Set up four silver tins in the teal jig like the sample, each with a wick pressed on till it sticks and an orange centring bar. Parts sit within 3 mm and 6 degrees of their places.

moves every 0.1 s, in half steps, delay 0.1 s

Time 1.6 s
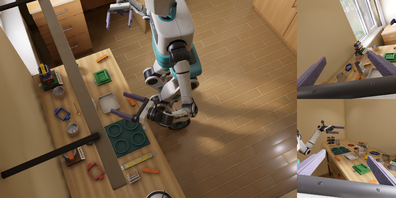C561 R448839564497507400402517505128e493894649 L456829427408507538538529588128e554877441

hold
R500496500 L500494500
R500482500e500482500 L500482500e500482500
R500466500e502464499 L500466500e501466502
R500456500e498456501 L500456500e500456500
R500450500e490454503 L500450500e498454494
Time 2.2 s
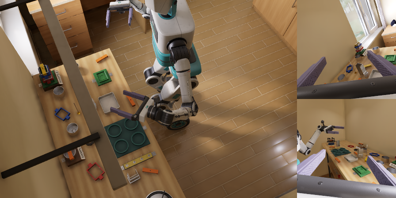C561 R448834564497507400402517505128e493890649 L456823427408507538538530588128e554873441

R500452500e492456502 L500452500e499456496
R500458500e500460500 L500458500e500460500
R500462500e502460499 L500462500e501460502
R500462500e504462499 L500464500e501462502
R500470500e510464497 L500470500e502466506
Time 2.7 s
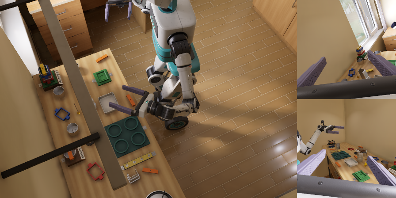C561 R448821564497507400402517505128e492878650 L456810427408507538538530588128e554861440

R500484500e514476496 L500484500e502478506
hold
hold
hold
hold
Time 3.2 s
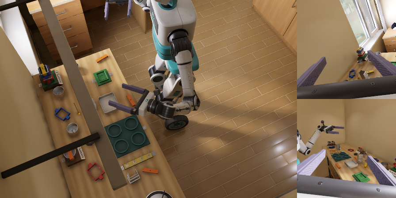C561 R448818564496507400402517505128e494872649 L456808427408507538538529588128e554856441

hold
B499500503
B497500509
B494500516
B490500524
B487500532
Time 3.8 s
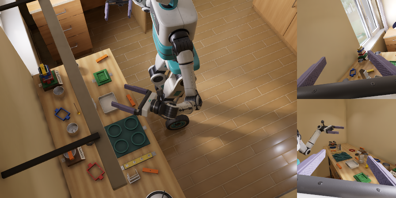C561 R449818562499507400402517502128e492872648 L461807425407507536536529588128e558856442

L504498499 B485499540
B483499546
R500500500 L502500499 B480499552
B478499558
B476499564
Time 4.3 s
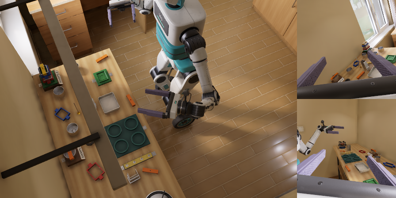C561 R458818550515507401402517486128e487872642 L492807417402507520521529593128e586856449

R500500500 B475498568
B473498572
R500500500 B471498576
L502500499 B470498578
B470498580
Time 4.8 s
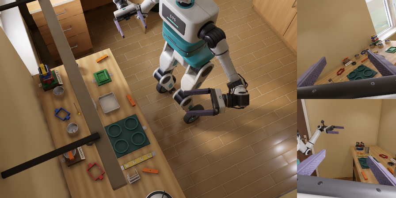C561 R478818534541507409410517460128e481872631 L546807415400507493496529595128e627856471

R500500500500500500500 B470498581
B470497581
B470497580
B470498579
B471498577
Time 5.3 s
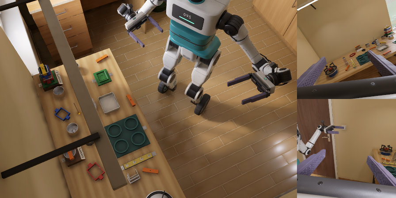C561 R504818523567507426427517434128e477872616 L606807431407507463466529589128e666856509

B472498574
B474498570
B475499566
R498500501 B477499562
B479499556
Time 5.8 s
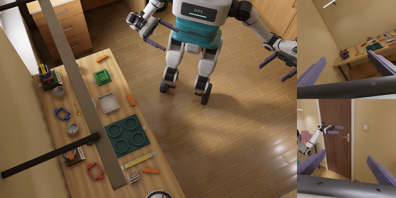C561 R532818521586507450450517415128e478872600 L657807464423507437441529575128e691856560

B481499550
L496500499 B483499544
L498500499 B486499537
R498500501 B489500529
B492500521
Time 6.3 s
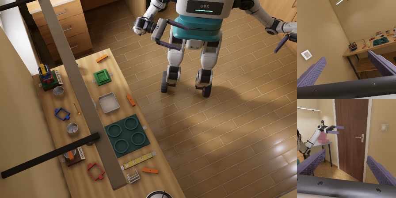C561 R547818523593507465464517408128e480872593 L679807487434507425429530564128e697856584

L499500498 B495500514
L497500497
R498500499 B504500498
B513500490
B523500482
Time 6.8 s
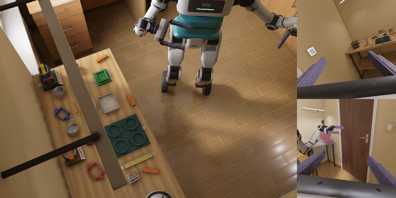C561 R550818523595507468468517407128e481872590 L683807492437507422427530562128e698856588

B533499474
B542499468
L497500497 B550498462
B556498456
B561497452
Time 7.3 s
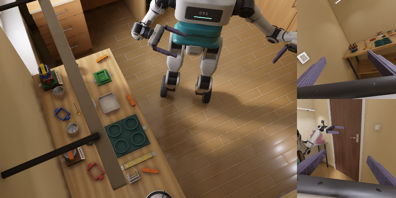C561 R539818508591507459458517411128e478872582 L669807463430507429434530569128e693856559

L498500499 B564497450
R498500501 B565497449
B565497449
B564497450
B561497453
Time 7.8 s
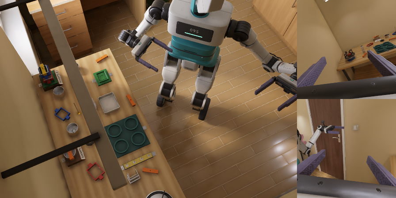C561 R512818480580507440440517422128e467872564 L629807409416507446450529581128e671856492

B556497456
B549498461
B541499467
B532499474
L505498503 B523500482
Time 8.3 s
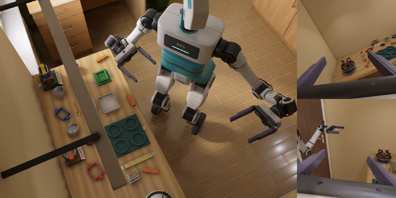C561 R489818464570507429429517432128e458872555 L594808376409507459463529588128e650856454

R502500501 B513500490
hold
R502498501
hold
hold
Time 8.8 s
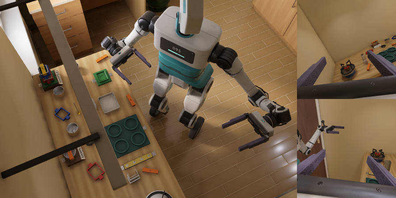C561 R486818462568507427427517433128e457872554 L588807371408507462465530589128e647856450

hold
hold
R489504505501504502500 L488506501501500498500
R475510509503510503500 L472516503505500495500
R454518515504520505500 L450528507508500492500
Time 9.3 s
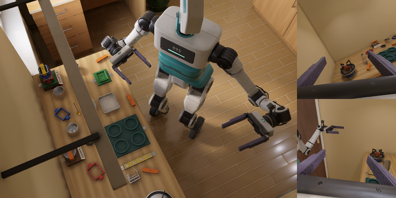C561 R484819463567508426426517435128e457872556 L586808371408509462465529589128e648856450

R432524518506528507500 L430540511511502489500
R416528521506530507500 L418548512513502486500
R406530519508532508500 L412552512514500484500
R398530520508532508500 L410552512514500484500
R394528521508530506500 L411552514514500484500
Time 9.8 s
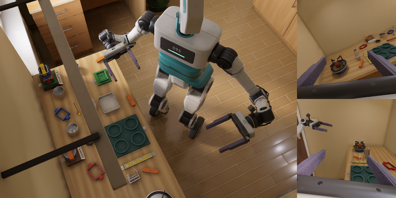C561 R465825467546516413411515456128e461872566 L568819373410523464469523592128e649854450

R395530525510530506500e509498516 L411552514514500484500
R398532530510532506500e511498518 L410552512514500484500
R401532533510534506500 L410552512514500484500
R405532538512534505500 L412552513514500484500e485454438
R407532540511534503500 L414552511514498484500e460478436
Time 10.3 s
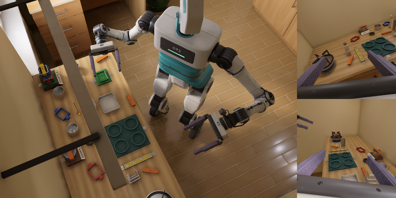C561 R434834476514526405401511489128e465870574 L540835377415543469472514595128e650840435

R411532539511534503500 L415550509514498484500e429512438
R416530535511534503500 L419546508512498484500e392562453
R424528533511532501500 L421542507511498487469e362590473
R425528535511530501500 L418542504510498485500e349580485
R419530539511532501500 L415544498512496482460e352550489
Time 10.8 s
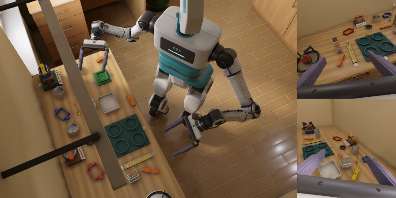C561 R412842485486535408402509518128e467870577 L519847379422557474472506596128e627851425

R419532539512534499500 L414540495512496482460e368524488
R423532537512536499500 L416536490510496485460e387502487
R427530536512536499500 L435528489507498488460e412496495
R431530537512534497500 L458516491504498493468e435500503
R442528537511534495500 L479508493503498497500e460504507
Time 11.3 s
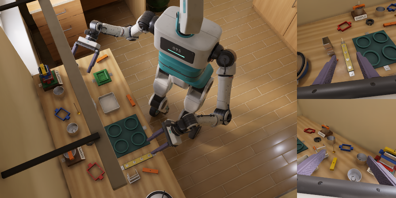C561 R390851495458545421413506549128e467869579 L497858377432571479471501596051e593857422

R454528535511534495500 L493502496
R470524535511534495500 L499500498
R485524537511534493491
R488524541512534491500
R482524542513532488480
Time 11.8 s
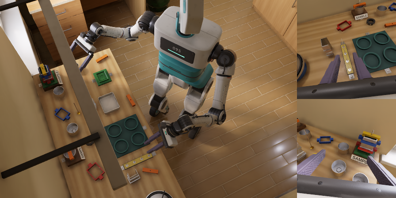C561 R379858505439556443434504575128e466869578 L494859377434572479470500595039e588857423

R478524541514530484500
R474526542514528482467
R476524542513526480500
R482524540513526478495
R486518533509522481500e462472506
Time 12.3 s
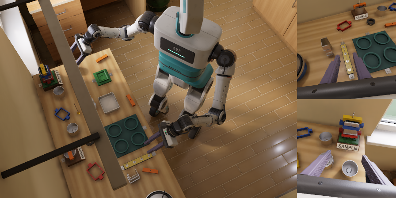C561 R373865517436571470458501591095e458866576 L494859377433572479470500595039e588857423

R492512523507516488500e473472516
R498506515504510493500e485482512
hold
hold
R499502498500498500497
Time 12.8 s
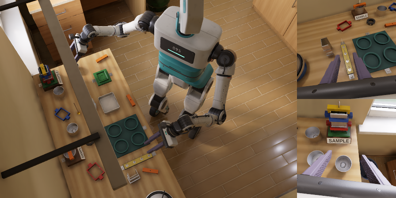C561 R371868522441579482471500596090e452860578 L494859377433572479470500595039e588857423

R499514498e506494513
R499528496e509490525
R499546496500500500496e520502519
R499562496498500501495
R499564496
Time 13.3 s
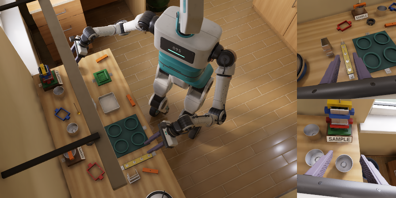C561 R371876522441579482470500595082e456861582 L494859377433572479470500595039e588857423

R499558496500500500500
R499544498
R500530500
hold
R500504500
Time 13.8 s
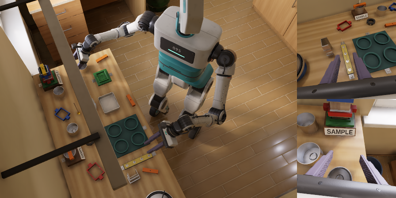C561 R371889521441579482470500595082e461864582 L494859377434572479470500595039e588857423

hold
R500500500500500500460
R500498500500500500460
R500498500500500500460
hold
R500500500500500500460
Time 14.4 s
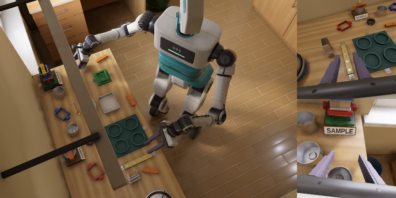C561 R371889521441579482470500595063e461864582 L494859377433572479470500595039e588857423

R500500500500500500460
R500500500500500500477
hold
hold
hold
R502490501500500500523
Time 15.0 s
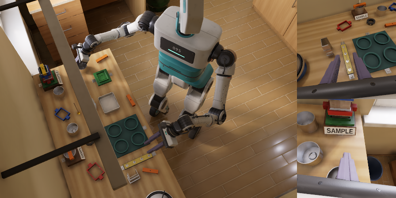C561 R371889521441579482470500595000e461864582 L494859377433572479470500595039e588857423

R507478502500500500540
R518464504499504498540
R528458505501510498540
R541466507503518495540e482482511
R550482507502524491540e477470523
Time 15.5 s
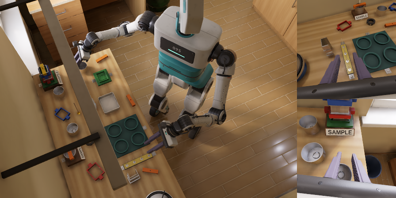C561 R374881522441579484473500596040e459863582 L494859377433572479470500595039e588857423

R552492507502526491533e477470521
R547498506502524491516e479474514
R535500505500518494500e484480509
R519500503499510496500e489486505
R509500502499504496500e492492502
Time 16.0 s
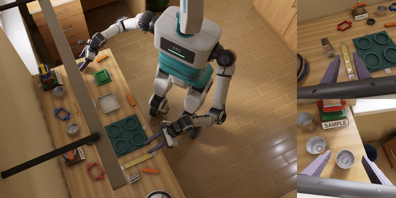C561 R387878524444583497495500600096e454856586 L494859376433572479470500595039e588857423

hold
R500500500500500500500
hold
hold
R493508498500500500494e495492504
R484520496500500500487e492486508
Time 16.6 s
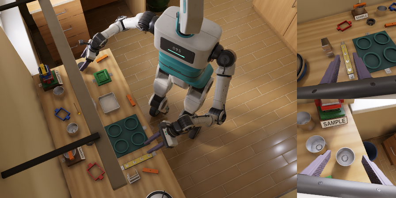C561 R388879524445584498497500600096e453855587 L494859377433572479470500595039e588857423

R481534497e493482512
R482542496e495480514
R487536497500500500500e498488509
R494524500
R500512500
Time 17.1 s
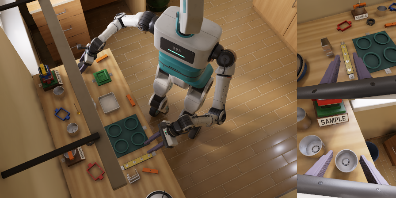C561 R383888523446584498497500600083e452851590 L494859377433572479470500595039e588857423

hold
R500500500
R500500500500500500460
R500500500500500500460
R500500500500500500460
hold
R500500500500500500460
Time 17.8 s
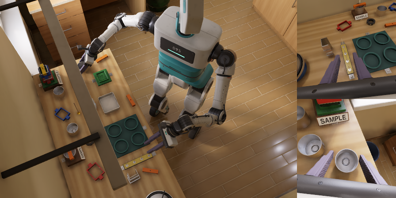C561 R384889523446584498497500600069e452851590 L494859377433572479470500595039e588857423

R500500500500500500460
R500500500500500500490
R500500500500500500490
R500500500500500500490
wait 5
R500484500
R501466498500496500500
R503442487500488500500
R505422474500480500500
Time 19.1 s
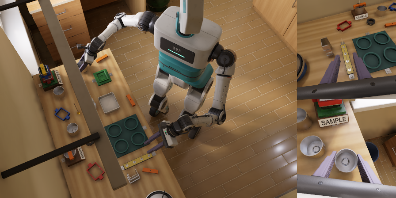C561 R384885523446584498496500600062e451850590 L494859377433572479470500595039e588857423

R505420449500474500500
R504430424500472500500
R510448408500472500500
R521464401499474498500
R532478404498476499500
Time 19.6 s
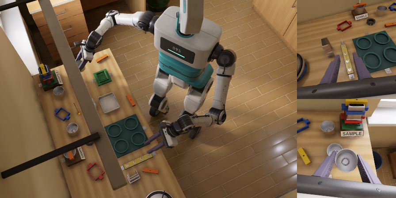C561 R386866507447584486473499596062e437839584 L494859377434572479470500595039e588857423

R538486413498480501500
R543490414498480499500
R550490410498480499500
R560490407498478499500
R566488407498478501500e485526413
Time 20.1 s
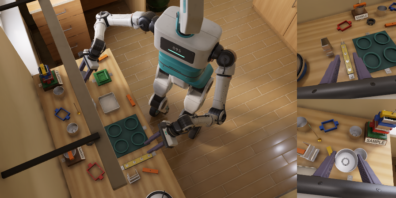C561 R397861482452584476455500589062e426832569 L494859377434572479470500595039e588857423

R570486413500478500500e482502420
R573486418500476500500e486492425
R575488424498476499500e488484433
R575490432498478499500e490482439
R568490436499480498500e493480438
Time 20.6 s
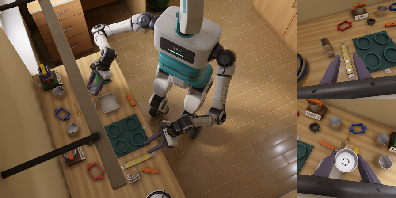C561 R417858459457584466436499577062e422833546 L494859377434572479470500595039e588857423

R555490435499482498500e500488438
R549492429499480498500
R550496416500476500500
R551506405498474501500
R550518403498472501500
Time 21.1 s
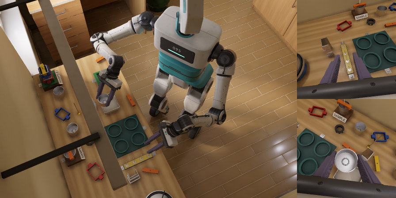C561 R433856439466584459422499563062e423831527 L494859377434572479470500595039e588857423

R546534409498470501500
R538554417498468499500
R527570431498470499500
R517580448498474499500
R507572465498478501500
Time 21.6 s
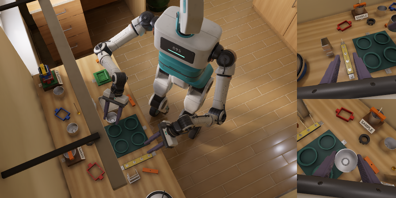C561 R445870414480584450407500537062e431837513 L494859377434572479470500595039e588857423

R501552481498486501500
R498530492500494500500
R499512498500498500500
R500502500
hold
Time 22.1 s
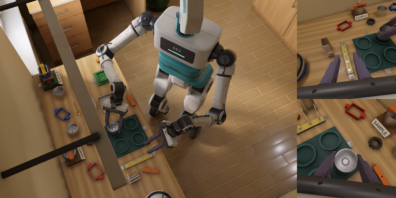C561 R446880410485584448404500528062e432840514 L494859377433572479470500595039e588857423

hold
hold
R500508500
R500518500
R500524500
R500524500
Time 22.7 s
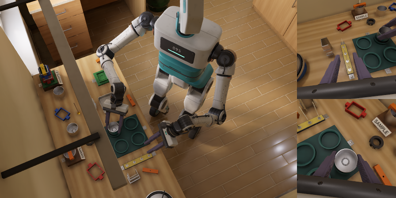C561 R446882410484584448404500528062e432841515 L494859377433572479470500595039e588857423

R501522502
R501518502
R500510500
R500504500
hold
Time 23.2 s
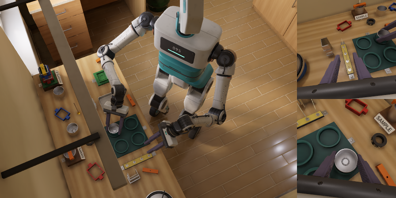C561 R446887410484584448404500528062e432843516 L494859377433572479470500595039e588857423

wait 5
R500502500500500500513
hold
hold
R500502500
hold
hold
R500492500
R500478500
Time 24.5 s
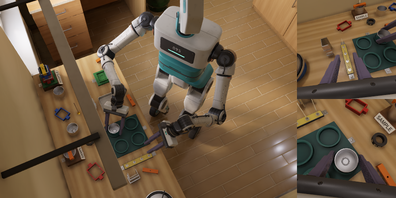C561 R446887410484584448404500528075e432843516 L494859377433572479470500595039e588857423

R496460501500502500500
R490446501499508498500
R469448502498516501500
R437462505497526503500
R411478508496532501500
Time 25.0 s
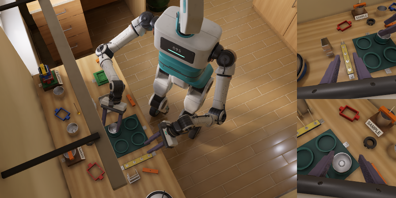C561 R441875411480583448407500537075e431839514 L494859377433572479470500595039e588857423

R397492511496534501500
R392498513497532503500
R391498511497532503500
R391500511497532503500
R392502513497532505500
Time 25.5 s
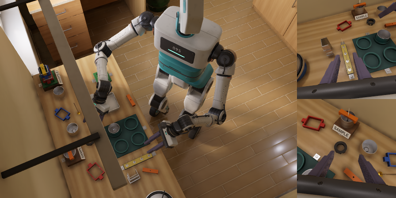C561 R411873413463581455423501564075e428836517 L494859377433572479470500595039e588857423

R399506511497532505507
R413512507497530503500
R437518505499524502515
R468522503499516502500
R489518499499508502500
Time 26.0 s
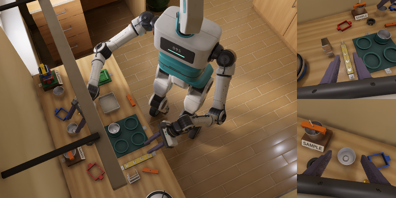C561 R388877415451580465443500582090e429834513 L494859377434572479470500595039e588857423

R498510499
hold
hold
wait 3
R500498500
hold
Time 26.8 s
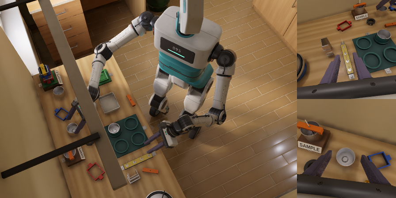C561 R388879415449579466444500583090e430835513 L494859377433572479470500595039e588857423

hold
hold
R496508495500500500497
R492520492
R485534490
R482542488
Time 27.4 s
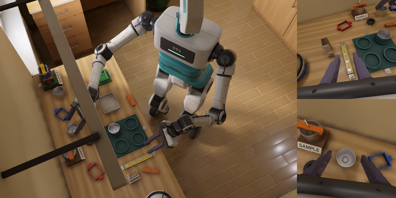C561 R387880414449579466444500583090e431836512 L494859377433572479470500595039e588857423

R487536491500500500495
R495524495e503500495
R498512499e498496501
hold
hold
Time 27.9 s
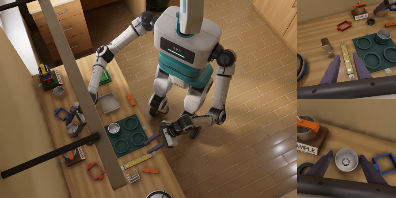C561 R384888412449579466444500583082e432836509 L494859377433572479470500595039e588857423

R500500500500500500460
R500500500500500500460
R500500500500500500460
R502500499500500500490
R502500499500500500490
R500500500500500500490
hold
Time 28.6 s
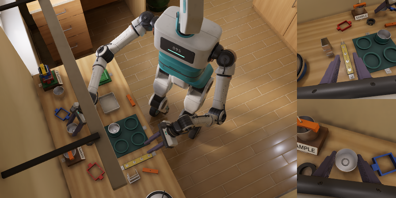C561 R384888412449579466445500583063e432836509 L494859377433572479470500595039e588857423

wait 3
R500484500500498500500
R506468498500496500500
R528460490500488500500
R557460480500478500500
R581466472500472500500
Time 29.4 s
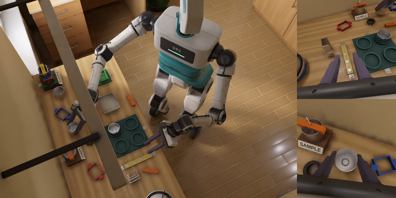C561 R389882411451579462439500579063e431835510 L494859377433572479470500595039e588857423

R599476467500472500500
R606482465500472500500
R606484465500470500500
R606482465502470499500
R606480465502472499500
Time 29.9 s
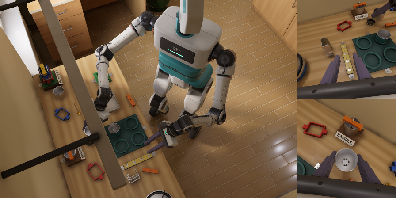C561 R416875402463579450419500559063e431835510 L494859377433572479470500595039e588857423

R606480465499472498500
R607484467499470498500
R607488467500468500500
R603494466500470500500
R582516465499470498500
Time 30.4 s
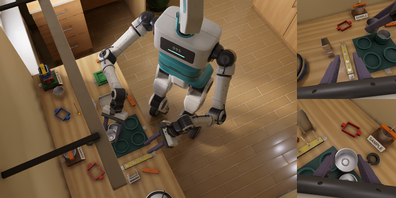C561 R446871393479579442406499534063e436835502 L494859377434572479470500595039e588857423

R556538468499470498500
R530542479499478498500
R511532489498488501500
R503518495
R499506498500498500500
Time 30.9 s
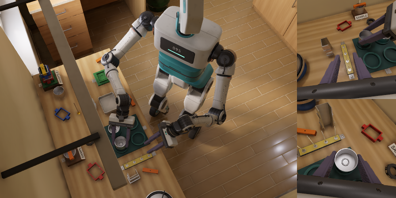C561 R457879387491579439401500515063e440838498 L494859377434572479470500595039e588857423

hold
hold
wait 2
R500508500
R500518500
R500524500
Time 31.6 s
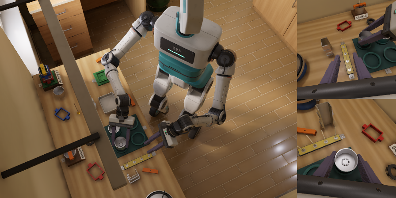C561 R457880387491579439401500514063e441838499 L494859377433572479470500595039e588857423

R500524500
R500522500
R500518500
R500510500
hold
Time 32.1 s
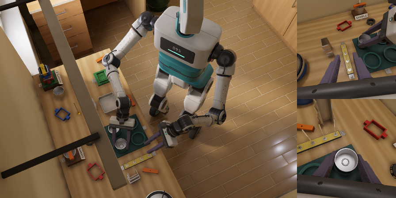C561 R457886387491579439401500514063e442841499 L494859377433572479470500595039e588857423

hold
R500500500500502500512 L500514500500500500497e491512513
L500530500500500500490e485526527
R500500500500500500500 L499552502e482538542
L499570502499500498484e482542555
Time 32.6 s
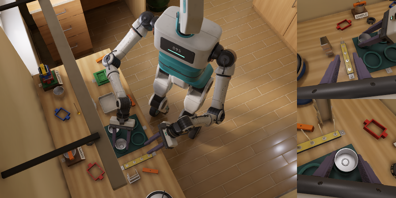C561 R457886387491579439401500515063e442841499 L494862377433572479470500595039e586860425

L498574501e479540560
R500502500 L498570501e488532549
L498552501e500522529
L500532500
L499514498
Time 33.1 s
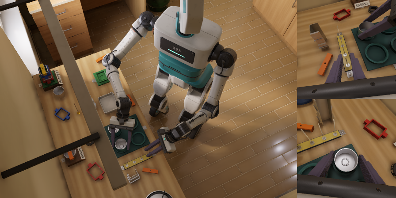C561 R457887387491579439401500515075e442841499 L493880377434572479470500595023e583869438

L500504500
hold
L500500500500500500477
hold
hold
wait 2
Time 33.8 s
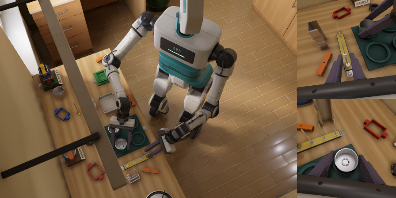C561 R457886387491579439401500515075e442841499 L493882377434572479470500595018e583870439

hold
hold
hold
R500486508
R503472518 L500498500
R502456531500508500500 L501484502500502500500
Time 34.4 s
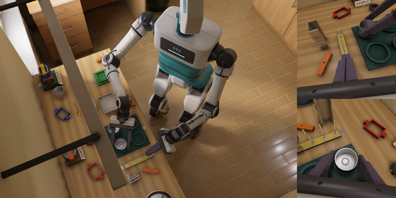C561 R457884388491579439401500515075e441841500 L493882377434572479470500595001e583870439

R499446542500516500500 L495470505500506500500
R492454554500526500500 L477460523500516500500
R484472562502534499500 L454454544500526500500
R480486570502536499500 L436460561500532500500
R477492577502536499500 L424470572500534500500
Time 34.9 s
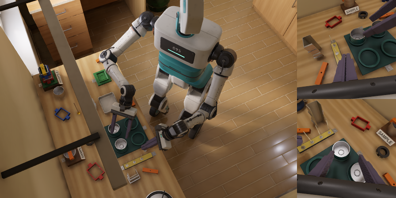C561 R454873404476579443408500539075e436840506 L484872385431572491488500599001e576865434

R475498582502536499500 L419476576500534500500
R473502584502536499500e482498532 L417478575500534500500
R474504586502538499500e471476531 L414486573500536500500
R474502586502538499500e466458526 L413494567500536500500
R474504586502536499500e466452526 L416502558501532502500
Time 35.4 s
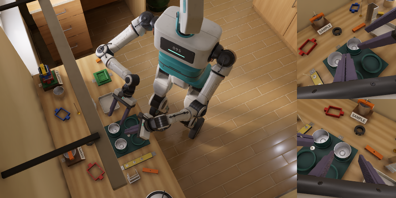C561 R448873425460579454425501566075e431839513 L463867404432572513518500598001e563858433

R472504588502536499500e469450525 L424508550501528502500
R474504588502538499500e475456523 L445510534500520500500
R475502583502538499500e481460520 L465508518500512500500
R472504572504536499500e483462515 L485506506501506502500
R469506560504536499500e486464510 L496502501
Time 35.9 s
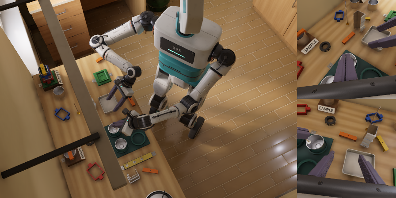C561 R441873448447579470452501587075e423826520 L447869414436572527538500592001e550847433

R466506557502536499500e489464511
R466504557502536499500e489464513
R466504559501536498500e490466517
R466504559499536498500e491462519
R465504561500536500500e490462523
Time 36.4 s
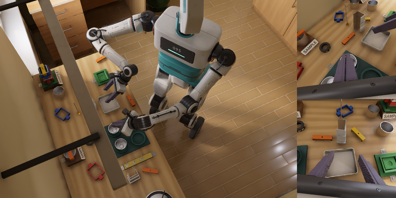C561 R431875464441580490484500599075e420817525 L447869414436572527538500592001e550847433

R465504563502536499500e492468525
R465504568502536499500e493466529
R461504571500536500500e493474541
R460504575500536500500
R464504580501536498500
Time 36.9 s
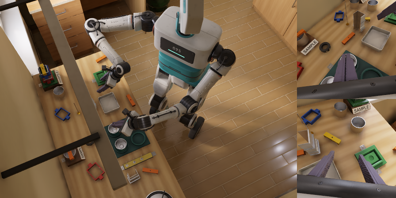C561 R420876483441580511519501598075e417808534 L447869414436572527538500592001e550847433

R470502589501534498500
R479500597500534500500
R495498605501530502500
R509496608500526500500
R516494605500526500500
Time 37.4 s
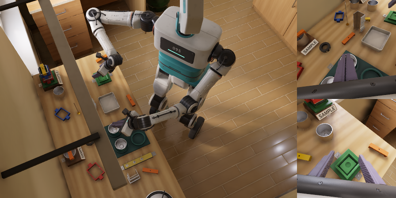C561 R415876509448581528548501588075e417808554 L447869414436572527538500592001e550847433

R518494605502528499500
R508498599502530499500
R498502592502532499518
R500510575502530499500
R505516555500526500534
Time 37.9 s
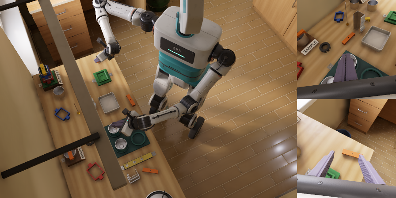C561 R417876537458581541571500571075e425807578 L447869414436572527538500592001e550847433

R505520532500518500500
R500520515502512499500
R497512505
R499504502500502500500
hold
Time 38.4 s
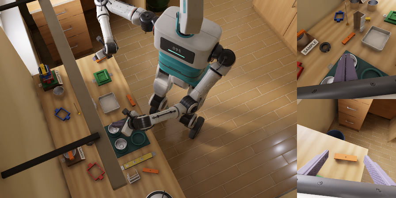C561 R417880543464581547579500561109e427807583 L447869414436572527538500592001e550847433

R502500499
L498502501
L491510505
L484518509
L482536509498500499500
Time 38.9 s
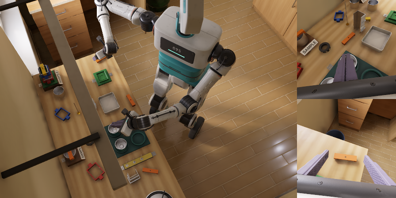C561 R418880543464581547579500561109e427807583 L445871415436572527538500592001e549847434

L485548506
L495544504
L500534500
L503524497
L504518499
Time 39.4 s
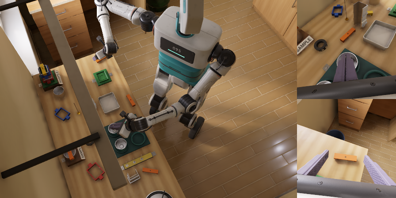C561 R418880543464581547579500561109e427807583 L443881415436572526538500592001e549849436

hold
L504516499
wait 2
L502510499
L500504500
L500498500
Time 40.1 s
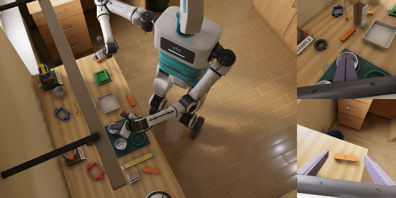C561 R418880543464581547579500561109e427807583 L444881415436572526538500592001e549849436

L500494500
L498492501500500500500
hold
hold
hold
R497510503 L499502498
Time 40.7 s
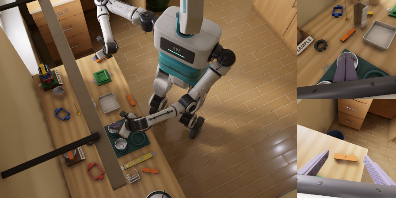C561 R418880543464581547579500561109e427807583 L443880415436572526538500592001e548849436

R493524506500500500493 L499506498500500500514
R491540511 L500504500
R489548513
R492540510
R495526504
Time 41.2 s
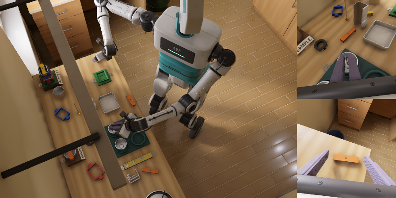C561 R416888545464581547579500561109e427807583 L443881415436572526538500592015e548849436

R498512501
R500504500
hold
R500500500500498500460
R500498500500498500460
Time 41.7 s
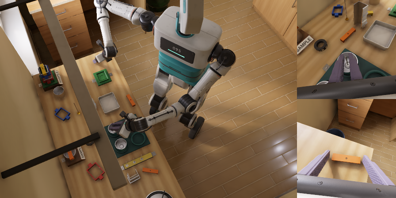C561 R415892546464581547579500561102e427807582 L443881415436572526538500592015e548849436

R500500500500500500460
R500500500500500500490
R500500500500500500490
R500500500500500500490
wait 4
R500484500 L508488498
R500468494500496500500 L515474494
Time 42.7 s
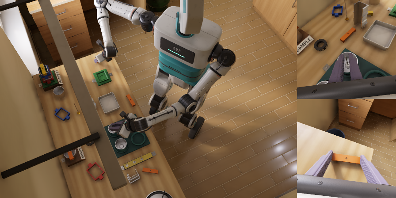C561 R415891546464581546579500562083e427807582 L444880415436572526538500592015e548849436

R503462472500486500500 L527456486500494500500e519504485
R502464446500480500500 L539444475500486500500
R492476419500478500500 L553452459499478498500
R481488399500478500500 L563466441501470498500
R477496392500480500500e464506404 L570480431502468499500
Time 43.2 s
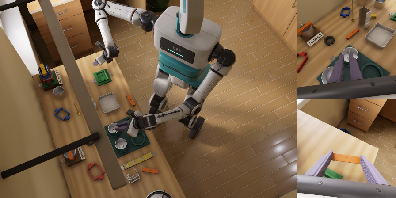C561 R414883529456581539567500575083e422809572 L456867406433573515522500598015e557853432

R483496393500480500500 L573488426500468500500
R503490396498478501500 L575492424499468498500
R525486400498476501500 L575494426501468498500
R540480402498472501500 L573494426499468498500
R550478403500468500500e498494407 L571498427499470498511e542508487
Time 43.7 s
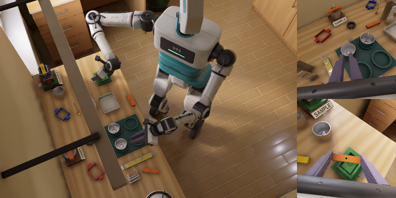C561 R417879500449581529549500587083e417810546 L477865385432573494491500600015e569858430

R555476406500466500500e503474406 L561506436499472498500e537508490
R554474409500464500500e510452406 L546512448499474498524e524510498
R546476409499466498500e518442412 L525520468499480498500
R536480405499468498500e522458421 L506520486500488500500
R530482397500468500500e522478430 L499514496
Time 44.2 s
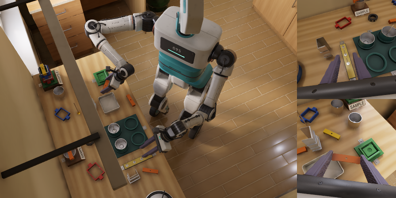C561 R430873476442581513521500598083e419801524 L488868374436574480471500596039e575861429

R526484391498470501500e525488433 L498506499500498500500
R526484389498470499500e529486438
R524482390498468499500
R524482390498468501500
R526482391498470501500
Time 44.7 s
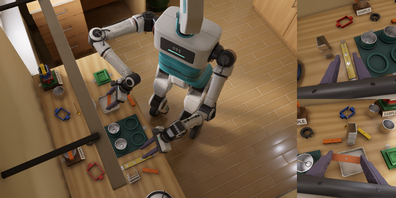C561 R438868443442581494488500599083e429796502 L488869373436574479470500595039e576862430

R526484391498470501500
R524486392498470501500
R521492403498470499500
R515502419499472498500
R505514449498480501500
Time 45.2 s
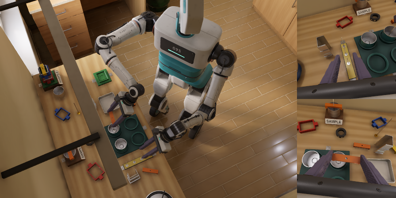C561 R445865418445581479464500593083e437795492 L488869373436574479470500595039e576861430

R499522475498488501500
R496518495
R496506501500498500500
hold
hold
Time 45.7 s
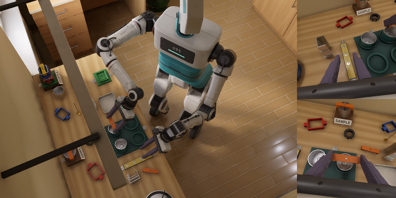C561 R445868413447581474456500590083e438797490 L488869373436574479470500595039e576861430

R500504500
R500510500
R500514500
R500516500
R500526500
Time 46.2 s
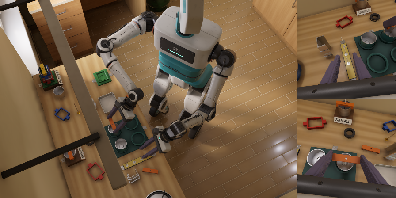C561 R445871413447581474456500590083e438798490 L488869373436574479470500595039e576862430

R500536500
R500540500
R500536500
R500522500
hold
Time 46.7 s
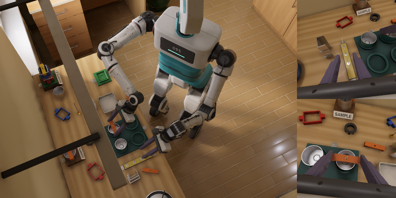C561 R444880413447581474457500590083e439804489 L488869373436574479470500595039e576862430

hold
hold
R501504502 L496512499500500500495
R501506502500500500510 L489526497500500500484
R500506500500500500509 L482544496
L482554495500500500496
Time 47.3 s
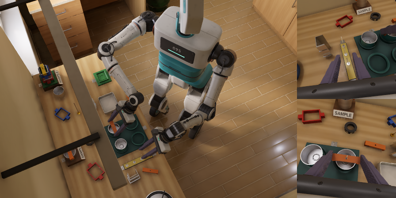C561 R445881413447581474456500590083e439804489 L486872373436574480470500595027e575862431

R500500500 L486546495
L493530498
L498514501
L500504500
hold
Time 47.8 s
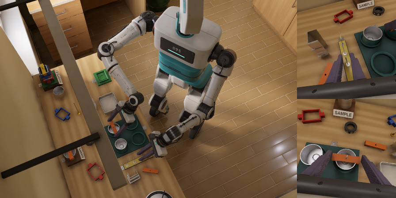C561 R445881413447581474456500590092e439804489 L483882372436574480470500595023e575864434

L500500500500500500477
hold
hold
hold
hold
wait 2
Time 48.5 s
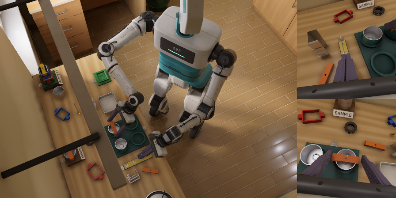C561 R445881413447581474457500590092e439804489 L483882372436574480470500595001e575864434

hold
R500484500 L500486500
R499466502 L497468505500504500500
R490446515 L486448526500510500500
R476438533 L474440551500516500500
R461450560 L454450566500520500500e471478491
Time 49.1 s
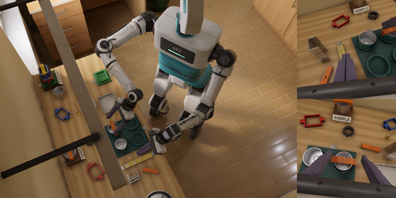C561 R443872415447581474456500590092e437801491 L481874376435574483475500597001e573862432

R447468581500500500500 L434464570502522499500
R439482589 L420486555501522498500
R437490590 L416502535500522500500
R437492590501502502500 L434508518501516502500
R440492591 L460508505500508500500
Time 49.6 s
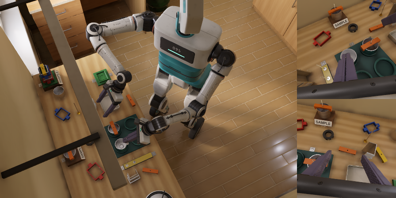C561 R427865438447581474456501590092e423796514 L462868390433575497495500600001e561855431

R440492591 L483504498
R439494589e485502612 L494500500
R440494585501500502500e494504614
R438492577e502512607
R431492575e511516601
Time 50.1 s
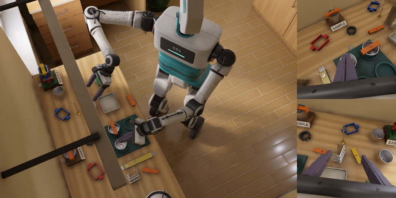C561 R410863462446580473456501590092e417797545 L458869390434575498497500600001e558852431

R427494574
R428496580
R434498586
R446510591499502502500
R458528588
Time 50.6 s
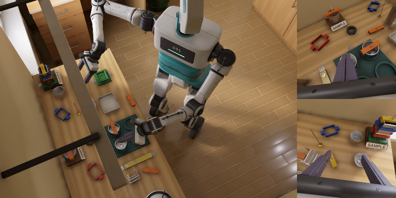C561 R391862484446580473456501590092e423803575 L458869390433575498497500600001e558852431

R462554566
R461570540e519514526
R471564516
R484542502501500502500
R496520499
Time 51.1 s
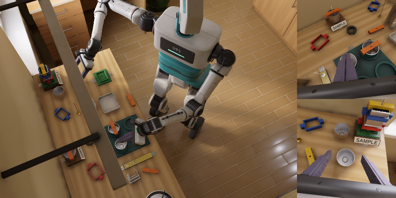C561 R382877497445579473457500590092e431808588 L458869390434575498497500600001e558852431

hold
hold
L492510500
L482522501
L482538501
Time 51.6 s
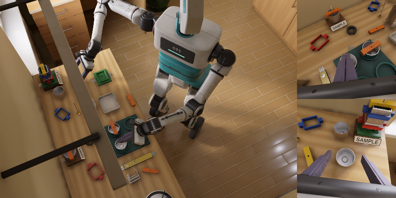C561 R381878497444579473457500590092e430808587 L457871390434575498497500600001e557852431

L486548502
L494544502
L500532500
L502524499
L504518499
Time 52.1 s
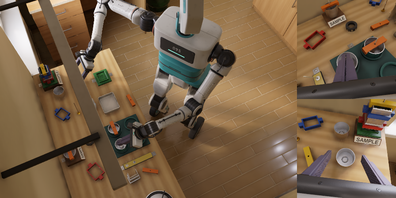C561 R381878497444579473457500590092e430808587 L455881391433574498497500600001e557855434

R500502500 L504516501500500500500
hold
hold
hold
L502510499
L500504500
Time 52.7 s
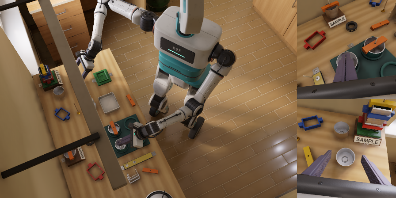C561 R382878497444579473457500590092e430808587 L455881391432573498497500600001e558855434

L500498500
L500494500
L498492501
hold
hold
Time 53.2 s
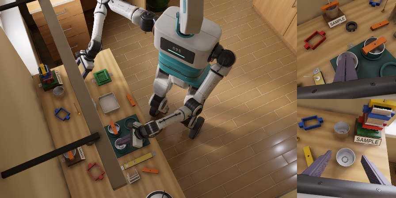C561 R381878497444579473457500590092e430808587 L454880391433574498497500600001e557854434

hold
R495510497500500500496 L500504500
R490520494500500500491 L500506500500500500514
R485534492
R483542490500500500490 L500502500
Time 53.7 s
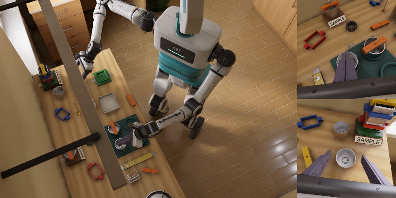C561 R380881496445579473457500590092e429808586 L454881391433574498497500600001e557854434

R487536491
R495524497
R498512501
hold
hold
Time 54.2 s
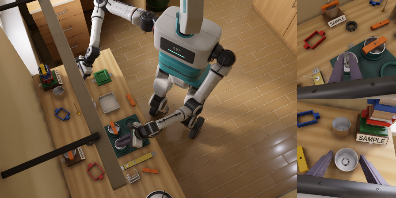C561 R378889495444579473457500590082e426807581 L454881391433574498497500600015e557855434

R500498500500500500460
R500498500500500500460
R500500500500500500460
hold
R500500500500500500460
R500500500500500500490
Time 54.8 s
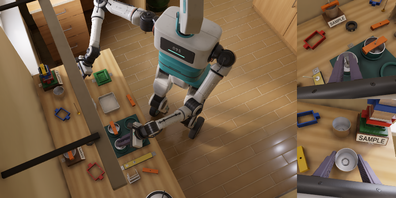C561 R378888495444579474457500590063e426807581 L454881391433574498497500600015e557855434

R500500500500500500490
R500500500500500500490
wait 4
R499484498500498500500 L508488500
R501464498500496500500 L516476500e512498491
R507436494500490500500 L526458497500498500500e517500487
R514416490500484500500 L535446492500494500500e517502487
R529408478500480500500 L546450473501488502500
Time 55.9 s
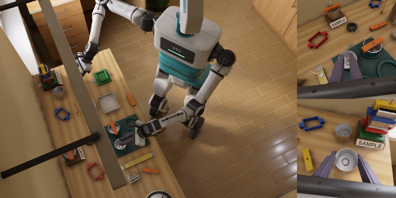C561 R379875493447579469450500587063e429807586 L460872390433574496495500600015e560855432

R542410466500476500500 L557460451501482502500
R554428454500474500500 L563472433501478502500
R560446446500476500500 L559482426499478502510
R558462432500478500500 L549496435499482502500
R557474418500476500500 L535508447499484502524
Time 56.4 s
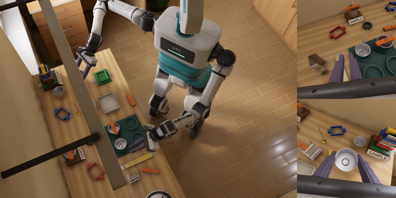C561 R392858482454579459433500574063e429807586 L475865375433573484478500597015e566856429

R561488411500476500500 L518520466501488502500
R567496409499480498500e468472428 L502522485500492500500
R570502415499482498500e472468421 L498514494
R573504418498482501500e477470423
R578508423498482501500
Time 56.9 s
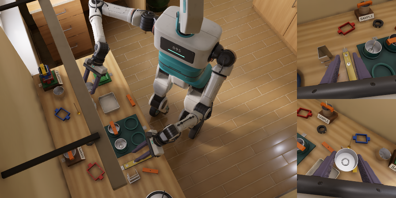C561 R411856458463579451420500560063e420800567 L478869368434572479470500595039e569857429

R583508425500482500500
R589508432499482498500
R593508437499482498500
R594508441500482500500e502486415
R597508447500482500500e508482415
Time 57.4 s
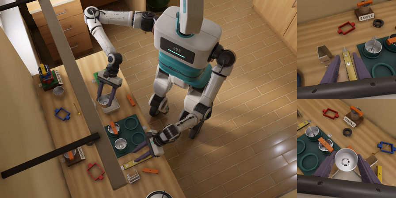C561 R438858438473579445410500544063e418794538 L478869368434572479470500595039e569857429

R600512456498482499500
R600518463498482499500
R595532468500478500500
R583548471500476500500e515518440
R559564467499478498500e512528453
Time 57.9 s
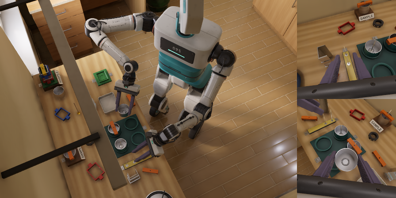C561 R464866427484579441403500526063e422796517 L478869368434572479470500595039e569857429

R536572465499480498500e511540464
R518560474500486500500e506532478
R505540486500492500500
R498518494
R498506499500498500500
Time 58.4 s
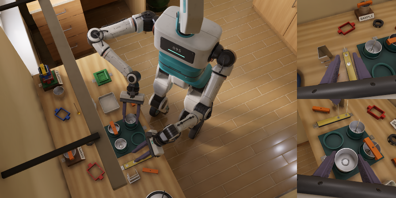C561 R470879422491579439401500515063e424803511 L478869368434572479470500595039e569857429

hold
hold
hold
R500510500
R500520500
R500524500
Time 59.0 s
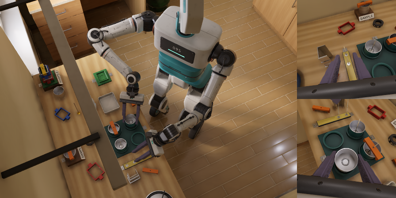C561 R470880421491579439401500514063e424804512 L478869368434572479470500595039e569857429

R500524500
R500520500
R500518500
R500510500
hold
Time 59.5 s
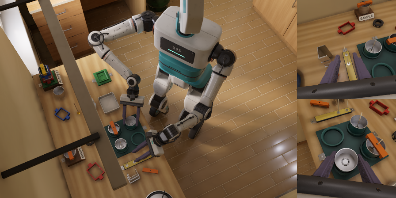C561 R469886421491579439401500514063e424808511 L478869368434572479470500595039e569857429

hold
R500500500500500500512 L494512500500500500495
L489526497500500500484
L482544496
L480554495500500500483e500508506
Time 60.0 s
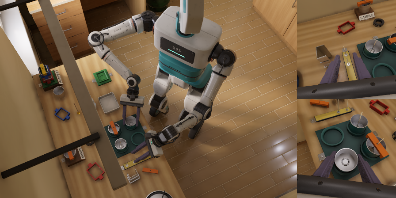C561 R469886421491579439401500514063e424808511 L476873368434572479470500595039e568858430

L486546495
L495528497
L498512501
hold
hold
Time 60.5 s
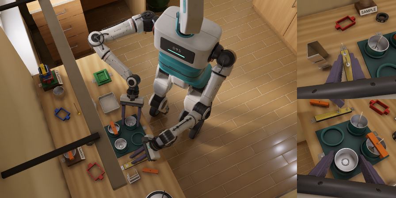C561 R469886421491579439401500514075e424808511 L474882367434572479470500595022e568859431

L500500500500500500478
hold
hold
hold
hold
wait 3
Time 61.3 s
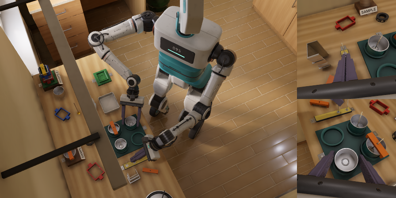C561 R469886421491579439401500514075e424808511 L474882367434572479470500595001e568859431

R502488508e499488502 L500488500
R502474516e493478512 L499474502501502502500
R503458528500494500500e487472528 L499462519500510500500e499494498
R504450538500486500500e483466546 L499460542500516500500e503496495
R502462545502476499500 L498466569500520500500
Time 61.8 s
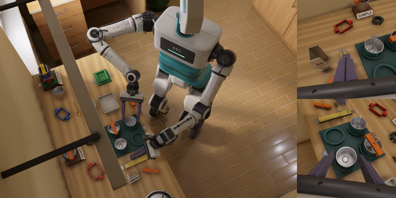C561 R470879426493579439401500511075e422804514 L473876370433572482475500597001e568858430

R496480545502470499492 L497476590500524500500
R488496541502470499500 L496482601500526500500
R485504537502472499486 L496484601502526499500
R493506550502474499500 L496482601502524499500
R499506566502476501493e494494576 L497482602500524500500
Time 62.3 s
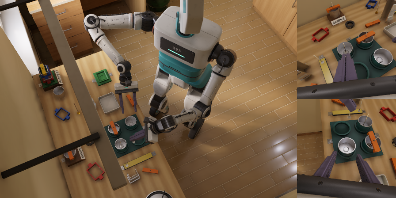C561 R468876438510580440401500485061e418799533 L473869395430572498497500600001e569862434

R502508582502472501500e498498592 L499482602500526500500
R502512593502468501493e505516609 L499484596502524499500
R499514587502468499500e512522606 L496494584502522499500
R495514574502472499500e518526588 L495506566501520498500
R495510551502478501500 L495516536500516500500
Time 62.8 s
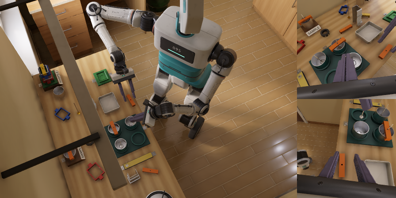C561 R467879461525580446409500458047e418801559 L471866421432572512518500598001e568866440

R498508530502486501500 L496520516500510500500
R499504513501492502500 L497514505
R499502504
hold
hold
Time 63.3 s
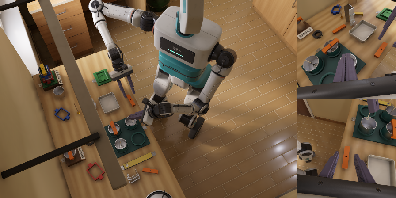C561 R467880467529581449413500450047e421804568 L471869425433572517524500597001e568867441

L490508501
L481520505
L481538507
L486548504
L494544502
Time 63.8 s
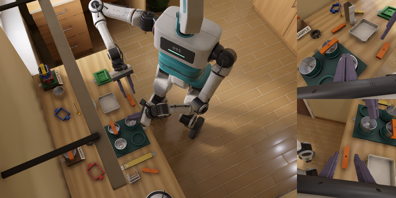C561 R467880467529581449413500450047e421804568 L467877426433572517524500597001e568868444

L500532500
L502526499e512506499
L502520499
L504516499
hold
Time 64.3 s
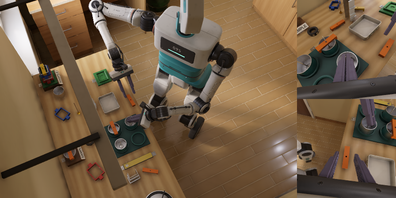C561 R467880467529581449413499450047e421804568 L467881426432571517524501597001e571870445

L504516499501502496500
hold
hold
L504510499
L502504499
L502498499
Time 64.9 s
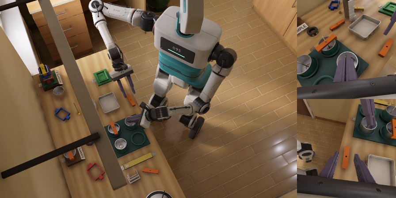C561 R467880467529581449413500450047e421804568 L467881426432572517525500597001e570869444

L500494500
L500492500
hold
hold
hold
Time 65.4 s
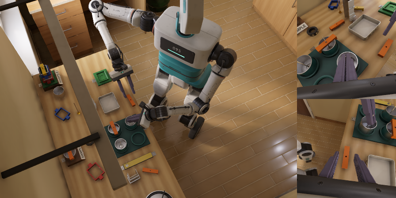C561 R467880467529581449413500450047e421804568 L467880426433572517525500597001e570869444

R501510496500500500496 L499504498
R506524490500500500491 L499506498500500500514
R508538483 L500506500
R509546481
R507540488
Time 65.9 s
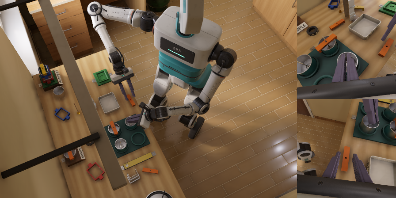C561 R469888463529581449413500450038e419805561 L467881426433572517525500597015e570869444

R505528495
hold
R500504500
hold
R500500500500500500462
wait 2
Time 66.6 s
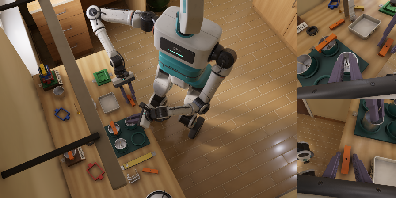C561 R469891463529581449413500450038e418806558 L467881426433572517525500597015e570869444

hold
hold
hold
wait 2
R500486500 L508486498
R498468499 L519472495
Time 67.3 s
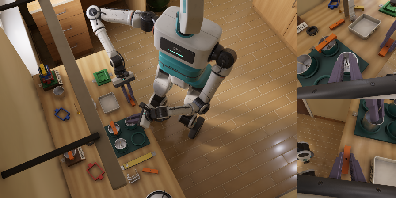C561 R469891463529581449413500450019e418806558 L467881426433573518525500597015e570869444

R495446491 L530458490500498500500
R492432477500502500500e501474498 L537452477
R482432455 L540462450499498498500
R476440434500502500500 L541482422499496496500
R487452435500502500500 L539498407499494498500
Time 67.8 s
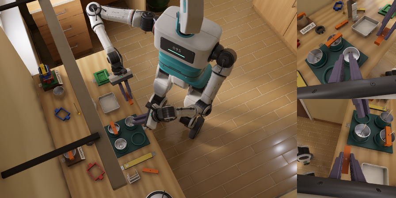C561 R465873453529581449413500451019e418800555 L478870415434573515523500597015e573866437

R499462444500504500500 L537506399499494498500
R497472445 L534508395499496498500
R489482437 L532510396499496496500
R482488420500502500500e503484429 L532514396499496496500
R479490406498504501500e508486417 L534512395499494498500
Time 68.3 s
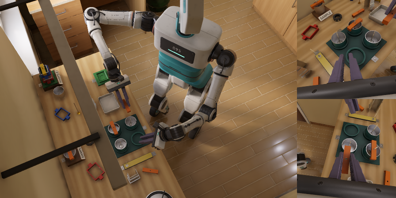C561 R464867438528581449412500453019e417796542 L487872389435575513519500598015e576860428

R478490398498504501500e512492416 L534512395499494498500
R478492398 L534512395498494499510
R477492399498504501500 L535516401497494497500
R477492401 L537520415499494496530
R479498408 L533524445
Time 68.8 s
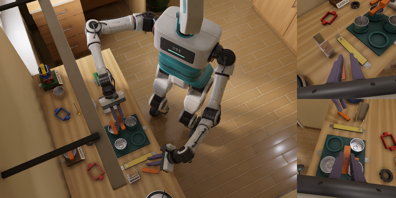C561 R458864407527581448411501455019e423796514 L498877359436576510514499599042e578845415

R483508422498504501500 L526524474
R490518449 L514514490498498499500
R497522474
R497516490
hold
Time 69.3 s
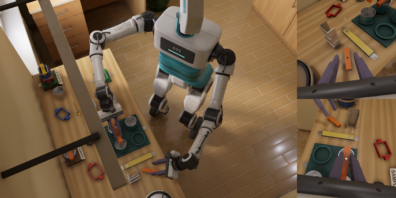C561 R456867394526581447410500457019e428800504 L501880356436577508513500599045e579844414

hold
hold
hold
R505504488
R510506477502500501500
R513508472
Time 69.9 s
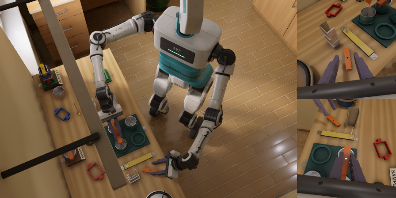C561 R456868393526580447410500457019e428801503 L501880356436577508513500599045e579844415

R512508474
R506510484
R502514493
R500526500
R499536502
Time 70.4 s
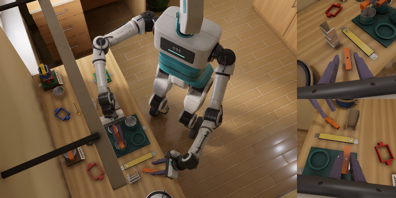C561 R459871388525581447410500457019e432802497 L501880356436577508513500599045e579844415

R498540501
R500536500
R500522500
hold
hold
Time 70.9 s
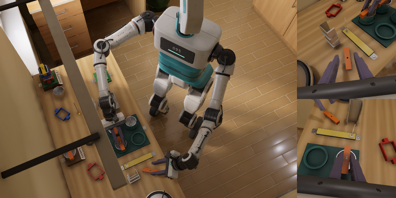C561 R459880388525581447410500457019e433807496 L501880356436577508513500599045e579844415

hold
R502502499 L494510502500500500497
R502506499500500500511 L488524503
L482538503500502500500
L478546504
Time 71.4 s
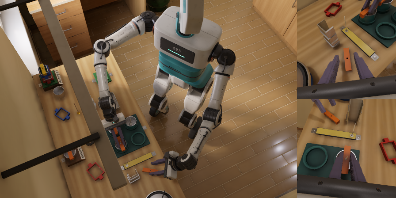C561 R459881388525581447410500457019e433808496 L500883356436577509513500599042e578845415

L482540503500500500495
L492528502
L498512501
hold
hold
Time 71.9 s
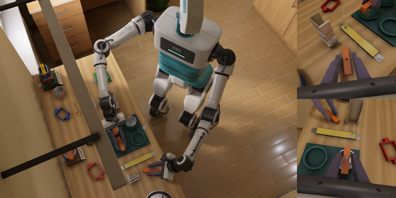C561 R459881388525581447410500457030e433808496 L497891357437577509514500599037e576845416

L500500500500500500463
hold
hold
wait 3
R497488505 L500486500500502500500
R494472514e487476514 L499472504500506500500
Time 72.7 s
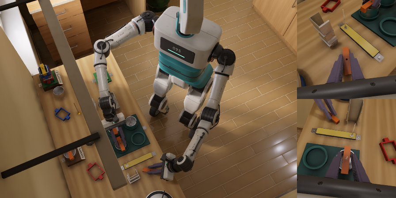C561 R459881388525581447410500457030e433808496 L497891357437577509514500599019e576845416

R483450528500508500500e479454531 L491458521500516500500
R476438540499518498500 L483454544500526500500
R464438549499526498500 L475458569500532500500
R453446554500532500500 L467464584500534500500
R443456559498534501500 L465470590502536499500
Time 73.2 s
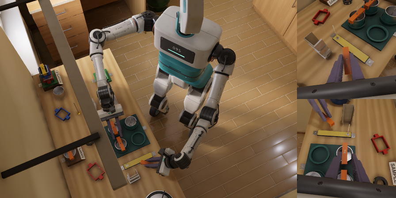C561 R451866398517581443404500472030e425793510 L492880368440577522535500594019e572842416

R436468563499536498500 L465470592502536499500
R429478565499536498500 L465470592500536500500
R423486569500536500500 L465470590500536500500e471492508
R420494572500534500500e488488572 L466468590502536501500
R419498570500534500500 L468470589502536501500
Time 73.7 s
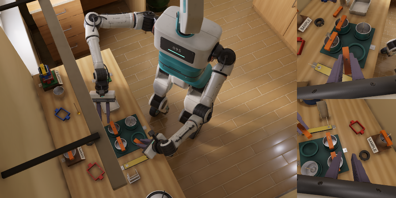C561 R434859414499580440400500502030e421787527 L483872391450577539562500579019e565841418

R419500570500534500500 L466470590500536500500
R418502572500534500500 L468472588500536500500
R416502573498534501500 L472484578500534500500
R418502572498534501500 L478498564502530499500
R418502572501534502500 L488510539502520499500e483482505
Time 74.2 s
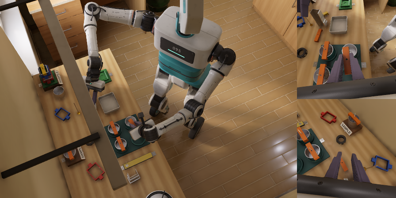C561 R411859434479579442406501534030e418789546 L474865415466577554585500553019e553836423

R418500572501534502500 L495516518500512500500e497488497
R420500572501534502500 L499512504
R419502574501536502500
R417502575498536501500
R419506574498534501504
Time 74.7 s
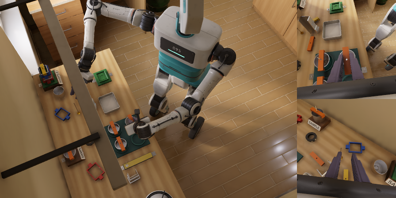C561 R388859454461578452422500563030e419795561 L472868421472577558590500543019e551834423

R423514569501534502500
R428522561501536502525
R433534551501536502500
R441546543501536502540
R452558530501534502540
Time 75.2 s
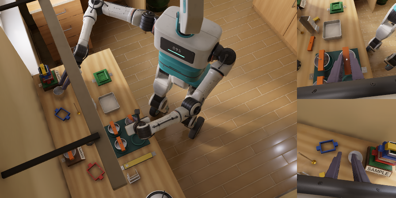C561 R367864472446578467448501585030e420799567 L472868421472577558590500544019e551834423

R465562518499528502540
R479548508499520502522
R488530503501512502500
R496514499
R500504500500502500500
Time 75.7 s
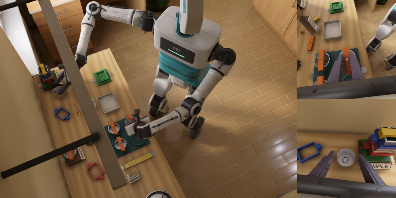C561 R358878477439577480469500595085e418801559 L472868421472577558590500544019e551834423

hold
hold
hold
hold
L493504512500502500500
L488506524
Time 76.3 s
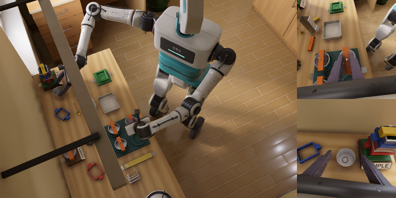C561 R358878477439577480470500595090e418801558 L471868422472576558590500543019e550834424

L487508528
L488506526
L494510516
L497516505
L500526500
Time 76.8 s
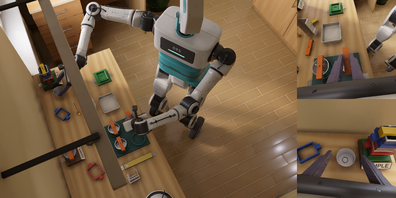C561 R358878477439577480470500595090e418801558 L469870427473577558590500543019e549837426

L500536500
L500540500
L500536500
L500520500498500501500
L500506500
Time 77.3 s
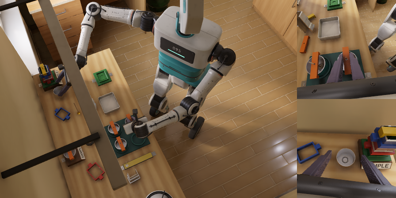C561 R358878477439577480470500595090e418801558 L469879427473577558590500543019e550839427

hold
hold
R493510498500500500497 L500504500
R488520495 L500508500500500500511
R484534494
R479542493
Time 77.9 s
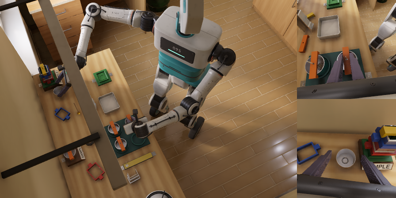C561 R357880476439577481470500595090e418801557 L469880427472577558590500543019e550840428

R484536496
R493524498
R498510501500500500495
hold
R502500499
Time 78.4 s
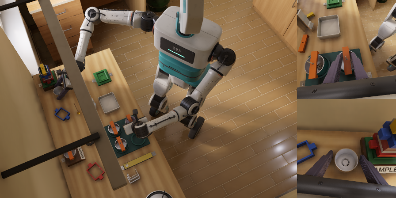C561 R354888475439577481470500595082e417803552 L469881427472577558590500543030e550840428

R502500499500500500460
R500500500500500500460
R500500500500500500460
R500500500500500500490
R500500500500500500490
R500500500500500500490
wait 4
R500484500500498500500 L504488493
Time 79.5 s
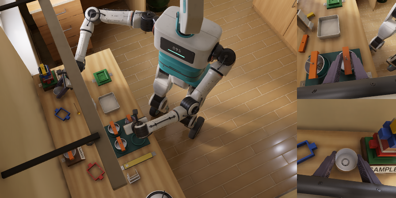C561 R354888475439577481470500595062e417803552 L469881427472577558590500543030e550840428

R502464499500496500500 L508474483
R505436496500490500500 L512454468500496500500
R510414491500484500500 L514442451502490499500
R522404484500478500500 L508446440502480501500
R536406474500474500500e509482533 L502458437501470502500
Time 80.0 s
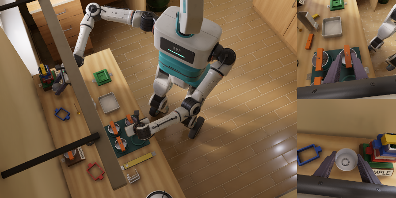C561 R355875474440577476463500593062e418801559 L471871420470577557589500546030e551835424

R554416462500472500500e508480523 L498468438501466502500
R569428456500470500500 L496476441502466501500
R581448449500470500500 L492480442502466501500
R589466445500472500500 L493480444501466502500
R594482441502474499500 L494484446501464502500
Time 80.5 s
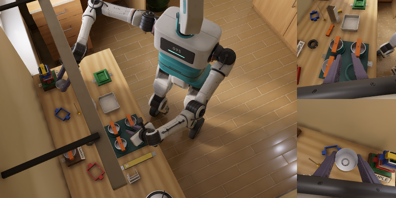C561 R372854464449576460439500579062e420797564 L471863403453575547570500571030e556834419

R596492441499474498500 L494486446501464502500
R596504441499476498500e494486471 L493486444501466502500
R594510443500478500500e494480462 L494484446501466502500
R596516443500480500500e494482454 L494484446501464502500
R596518443499480498500e495488445 L495486445501464502500
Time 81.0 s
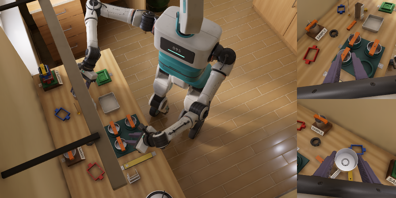C561 R398852448459576450422499563062e419793556 L469858388439574529543500590030e560835417

R594518443499480498500e497490443 L495486445501466502500
R594518443500478500500e500488438 L495486443501466502500
R594518443500478500500 L495486443499464502500
R594518443500480500500 L496488447499464502505
R597520445499480498500 L498500455501466502500
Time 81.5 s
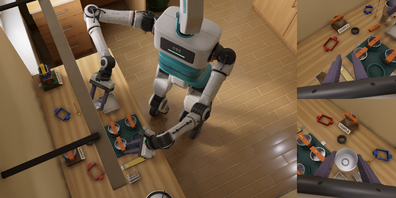C561 R425857432470577443411499546062e418790539 L468854372432573507510500599030e562835416

R597520445499480498500e513496426 L500512463501468502509
R594518443498480501500e517496425 L500516477499476502500
R594518443498480501500e523498423 L499514490498484501500
R595516445499480498500 L499510498500492500500
R595520445500480500500
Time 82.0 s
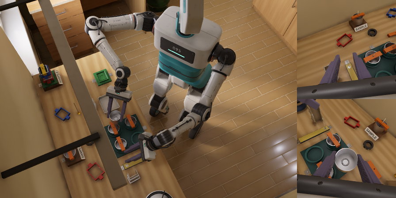C561 R452862417481576438404500529062e423789517 L468856364431572489484500599039e563840418

R594522443500478500500
R589528447500478500500e539516429
R574544451498478499500e532526444
R555558458498480499500e524536458
R530552473500484500500
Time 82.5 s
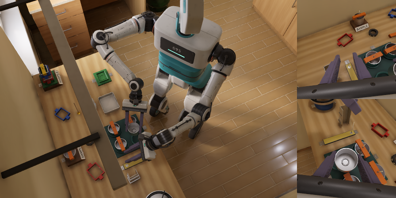C561 R477871402494577436400500509062e433794497 L468857364431572489483500599039e563840418

R510536485500490500500
R501518496 L500500500
R498506501
hold
hold
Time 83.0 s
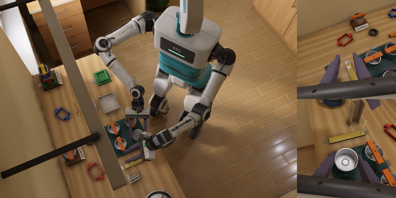C561 R481879398500577436400500501062e435800494 L468857364431572489484500599039e563840418

R499510498
R499518498
R500522500
R500524500
R500522500
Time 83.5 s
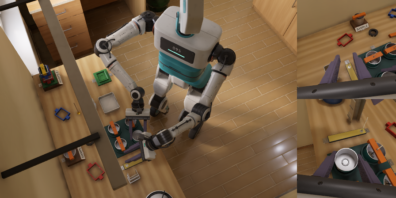C561 R481883398499577436400500501062e435802493 L468857364431572489484500599039e563840418

R500518500
R500510500
hold
hold
R500502500500500500513
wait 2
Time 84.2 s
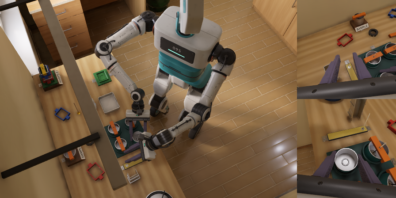C561 R481886398499577436400500501062e436805493 L468857364431572489484500599039e563840418

hold
hold
hold
R499492504 L500506500500498500500
R499480511e494480508 L502516501500494500500e511512501
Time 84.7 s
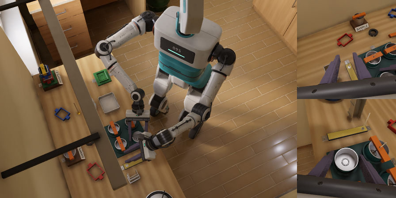C561 R481887398499577436400500501075e436805493 L468857364431572489483500599039e563840418

R498460523500498500500e486466518 L503532503500490500500
R496438540504496499500e481450530 L502548501500484500500
R483430552508492500500e475438546 L499552502500484500500
R460438559513488501500e466438567 L496538499500488500500
R437454559513488501500e467450575 L496520499500492500500
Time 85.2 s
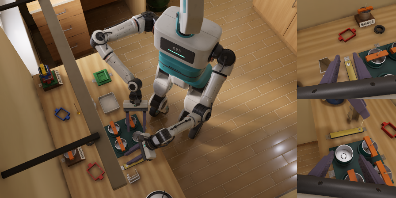C561 R476871410503580440400500495075e429791504 L468868364433572480471500596039e566848422

R421470553513488501500 L498508501
R411484547515488500500
R406494542513488501500 L501500498
R403502539513488501500
R402506537511490503500
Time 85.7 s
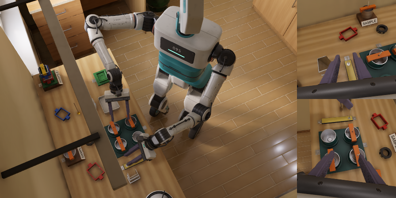C561 R452867422509586450401501484075e421789524 L468869364434572479470500595039e566849423

R402508535511490503500
R402508535511490503500
R402510535511490503500e494510524
R404516535511488503500e496512516
R416528527511488503475e498516501
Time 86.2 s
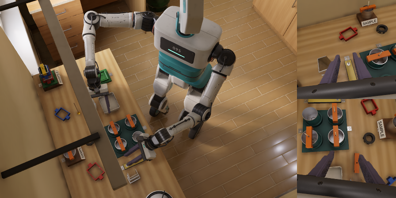C561 R427869431511591459403500476075e419792532 L468869364434572479470500595039e566849423

R438548515512490505500
R462554504510492506463
R483542498505494503500 L500500500
R497526497502496501500
hold
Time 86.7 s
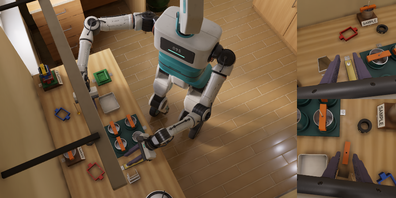C561 R415880434512594467405501468038e419798528 L468869364434572479470500595039e566849423

hold
R500500500
hold
L498506499500500500495
L493518498
L487534497500500500484
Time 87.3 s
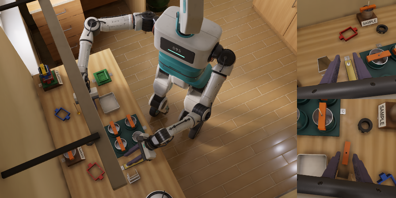C561 R415881433511594468405500467038e419798527 L468870364434572479470500595039e566849423

L480552495
L480552495500500500489
L489538497
L498520499498500501500
L500508500
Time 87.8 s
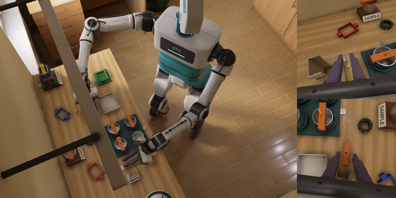C561 R415881433511594468405500467038e419798527 L464881363434572479470500595023e563849425

hold
hold
L500500500500500500478
hold
hold
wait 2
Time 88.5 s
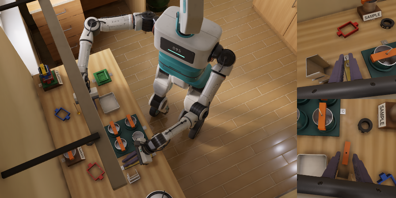C561 R415881433511594468405500467038e419798527 L464882363434572479470500595004e563850425

hold
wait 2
L502484501
L508468508500502500500
L522454534500504500500
L533448561502506499500
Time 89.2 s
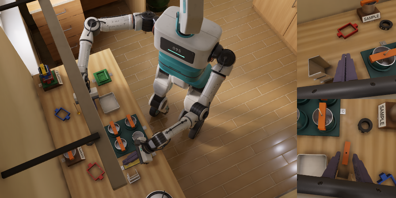C561 R415881433511594468405500467038e419798527 L465877364433572479471500596001e565852425

L535452584502508499500
L533460597500510500500e506546544
L532464601499508498500e482548565
L533468599501508498500e482540563
L537490583502508499500
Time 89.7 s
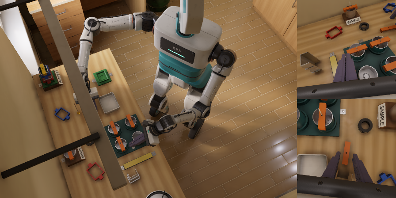C561 R415881433511594468405500467038e419798527 L473866386432572483477501597001e567861434

L537512567502508499500
L529526544502508499500
L518530520
L510520506
L502506501500502500500
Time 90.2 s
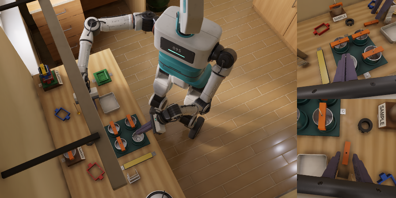C561 R415881433511594468405500467038e419798527 L481868401431572488482500598001e572870444

hold
hold
L489510499
L481522499
L481538499e486508526
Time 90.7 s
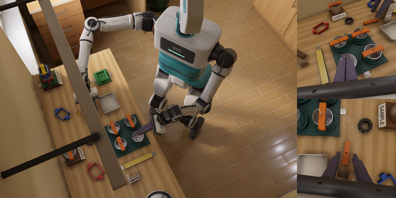C561 R415881433511594468405500467038e419798527 L481870401431572488483500599001e572870445

L487548497e489512534
L494542500e501512525
L500532500
L502524501
L504518501
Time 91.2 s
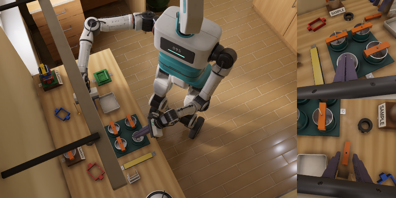C561 R415881433511594468405500467038e419798527 L478880401431572489483500599001e571873451

L504516501
L504516501501500496500
hold
hold
L502510499
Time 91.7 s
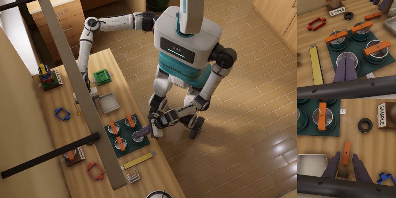C561 R415881433511594467405500467038e419798527 L478881401431571488483500599001e572873452

L500504500
L500498500
L498494501
L498492501
hold
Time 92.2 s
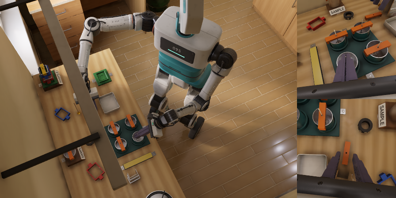C561 R415881433511594468405500467038e419798527 L478881401432572488483500599001e571873451

hold
hold
R501510496500500500497 L500504500
R503524489500500500493 L500506500500500500514
R505540482 L499506498
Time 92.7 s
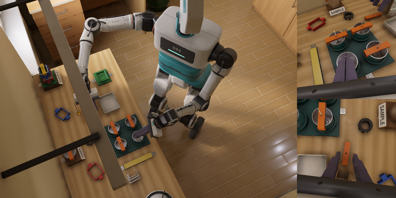C561 R415882433511594468405500467038e419799526 L478881401432572488483500599001e571873451

R507546479
R506540486
R502528493
R499514498
hold
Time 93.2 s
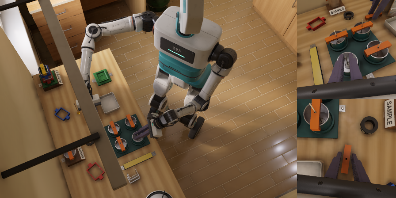C561 R417892429512594468406500467031e420804521 L478881401432572488483500599015e571873451

hold
R500498500500502500469
hold
hold
hold
hold
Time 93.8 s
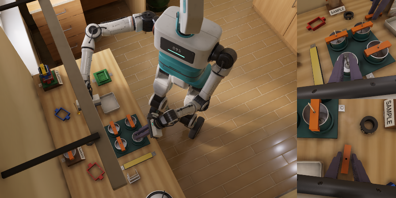C561 R417892429511594467405500468028e420804521 L478881401432572488483500599015e571873451

hold
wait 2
R500486500 L509490502
R500466500500498500500 L518476504
R508438498 L530458504
R519418493500496500500 L544444502
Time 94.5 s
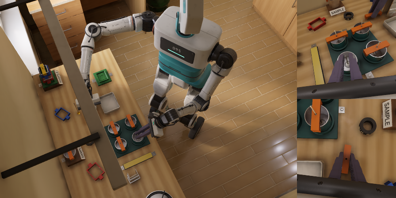C561 R416889429511594467405500468019e420802522 L480879401432572488483500599015e571873451

R539414485e505454496 L559440496
R559422480500494500500e509454487 L573442486
R578438473 L579444478
R587456468502496499500 L579450477500500500540e527488462
R594474464502494499500 L575464480500500500540
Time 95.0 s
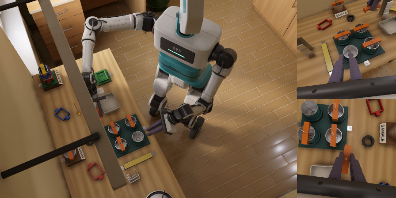C561 R429868425512594468407500464019e422791520 L497863399432572488483500599015e575871444

R598486463 L570480483502500499540
R598494465498496499500 L551498490502502499540
R598496465498496499500 L532510497500500500540
R598500463500496500500e535484445 L515510500500500500540
R598502463500496500500e540484441 L504504499499500498540
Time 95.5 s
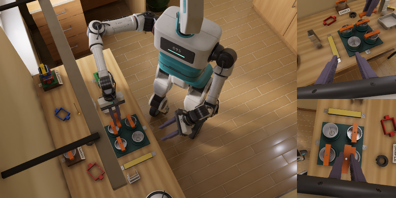C561 R456863415514594468408500460019e428787508 L513858396431572488483500599055e582871441

R590506465500496500500 L500502500499500498540
R575512471 L498500501500500500540
R548522479499498498500 L500500500500500500535
R523524485
R507518494
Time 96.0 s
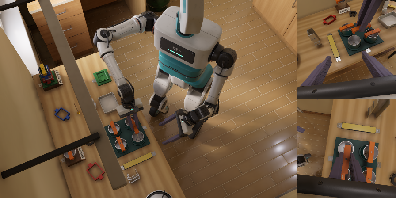C561 R478866407514594469409500458019e438785494 L514859396432572488483500599095e583871441

hold
hold
R500498500
hold
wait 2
R505504488500498500500
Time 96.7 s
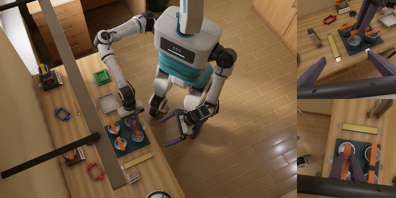C561 R479868406515594469410500457019e438787493 L514859396432572488483500599128e583871441

R510506477
R513508472499498502500
R510508475
R506510484
R503516495
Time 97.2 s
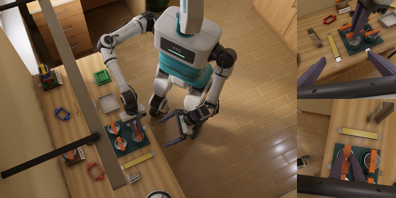C561 R482871400514594469410499456019e443789488 L514859396432572488483500599128e583871441

R500528500
R500536500
R498538501
R500536500
R500522500
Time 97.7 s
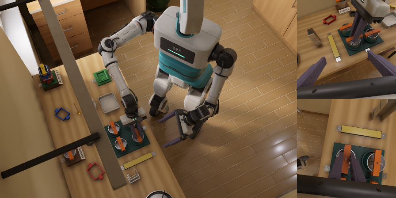C561 R482879400514594469410499456019e443793487 L514859396432572488483500599128e583871441

hold
hold
hold
R500504500
R502506499500500500511
R502506499
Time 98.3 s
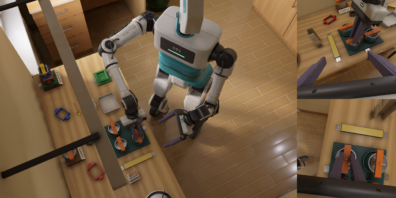C561 R482881400514594469410499456019e443795486 L514859396432572488483500599128e583871441

hold
hold
R501498502
R496486507
R490470517
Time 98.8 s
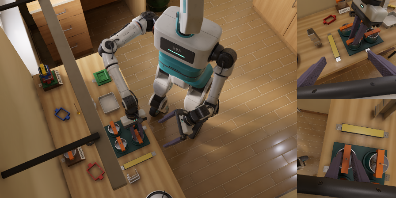C561 R482881400514594469410499456030e443795486 L514859396432572488483500599128e583871441

R485450535497502497500
R475438552493506496521e455452564
R465444570488508495500e445452588
R459458584488510493540
R456472591488510493540
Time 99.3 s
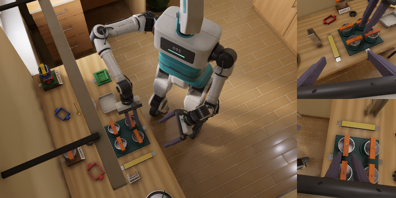C561 R475867414516591461408499461032e433785501 L514859396432572488483500599128e583871441

R455480593488508495540
R455482595488508495536
R455484595488510495540
R454486591488508495540e482526638
R459488584490508494540
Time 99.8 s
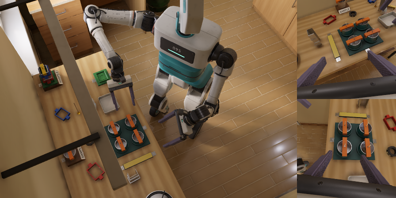C561 R461861442516583447405500470109e419787544 L513859396432572488483500599128e583871441

R471492562493506498520
R479496539496504499500
R490498517
R497500505
hold
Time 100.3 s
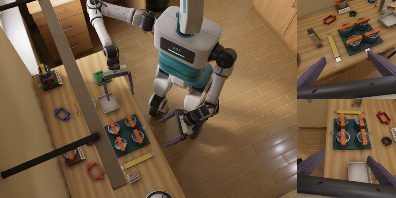C561 R456860452516581443404500473128e419793559 L513859396432572488483500599128e583871441

hold
hold
R498500501
hold
R498500501
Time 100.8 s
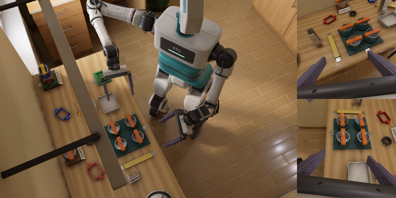C561 R456860452516581443404500473128e419793559 L513859396432572488483500599128e583871441

hold
hold
hold
hold
hold
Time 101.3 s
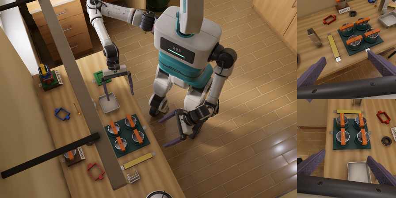C561 R456860452516581443404500473128e419793559 L513859396432572488483500599128e583871441

done
